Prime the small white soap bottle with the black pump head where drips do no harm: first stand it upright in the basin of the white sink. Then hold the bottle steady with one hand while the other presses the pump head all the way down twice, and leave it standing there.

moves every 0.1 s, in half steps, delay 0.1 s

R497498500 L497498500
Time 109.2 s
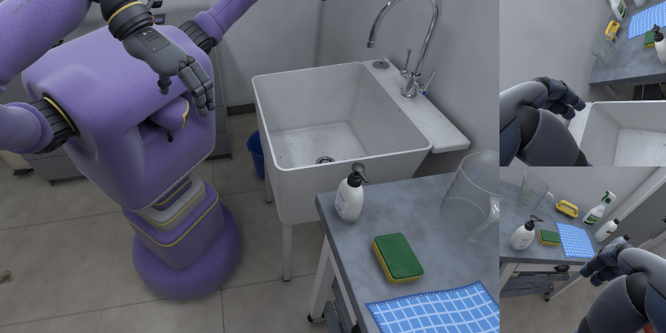C546 R468568357500600500579500439083t517489604i526592607m507592607e392551326 L534563458500600501421499561083t517511604i526408607m507408607e505570527

R497502500e510514493 L497502500e509510492
R499516499e525538486 L499514499e522530483
R502532496e535562479 L502530496e530552476
R502544496e539574478 L502544496501500501500e533566473
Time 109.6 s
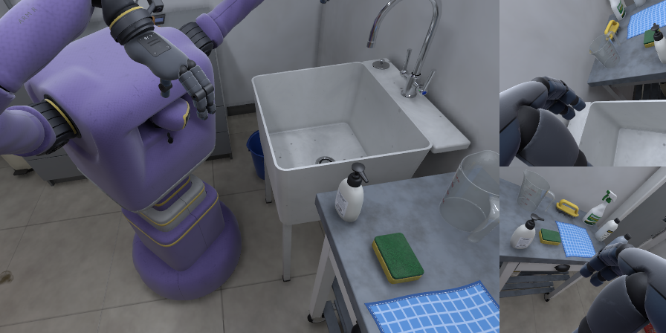C546 R468572356500600500579500439083t517489604i526592607m507592607e396558323 L534567458499600500420499561083t517511604i526408607m507408607e509576524

R499550499e539578478 L499552499e534572475
R499550501500500500500e536572481 L497550500e529568479
R497548503e533566483 L497546503e523560484
R496540501e529560485 L496540501e516550488
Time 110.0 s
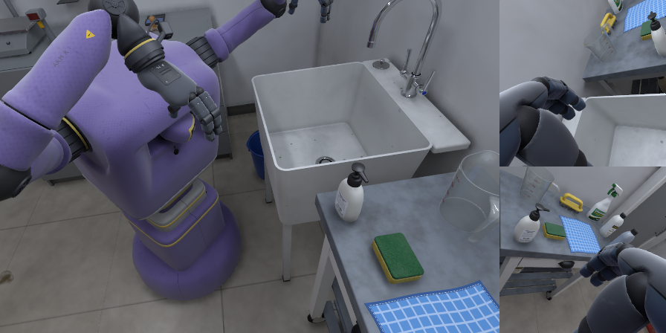C546 R469584356500600500579500439083t517489604i526592607m507592607e404573319 L535579458499600501420499561083t517511604i526408607m507408607e515591521

R496538498e529558487 L497538500e512544492
R497540500e526554487 L494538500e509542495
R496540501e520548490 L496538501e507540499
R494538503e512540489 L494538503e506540500
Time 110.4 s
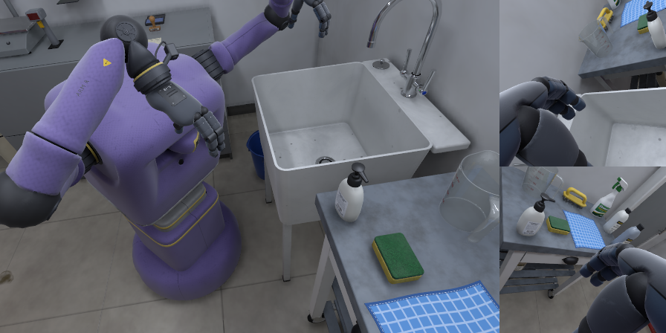C546 R468593356500600500579500439083t517489604i526592607m507592607e409585316 L535588458499600501421499561083t517511604i526408607m507408607e517600520

R493534504e509534492 L494534503e509540498
R493522504e509528495 L493522501e509532492
R493506504 L491506502499500499500
R494496503499500499500
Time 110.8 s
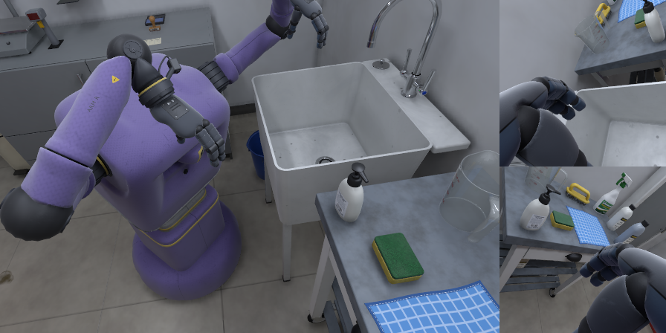C546 R468599356500600500579500439083t517489604i526592607m507592607e410590315 L534593458499600501420499561083t517511604i526408607m507408607e518607520

R494494503 L494494503
hold
hold
L499502487496494501500
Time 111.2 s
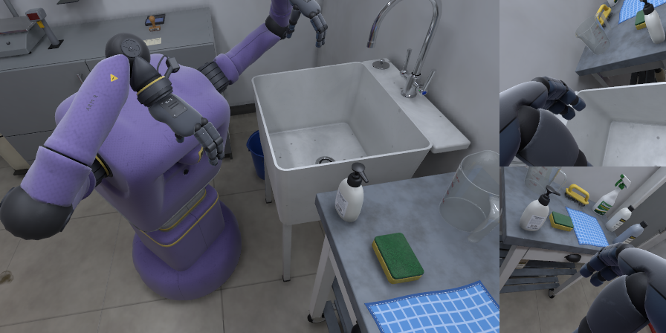C546 R467598357500600500579499439083t517489604i526592607m507592607e410590315 L534593458500600500420499561083t517511604i526408607m507408607e517607520

L500504476489488502500
L502508463481482503500
L504510453476478503500
L504512451474476504500
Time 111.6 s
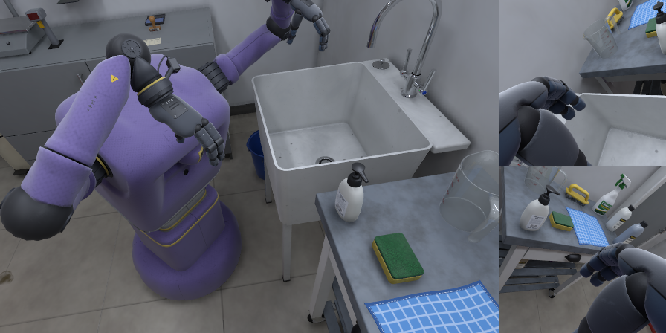C546 R467598357500600500579499439083t517489604i526592607m507592607e410590315 L535595451498599488413505550083t517511604i526408607m507408607e518608519

L503512449474474504500
L504514445474474504500
L505514439474476504500
L505516434474476504500
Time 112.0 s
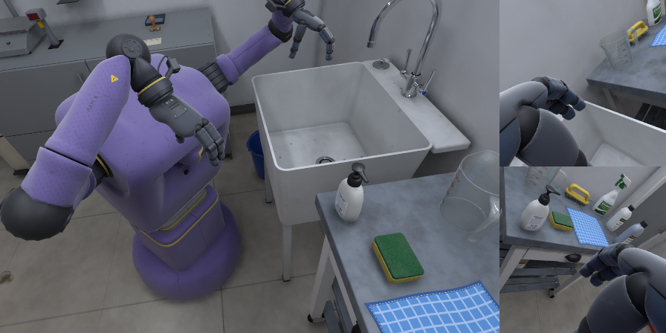C546 R467598357500600500579499439083t517489604i526592607m507592607e410590315 L536598438499595469405509531083t517511604i526408607m507408607e520608517

L504518427474476504500
L503522419474476504500
L505524412474476504500e519488453
L506524408474476504500
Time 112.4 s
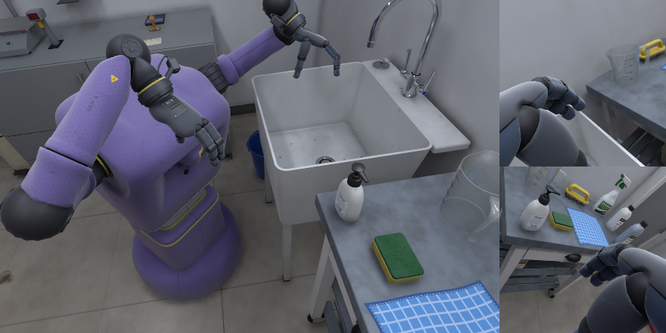C546 R468598357500600500579499439083t517489604i526592607m507592607e410590315 L538603420503588452401510511083t517511604i526408607m507408607e524607509

L505522407474476504500
L504524405477478504500
L505524404479478503500
L505524404479478503500
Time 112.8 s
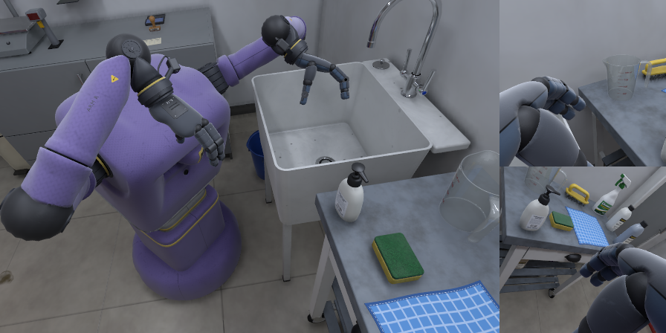C546 R467598357500600500579499439083t517489604i526592607m507592607e410590315 L540609399510578439401507493083t517511604i526408607m507408607e529605493

L504524405479480503500e513498416
L503524408479482503500e509498417
L503522417480482502500
L502518431483484502500
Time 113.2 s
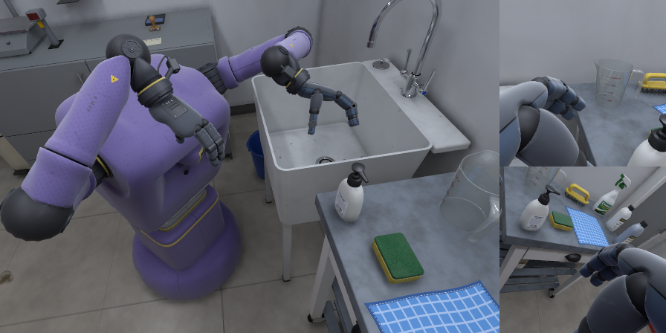C546 R467598357500600500579499439083t517489604i526592607m507592607e410590315 L541615379518569429403503478083t517511604i526408607m507408607e531605475

L501512445489488502500
L500506470493494501500
hold
hold
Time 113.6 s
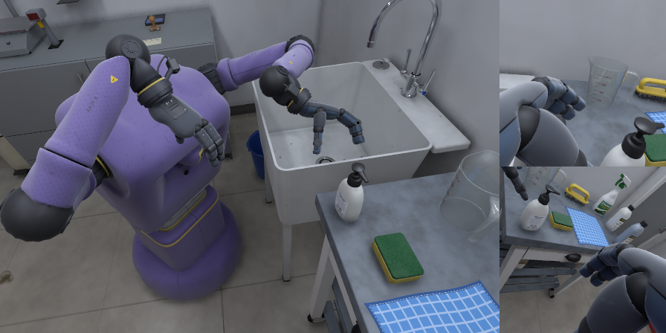C546 R467598357501600500579499439083t517489604i526592607m507592607e410590315 L542617371521565427404500472083t517511604i526408607m507408607e531606467

hold
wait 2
L499494501
L497494503
hold
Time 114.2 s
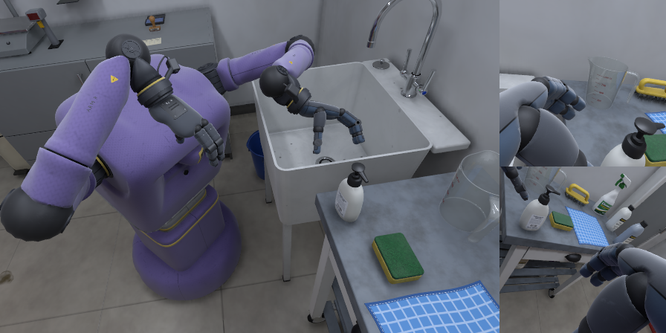C546 R467598357501600500579499439083t517489604i526592607m507592607e410590315 L542616371521565427404500473083t517511604i526408607m507408607e531606467

hold
hold
L502512490t500496501i500505500m500505500
L507528475
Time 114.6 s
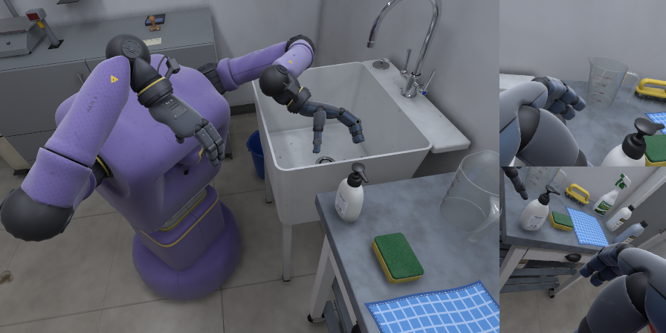C546 R467598357501600500579499439083t517489604i526592607m507592607e410590315 L542617371521565427404500473083t517510604i526409607m507409607e531606467

L512548462i500505500m500505500
L515558454t500495501i500505500m500505500e502530463
L517560453t500495501i500502500m500501500e499528460
L514556455t500486502i500508501m500504501e499532463
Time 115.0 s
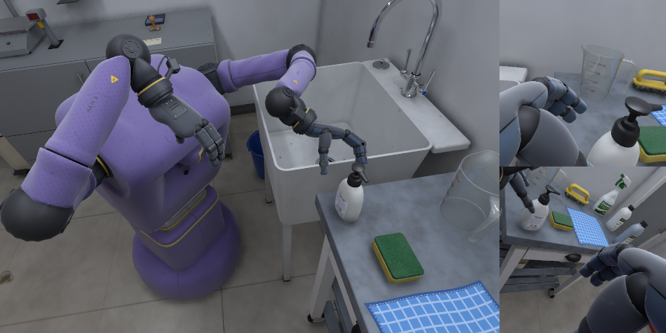C546 R467598357500600500579499439083t517489604i526592607m507592607e410590315 L546629361521565427404500473074t517505606i526415607m507415607e531612460

L512548462t500496501i500503500m500502500e498530464
L510540469t500489501i500509500m500505500e497524473
L507528478499502499500t500501500i500501500m500500499e497516479
L504520483t500505499i500498500m500498500
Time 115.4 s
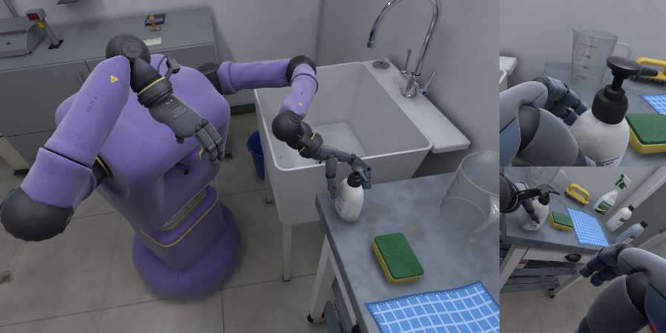C546 R467598357501600500579499439083t517489604i526592607m507592607e410589315 L548639354521564426404500473060t517495607i526420607m507420607e531616454

L500510492i500497500m500497500
hold
hold
L499498501t500498500i500504500m500504500
hold
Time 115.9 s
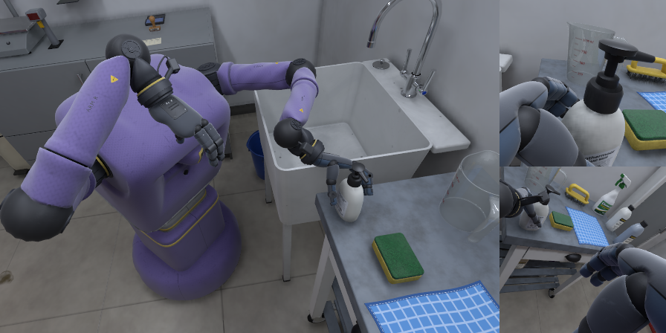C546 R467598357501600500579499439083t517489604i526592607m507592607e410590315 L549640353521564426404500473069t517502606i526417607m507417607e531617453

Li500504500m500504500
Lt500498500i500504500m500504500
Li500505500m500505500
Lt500498500
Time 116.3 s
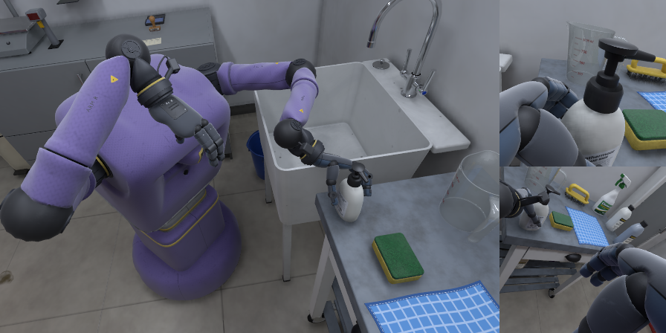C546 R467598356501600500579499439083t517489604i526592607m507592607e410590315 L549641353521564426404500473060t517499606i526423607m507423607e531617453

Li500505500m500505500
Li500505500m500505500
Lt500498500i500505500m500505500
Li500505500m500505500
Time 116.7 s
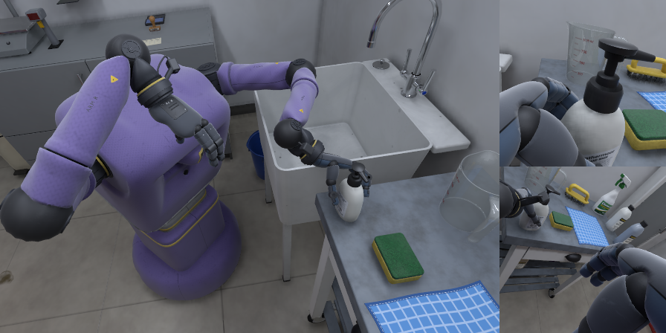C546 R467598356501600500579499439083t517489604i526592607m507592607e410590315 L549641353521564426404500473053t517497606i526429607m507429607e531617453

Li500505500m500505500
Li500505500m500505500
Lt500499500i500506500m500506500
Li500506500m500506500
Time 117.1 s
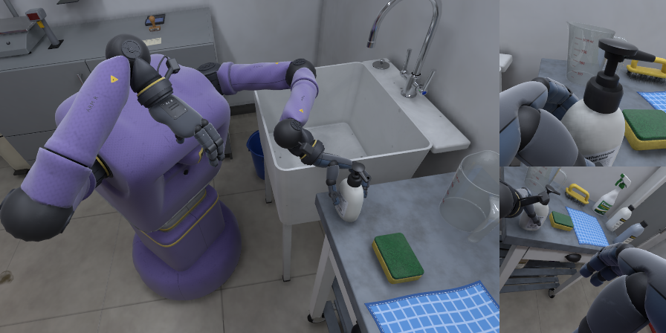C546 R467598356501600500579499439083t517489604i526592607m507592607e410590315 L549641353521564426404500473046t517496606i526435607m507435607e531617453

Lt500504500i500503500m500506500
Lt500504499i500499499m500506499
Lm500506499
Lt500503500i500497500m500506500
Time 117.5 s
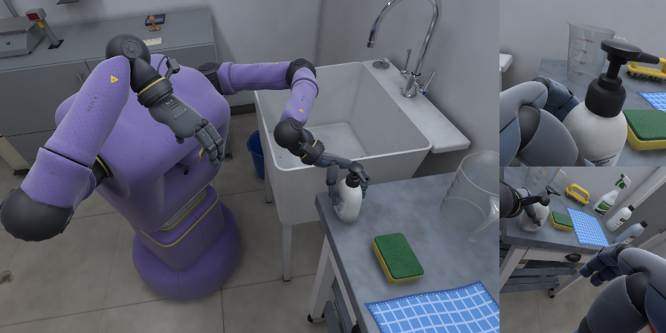C546 R467598357501600500579499439083t517489604i526592607m507592607e410590315 L549641353521564426404500473044t517499606i526439606m507439606e531617453

Lt500502500i500497500m500505500
hold
Lt500501500m500506500
hold
Lt500498500i500503499m500502499
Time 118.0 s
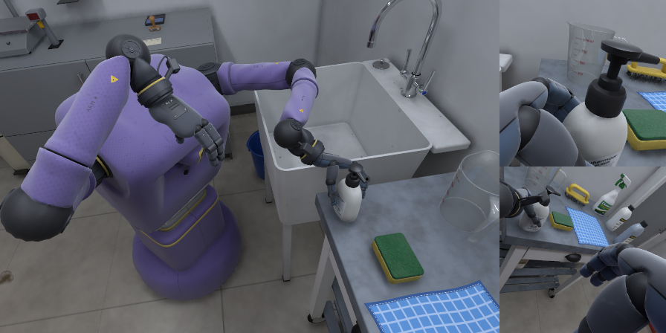C546 R467598357501600500579499439083t517489604i526592607m507592607e410590315 L549641353521564426404500473046t517501606i526439607m507439607e531617453

Lt500488501i500508498m500504499
Lt501478500i500514495m500508498
Lt501473498i500517493m500509497
hold
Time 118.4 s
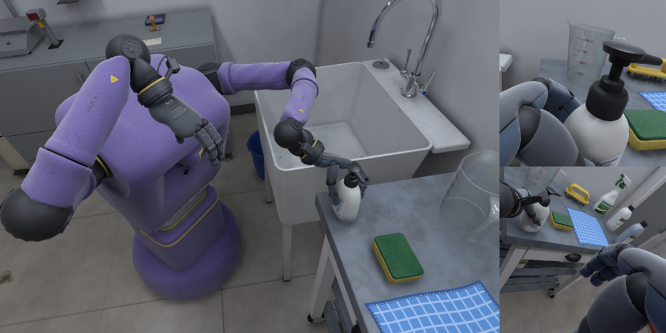C546 R467598356501600500579499439083t517489604i526592607m507592607e410590315 L549641353521564426404500473037t517495606i526442606m507442606e531617453

Lt501475497i500518493m500510497
hold
hold
L498474504
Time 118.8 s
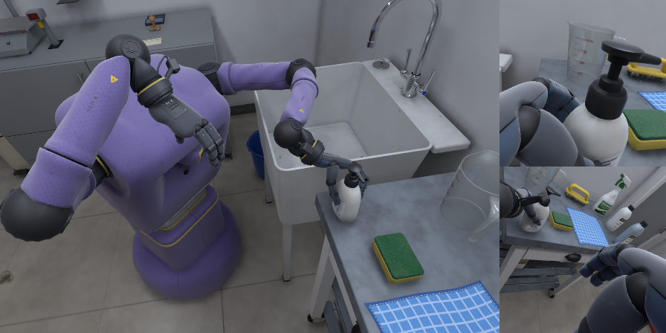C546 R467598356501600500579499439083t517489604i526592607m507592607e410590315 L549641353521564426404500473036t517494606i526443606m507443606e531617453

L498452510
L497444538499506501500
L496452571500512500500
L497470592500516500500e517494600
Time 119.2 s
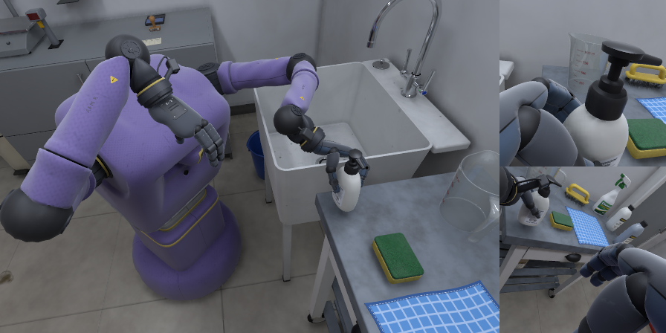C546 R467598356501600500579499439083t517489604i526592607m507592607e410589315 L548631360517564425403500478036t516494606i526443606m507443606e532614461

L495486599500518500500e514506611
L495494599500520500500e507512615
L495496599500520500500e497516613
L495496599500518500500e488520616
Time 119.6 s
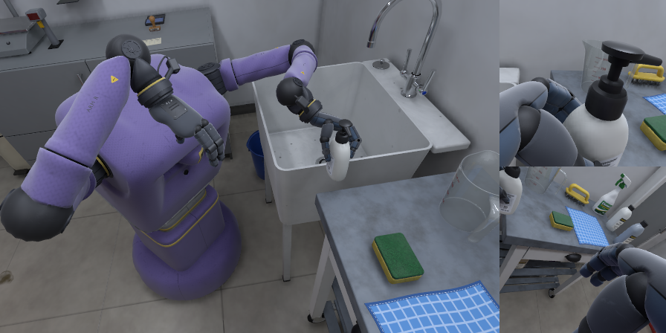C546 R468598356500600500579500439083t517489604i526592607m507592607e410590315 L547630381507564424400500492036t516494606i526443606m507443606e533616487

L495496599500518500500e478522614
L495498599500518500500e469524612
L495498599500518500500e459526610
L495500599501518501500e450530606
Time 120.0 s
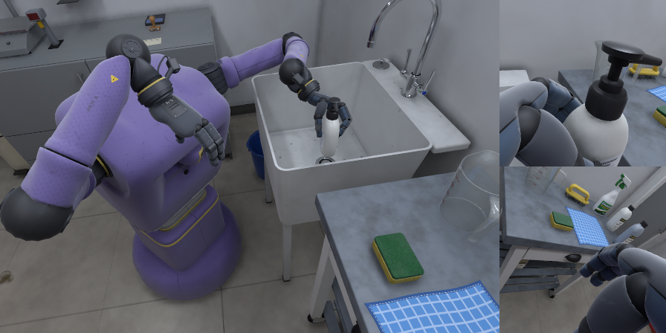C546 R468598357500600500579500439083t517489604i526592607m507592607e410590315 L546630403497564423400501505036t516495606i526443606m507443606e526621512

L495502596501520501500e442528600
L495514588500520500500
L495526572500518500500
L495540539500514500500t503474497
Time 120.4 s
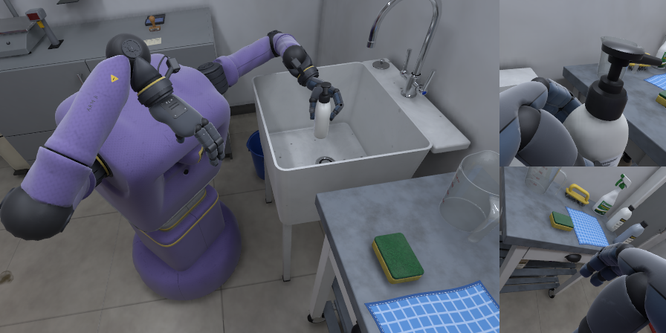C546 R467598357500600500579499439083t517489604i526592607m507592607e410590315 L545634422486564424402500519036t516494606i526443606m507443606e513627531

L497542508500510500500
L497528497
hold
hold
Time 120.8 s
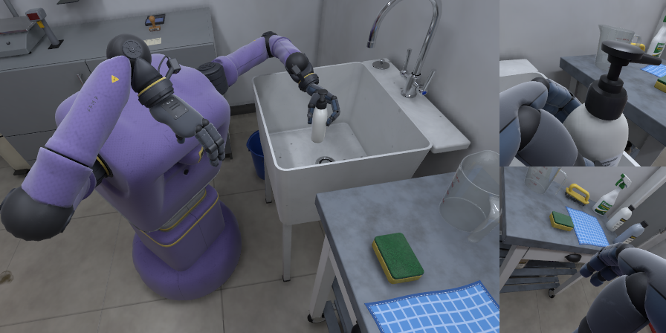C546 R468598357500600500579500439083t517489604i526592607m507592607e410590315 L545640423482564425403500523036t517494606i526443606m507443606e510629534

hold
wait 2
L497496497
L497494497
hold
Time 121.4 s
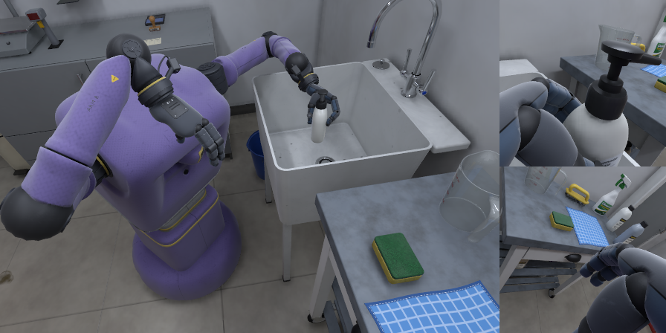C546 R468598357500600500579499439083t517489604i526592607m507592607e410590315 L545640423482564425403500523036t517494606i526443606m507443606e511629533

hold
L497496500
hold
L496508498501502499500
L493530498501506499500
L489556499500510500500
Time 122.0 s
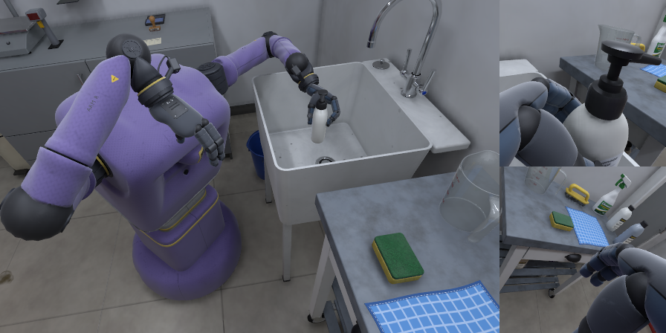C546 R468598357500600500579499439083t517489604i526592607m507592607e410590315 L545642422482564426403500524036t517494606i526443606m507443606e511629533

L486576499500514500500
L485588498500516500500
L483592496500518500500
L485592498500518500500
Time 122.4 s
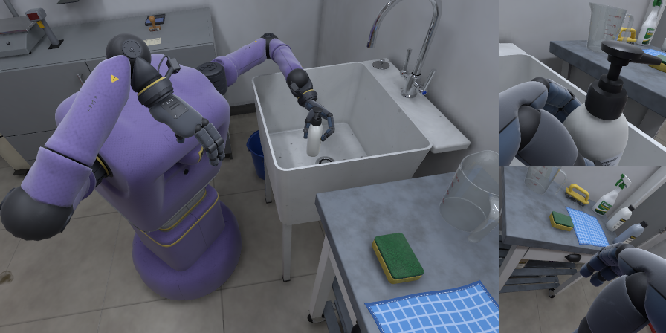C546 R468598357500600500579499439083t517489604i526592607m507592607e410590315 L542660422474564428406500534036t517494606i526443606m507443606e510631534

L485592498500516500500
L486594496500516500500
L487594498500516500500
L487592498501516499500
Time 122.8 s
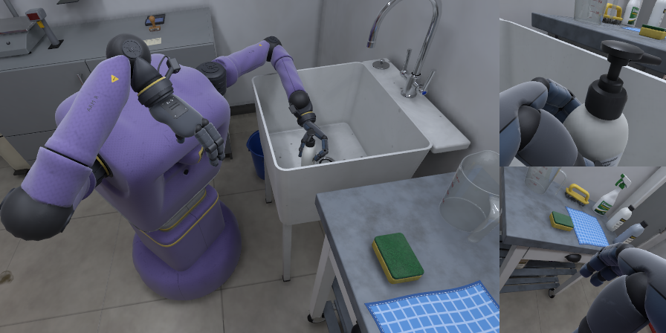C546 R468598357500600500579499439083t517489604i526592607m507592607e410590315 L539681421464564432411500546036t517494606i526443606m507443606e513634531

L490586498501516499500
Re500502500 L492574497500514500500e532506461
L493560498500512500500e535494455
L494538500e529492469
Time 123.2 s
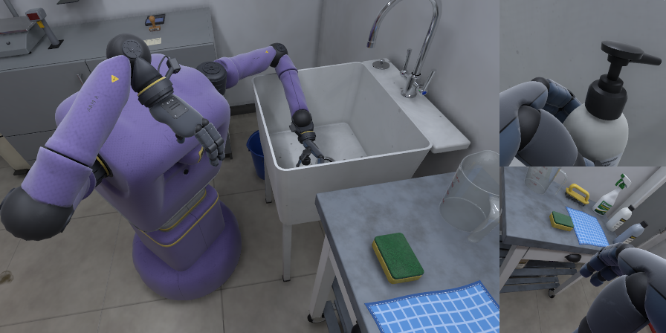C546 R468598357500600500579499439083t517489604i526592607m507592607e410589315 L537699421457564436417500556036t517494606i526443606m507443606e519636524

L497516500e515498484
Le506498492
hold
hold
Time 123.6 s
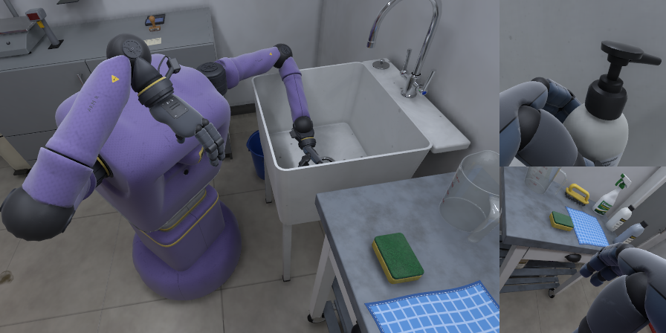C546 R467598357501600500579499439083t517489604i526592607m507592607e410590315 L537703421456564437418500557036t517494606i526443606m507443606e520635522

hold
hold
hold
L496496501
hold
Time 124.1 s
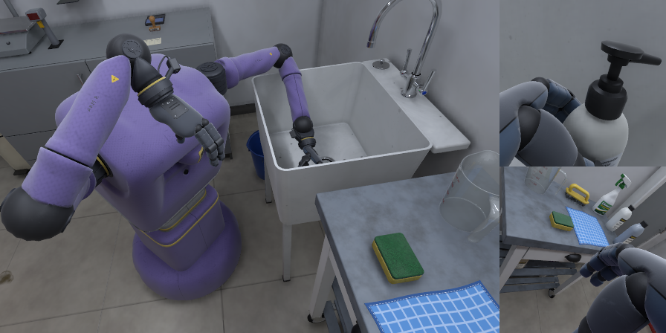C546 R468598357500600500579499439083t517489604i526592607m507592607e410590315 L537703421456564437418500557036t517494606i526443606m507443606e520636522

L494496500
L496496498500502500500
Le505500493
hold
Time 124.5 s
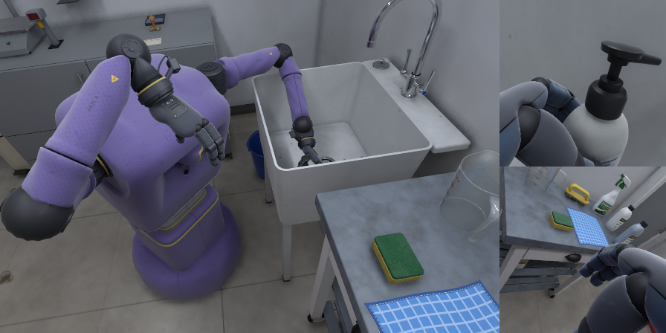C546 R468598357500600500579499439083t517489604i526592607m507592607e410590315 L537703421455564437419500558036t517494606i526443606m507443606e520635522

hold
L496516498500504500500
L495540497500510500500
L495554497500516500500
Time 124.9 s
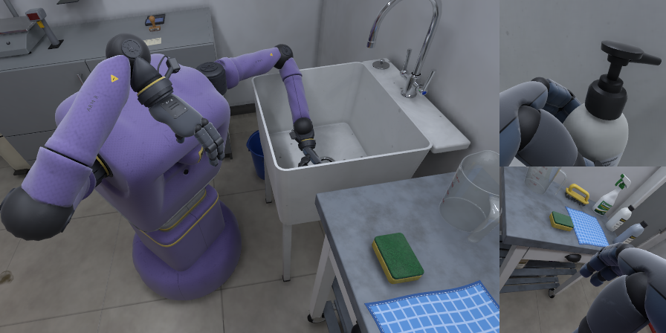C546 R467598357500600500579499439083t517489604i526592607m507592607e410590315 L536708421453564439421500561036t517494606i526443606m507443606e522636519

L495554497501518499500
L493546498501516499500e522518456
L494536500500514500500e513522470
L497518500500508500500
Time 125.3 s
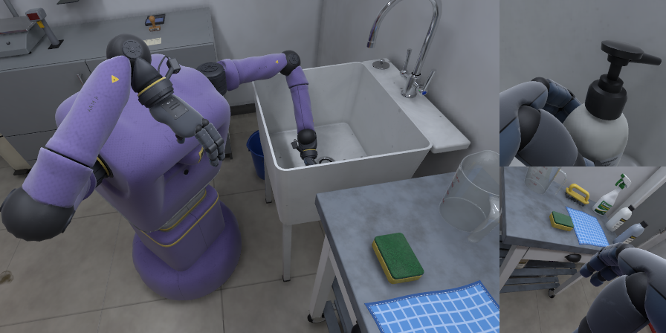C546 R468598357500600500579499439083t517489604i526592607m507592607e410590315 L535719421446564445429500570036t517494606i526443606m507443606e527639510

L499502499
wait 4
L499496501
L500496500
hold
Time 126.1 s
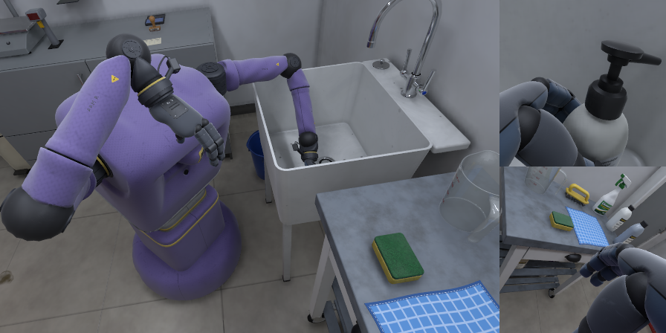C546 R468598357500600500579499439083t517489604i526592607m507592607e410590315 L535720421446564446429500571036t517494606i526443606m507443606e527639509

hold
L499496501
hold
L499498501
L497502500
L497506500
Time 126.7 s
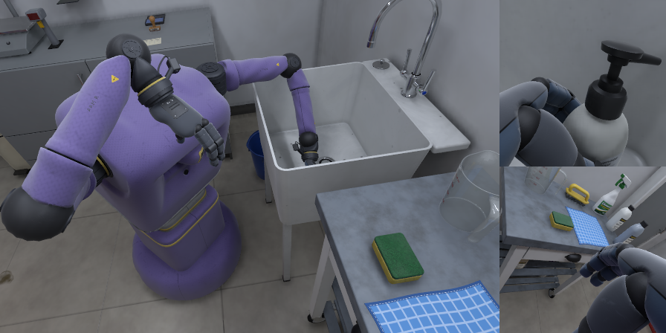C546 R468598357500600500579499439083t517489604i526592607m507592607e410590315 L535720421446564446429500571036t517494606i526443606m507443606e528640509

L497508500e500514494
L497508500e499516496
L499508501e500514494
L500506500e502514493
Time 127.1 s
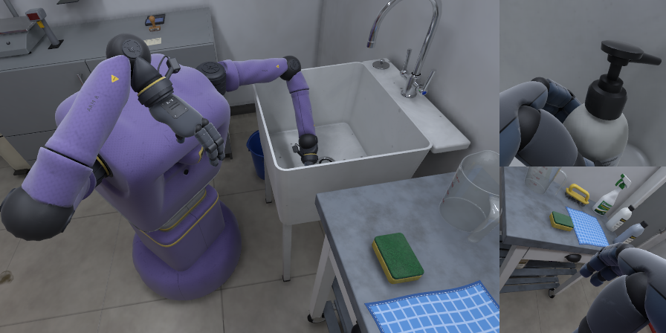C546 R467598357500600500579499439083t517489604i526592607m507592607e410590315 L535723421446564446429500571036t517494606i526443606m507443606e527642509

L497496500e503500495
hold
hold
hold
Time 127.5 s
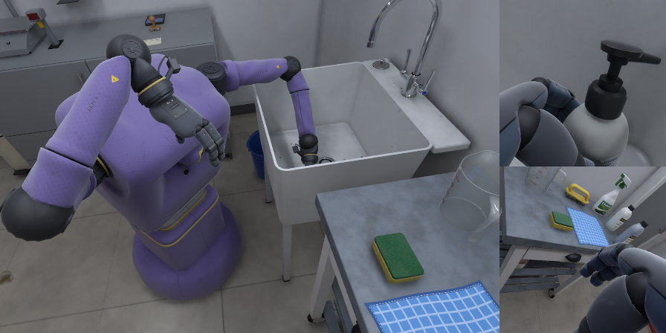C546 R468598357500600500579499439083t517489604i526592607m507592607e410590315 L535723421446564446429500571036t517495606i526443606m507443606e527642509

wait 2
R509506513507504502500e507494507 Lt501478498i500515494m500508497
R523514528514510504500e511486515 Lt500491500i500506498m500503499
R536522543522516504500e516480523 Lt500501500i500499500m500499500
R545528551528520504500e524480530 Lt500503500i500497500m500497500
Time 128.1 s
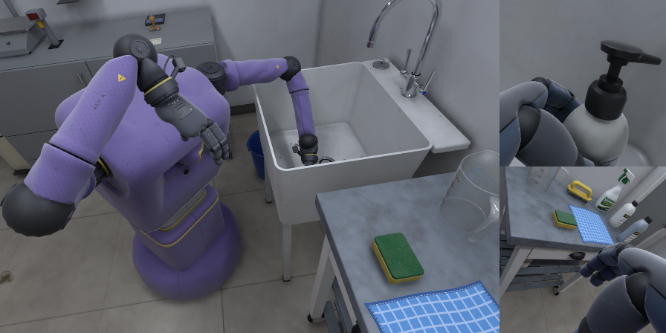C546 R471600361499600507576505435083t517489604i526592607m507592607e412586318 L535723421446564446429500571037t517495606i526443606m507443606e527642509

R551530554529522506500e532484533 Lt500504500i500495500m500495500
R549530555531522507500e541500528 Lt500507500i500482500m500482500
R549530555532520506500 Li500484500m500484500
R549532555531520504500 Lt500501500i500488500m500489500
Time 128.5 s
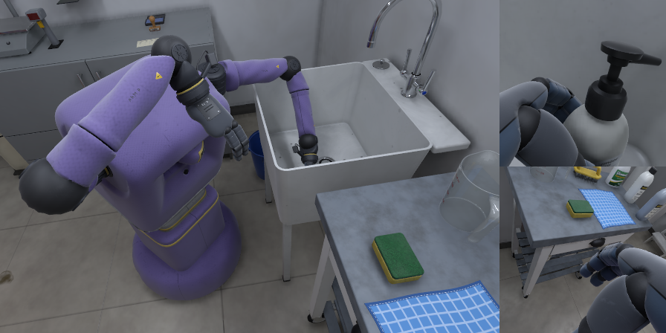C546 R482607374496596529564525427083t517489604i526592607m507592607e421585325 L535723421446564446429500571053t517501606i526432607m507432607e527642509

R549532555529520506500 Lt500495500i500496500
R548530556529522506500 Lt500492499
R548530556529522506500 Lt500493499
R548532556531520504500
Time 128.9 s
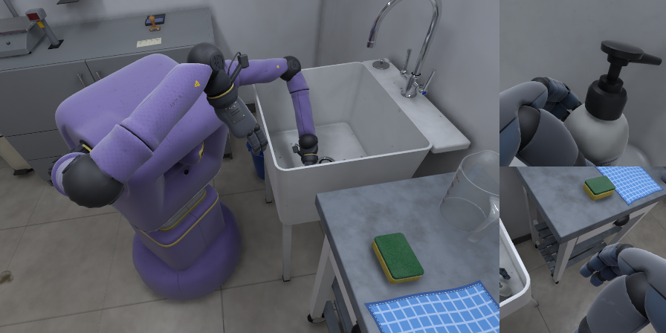C546 R494614387498587550551544426083t517489604i526592607m507592607e432591331 L535723421446564446429500571056t517497606i526425607m507425607e527642509

R549532555531520504500e541532525
R548532554529522506500e538530528
R548532556529522506500e541534530
R548532556531520507500e537526532
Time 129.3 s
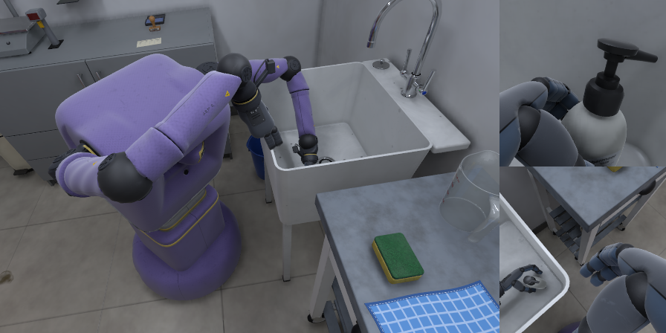C546 R505622399504573568537562431083t517489604i526592607m507592607e441597338 L535723421446564446429500571054t517495605i526425607m507425607e527642509

R548532556529520506500e528512534
R548532556531522504500e524510535 Lt499499500
R548532556531522504500e529526536
R547530555529522506500e533540537
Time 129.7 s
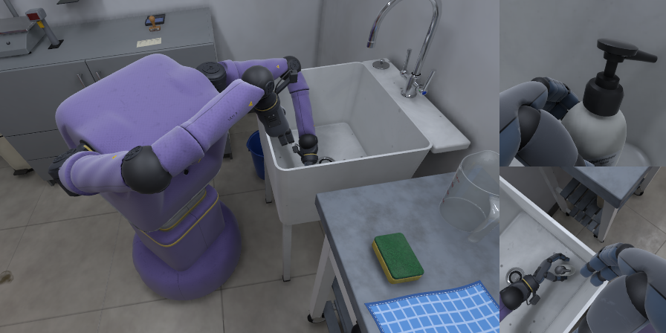C546 R517629412512556582523579443083t517489604i526592607m507592607e446600346 L535723421446564446429500571054t517495605i526425607m507425607e527642509

R544530552529520506500e532542536 Lt500498500
R540528550527518506500
R533524543522516504500
R525516534517514501500
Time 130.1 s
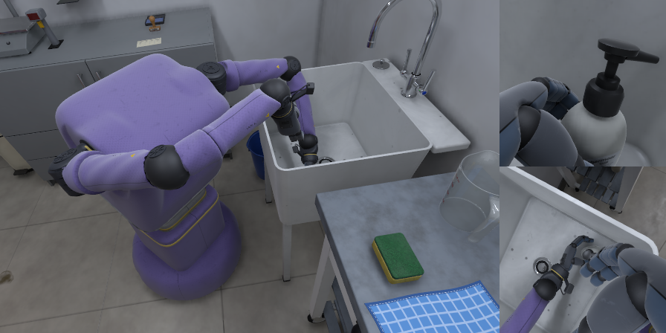C546 R527636424522539589512590457083t517489604i526592607m507592607e452609353 L535723421446564446429500571053t516494605i526425607m507425607e527642509

R513508518508508500500 Lt500499501
R503500506503502500500
hold
hold
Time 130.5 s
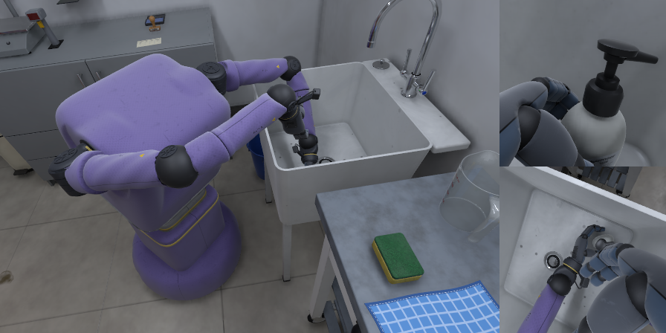C546 R530637428526534590509592462083t517489604i526592607m507592607e453610355 L535723421446564446429500571053t516494606i526425607m507425607e527642509

Lt501499500
hold
R494496500 Lt501500499
R493494498
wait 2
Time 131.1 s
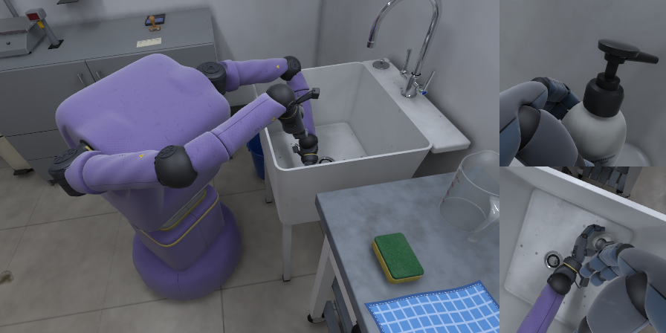C546 R530637427526534590509592462083t517489604i526592607m507592607e453610355 L535723421446564446429500571053t517494605i526425607m507425607e527642509

hold
Rt504502501i500501500m500501500
Rt529520502i500510497m500510497
Rt549546491i500521492m500521492
Rt547570474i500531484m500531484
Rt517579460i500528482m500528482
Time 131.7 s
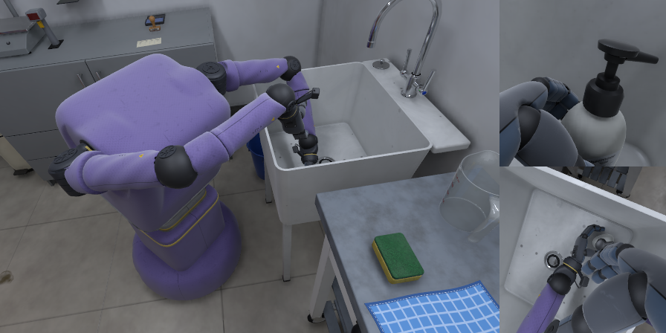C546 R530637427526534590509592462076t553514603i526605602m507605602e453610355 L535723421446564446429500571053t517494605i526425607m507425607e527642509

Rt491561465i500515489m500515489
Rt481535480i500508492m500508492
Ri500504495m500504495
Rt493505498
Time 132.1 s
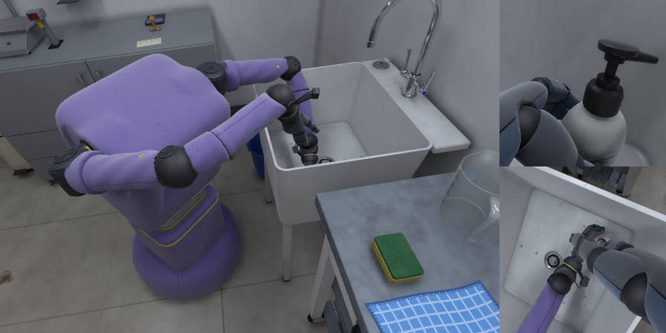C546 R530637427526534590509592462028t558584565i526627588m507627588e453610355 L535723421446564446429500571053t517494605i526425607m507425607e527642509

R497502500t495503499 Lt500494500i500505500m500505500
R500516500500502500500
R503532503501502501500t498501500 Lt500499500i500505500m500505500
R505548506503502503500t499500500 Li500505500m500505500
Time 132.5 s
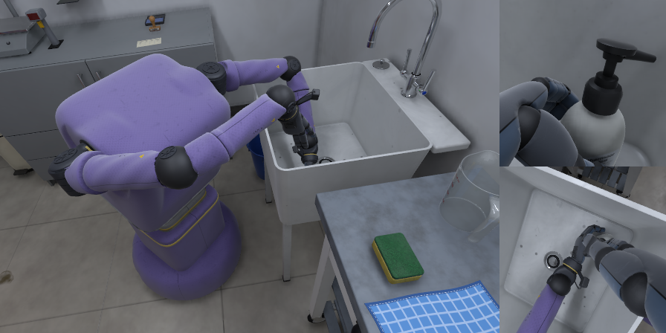C546 R530640427527534590509592462026t553587564i526630584m507630584e454612355 L535723421446564446429500571046t517491605i526429607m507429607e527642509

R508558506504504502500t500500499 Li500505500m500505500
R510560505503506500500 Li500505500m500505500
R508560503501504501500t499501499 Li500505500m500505500
R508560503501504501500e508534512 Li500505500m500505500
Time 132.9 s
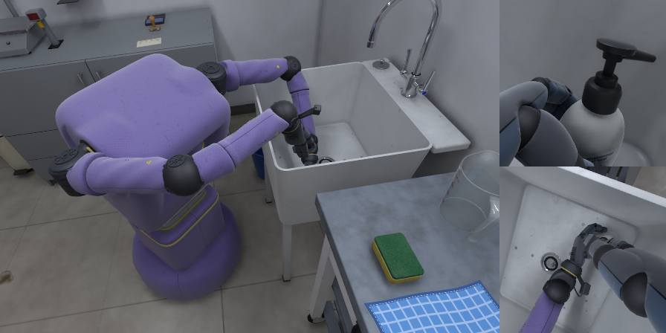C546 R533652429529533590506593464026t552588563i526630584m507630584e455620356 L535723421446564446429500571042t517493605i526435607m507435607e527642509

R507558505503504503500e506532513 Li500505500m500505500
R507548505 Li500505500m500499500
R505538503501504501500 Li500506500
R503532503 Lt500489500i500505498m500503499
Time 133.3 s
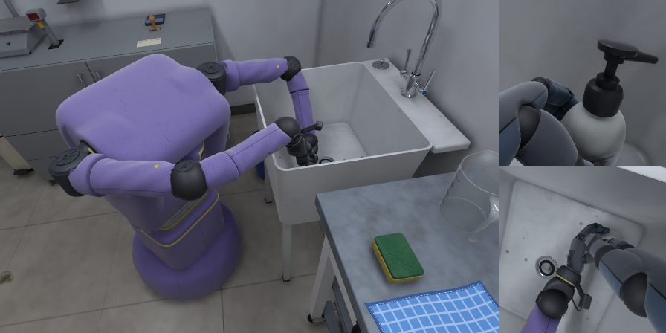C546 R535664430530532590504594465026t551588563i526630584m507630584e457626358 L535723421446564446429500571040t517494605i526438607m507438607e527642509

R500522503 Lt501479498i500512496m500507498
R499508501 Lt502470495i500519493m500511497
Lt502471494i500519493
Lt502470493i500520492m500512496
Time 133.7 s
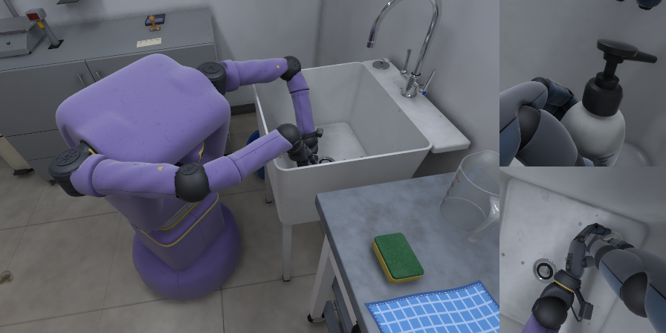C546 R536669430531532590503594466026t551588563i526630584m507630584e457628359 L535723421446564446429500571035t517490606i526439607m507439607e527642509

hold
R497502500501502499500
R501512501504502496500
R504520502
R501524501e500534508
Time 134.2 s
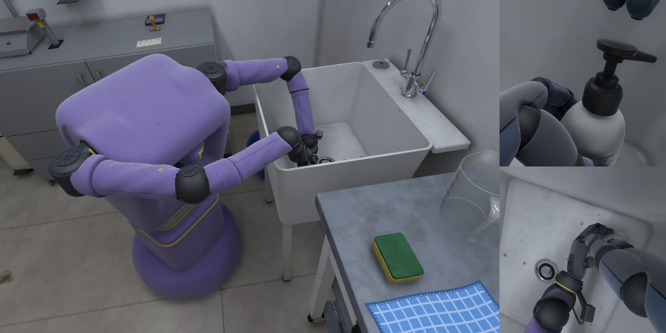C546 R537672430532530590504594467026t551588563i526630584m507630584e457631359 L535723421446564446429500571035t517490606i526439607m507439607e527642509

R499524501500500497500e500534506
R497522500e498530504
R497522500e498526504
R497522500
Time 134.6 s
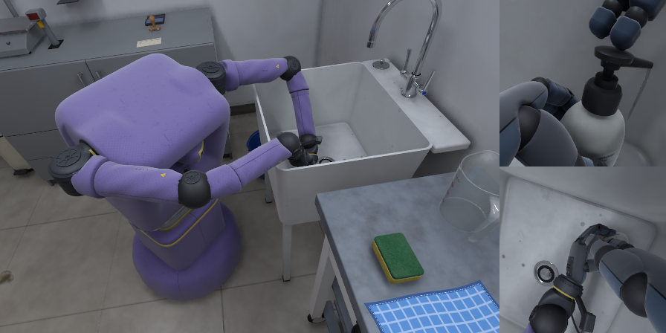C546 R537676431532530590505594467025t551588563i526629585m507629585e457636360 L535723421446564446429500571035t517490606i526439607m507439607e527642509

R497520500
R497520500
R499522501503500500500i500502498
Rm500504497
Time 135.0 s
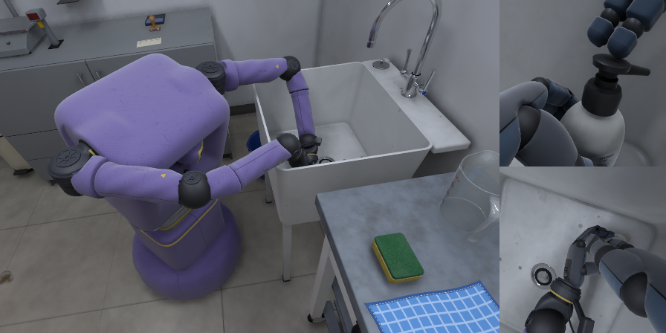C546 R537677430533532589504594465022t551588563i526626588m507626588e457636361 L535723421446564446429500571035t517490605i526439607m507439607e527642509

Ri500503497
Ri500504496m500506494
Rm500505495
R497514503
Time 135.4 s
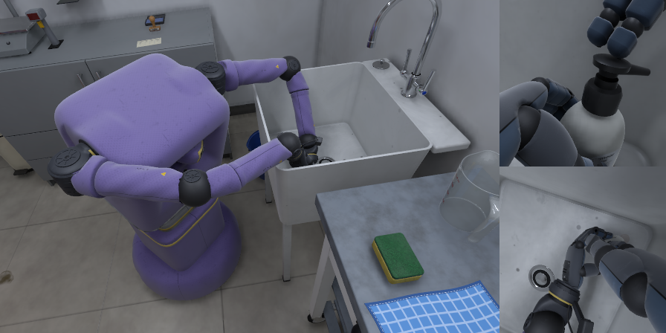C546 R537678430533533589503593464022t551588563i526626589m507626589e457636361 L535723421446564446429500571035t517490605i526439607m507439607e527642509

R497502503i500504495m500505494
R497490503m500506493
R496480501
R497478500m500506493
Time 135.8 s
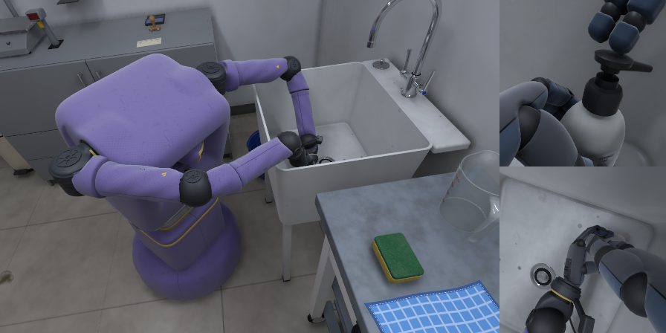C546 R537675431532532589504594465024t551588563i526628587m507628587e457635360 L535723421446564446429500571035t517490605i526439607m507439607e527642509

R496482498m500506492
R496486498
Rm500502498
R497496500m500499501
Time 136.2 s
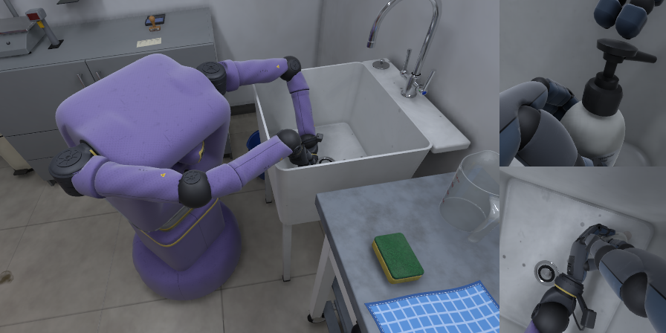C546 R537673430533530590505594467027t551588563i526631582m507631582e457635359 L535723421446564446429500571035t517490605i526439607m507439607e527642509

R497506500m500498502
R497514500
R496518501
R496520501m500500501
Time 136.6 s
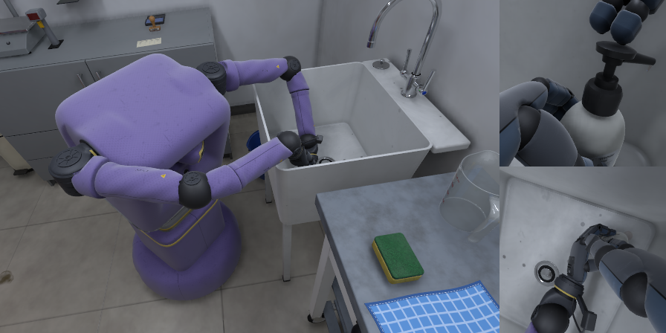C546 R537675430533530590505594467025t551588563i526629585m507629585e457636360 L535723421446564446429500571035t517490605i526439607m507439607e527642509

R496520501m500500501
R496518501
R496518501m500501499
R496518501m500502498
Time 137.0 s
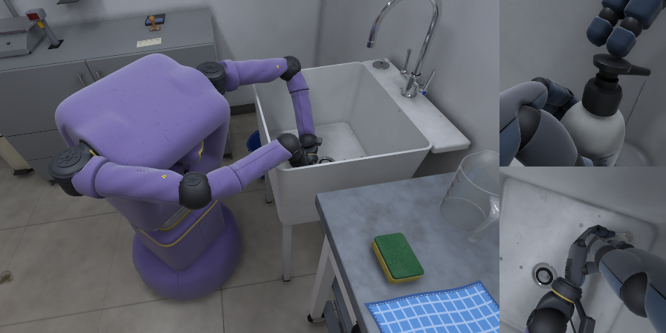C546 R537677430533531589505594466024t551588563i526628587m507628587e457637360 L535723421446564446429500571035t517490605i526439607m507439607e527642509

hold
hold
hold
R497506503
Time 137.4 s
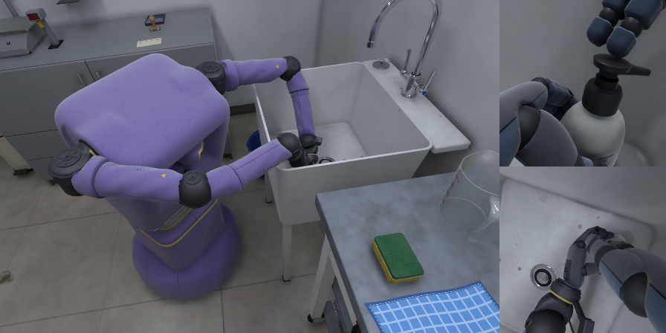C546 R537677430533532589504593465023t551588563i526627588m507627588e457637361 L535723421446564446429500571035t517490605i526439607m507439607e527642509

R497496503
R497486503m500503496
R496474501m500504495
R494450500e499476490
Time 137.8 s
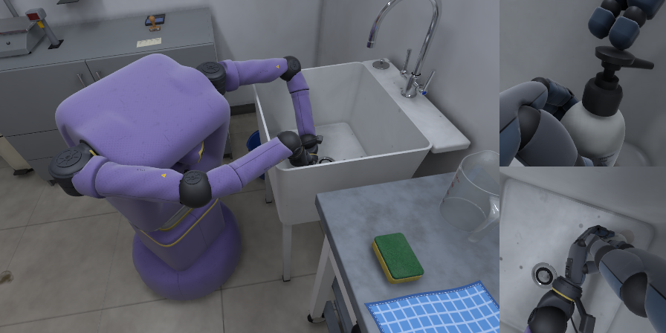C546 R537674430533531589504594466025t551588563i526629586m507629586e457635360 L535723421446564446429500571035t517490605i526439607m507439607e527642509

R493426498m500504495e499460490
R488412495500498497500m500501499
R481410493499494499500m500499500
R479412492497494497500m500499501
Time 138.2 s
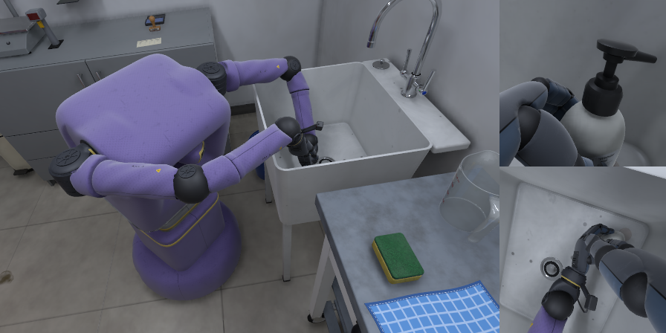C546 R535657430531531590506594466026t551588563i526630584m507630584e456626357 L535723421446564446429500571035t517490605i526439607m507439607e527642509

R478414490496494498500
R479418492496494498500e489442497
R482424492497494500500e489440502
R483434493497496500500
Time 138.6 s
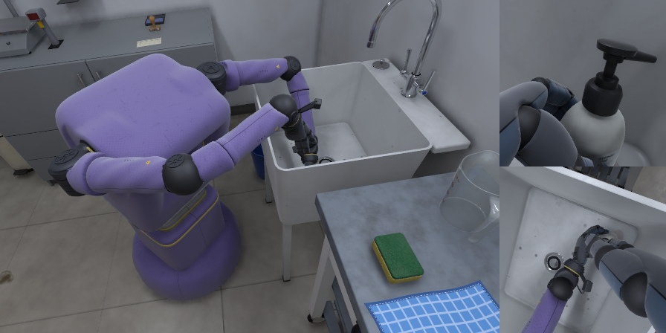C546 R531640428528533590508593464026t551588563i526630584m507630584e454613356 L535723421446564446429500571035t517490605i526439607m507439607e527642509

R486452494499496499500
R490472495e497486500
hold
R497496500
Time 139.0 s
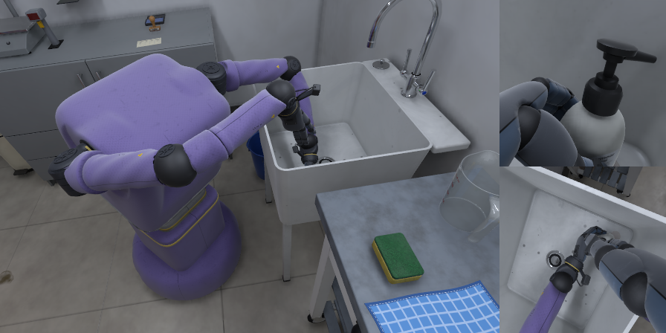C546 R530634427526534590509592463026t551588563i526630584m507630584e453609355 L535723421446564446429500571035t517490605i526439607m507439607e527642509

hold
Lt501474495i500518493m500510497
R486492491494496500500 Lt500488499i500508498m500505499
R476486476487492498500 Lt500501500i500499500m500499500
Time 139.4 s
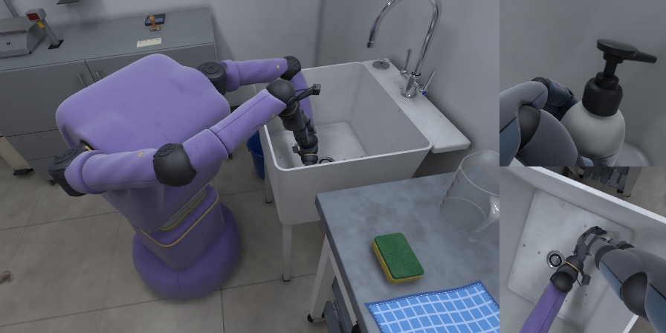C546 R529633426525535590510592462026t551588563i526630585m507630585e453608355 L535723421446564446429500571036t517491606i526439607m507439607e527642509

R464476460479486495500 Lt500503500i500497500m500497500
R453468448473482494500 Lt500504500i500495500m500495500
R446464443471480494500 Lt500510499i500485499m500485499
R446466443471478494500e469462463 Lt500519498i500475499m500474499
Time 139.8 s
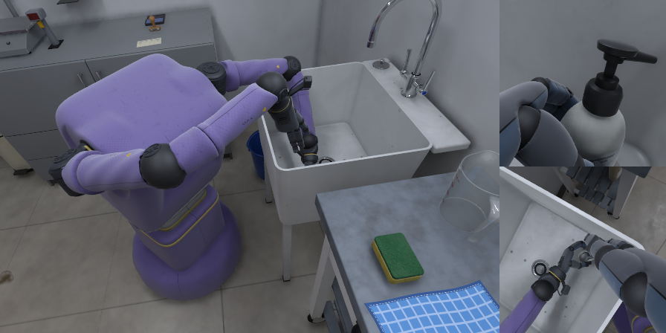C546 R520628416516550585519583447026t551588563i526630585m507630585e447601347 L535723421446564446429500571047t517496606i526433607m507433607e527642509

R446466443469478493500e465456470 Li500475500m500475500
R445466442469478493500e459454470 Lt500511499
R445466445471478494500e460462471 L505488509
R446466443471480494500e462466472 L519474521e498484510
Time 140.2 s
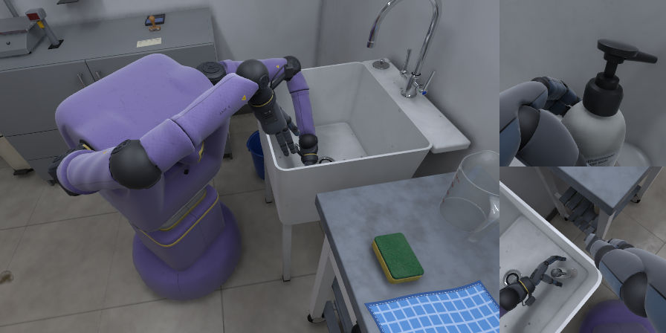C546 R509622403507567574533568435026t551588563i526630585m507630585e439591340 L536722422446564446429500571083t517512604i526409607m507409607e527641509

R445466445471480494500 L534454534t500499501e492474524
R445466445471478494500 L543442545e487468533
R445464445469478493500 L548430538e486466532
R446466443468480494500 L547424522e487472525
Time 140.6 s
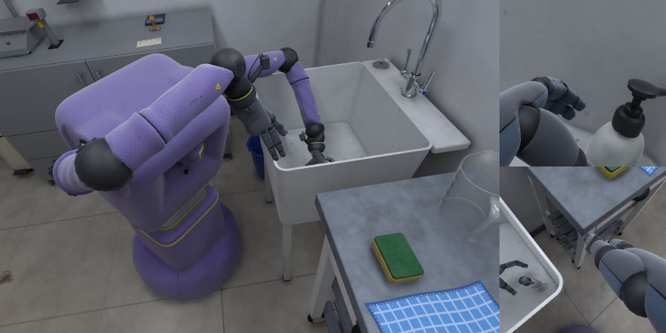C546 R497615391500582557547550427026t551588563i526630585m507630585e429585334 L545711430446564446429500571083t517511604i526408607m507408607e524635517

R445466442469480496500 L545414508e491476516
R445468445471478494500 L541412498e494480511
R445468445469478493500 L540410491e497484505
R445468445469478493500 L539412489e499488501
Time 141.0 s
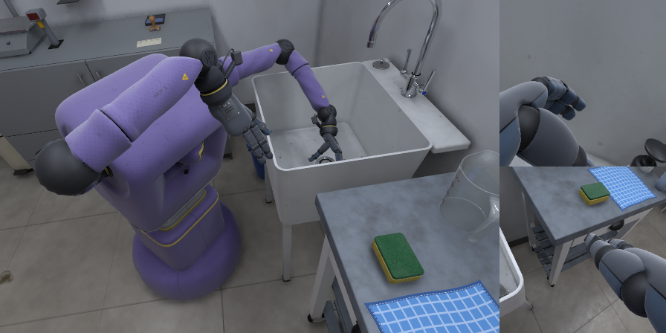C546 R486609378497593536560531426026t551588563i526630585m507630585e418580328 L555693430446564446429500571083t517511604i526408607m507408607e522630520

R445466445471478494500 L539410489e503486495
R443468446471480494500 L539412492e508478488
R446470446471480494500 L537416491e511476482
R449470449472480496500 L536418489e511476479
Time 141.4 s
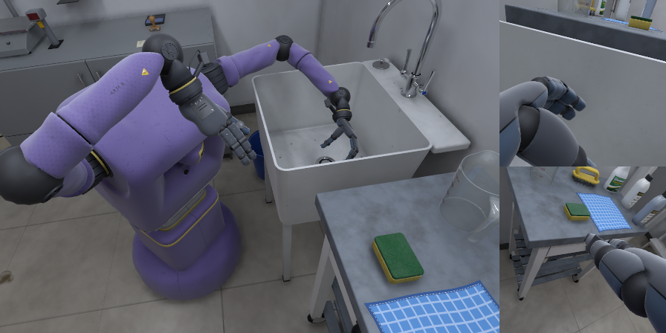C546 R475602365498599515572511432026t551588563i526630585m507630585e406578323 L564675428446564446429500571083t517511604i526408607m507408607e522626519

R454474458475484496500 L530428492e511474477
R462480467480488496500 L523440493
R476486479487492498500 L513462496
R491494490
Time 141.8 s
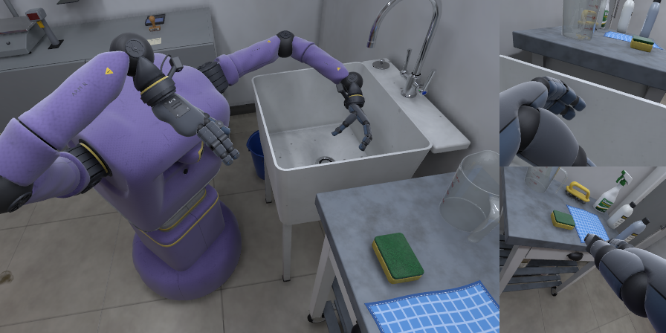C546 R467598357500600500579500439026t551588563i526630585m507630585e397578319 L569663426445564446430500571083t517511604i526408607m507408607e524621516

hold
hold
R496498501
L497496500
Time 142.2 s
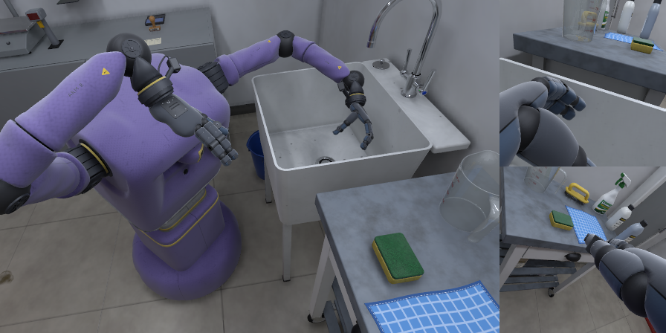C546 R467598357500600499579499439026t551588563i526630585m507630585e397578319 L570663426446564446430500571083t517511604i526408607m507408607e524621516

hold
hold
hold
hold
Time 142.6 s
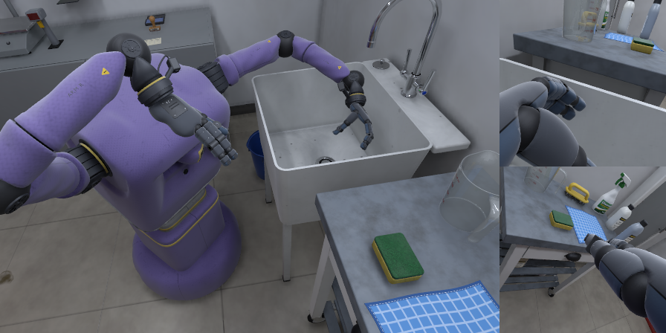C546 R467598357500600499579500439026t551588563i526630585m507630585e397578319 L570663426446564446429500571083t517511604i526408607m507408607e524621516

hold
hold
hold
L497496500
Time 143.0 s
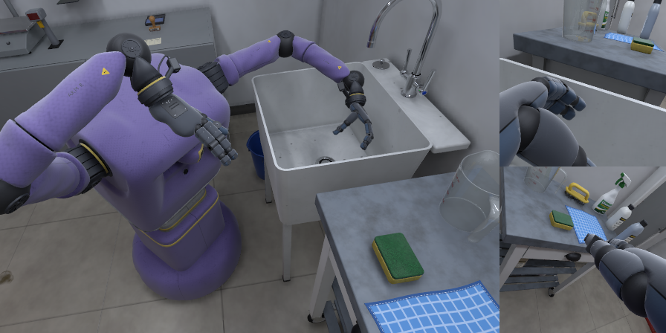C546 R467598357500600499579500439026t551588563i526630585m507630585e397578319 L570663426446564446429500571083t517511604i526408607m507408607e524621516

hold
hold
hold
hold
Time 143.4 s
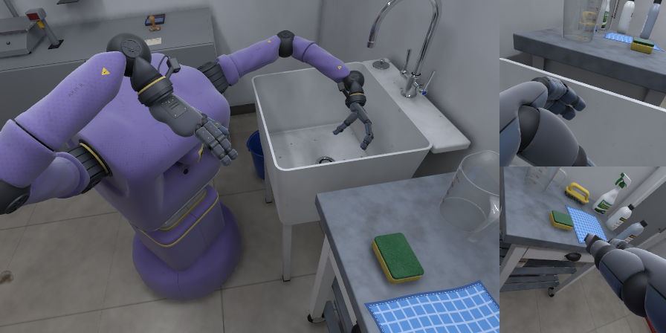C546 R467598357500600499579500439026t551588563i526630585m507630585e397578319 L570663426446564446429500571083t517511604i526408607m507408607e524621516

hold
hold
hold
hold
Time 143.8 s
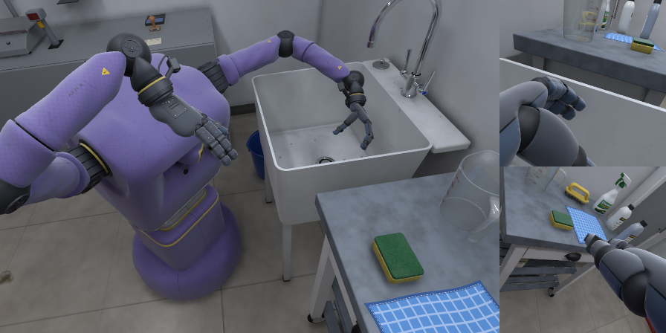C546 R467598357500600499579500439026t551588563i526630585m507630585e397578319 L570663426446564446429500571083t517511604i526408607m507408607e524621516

done
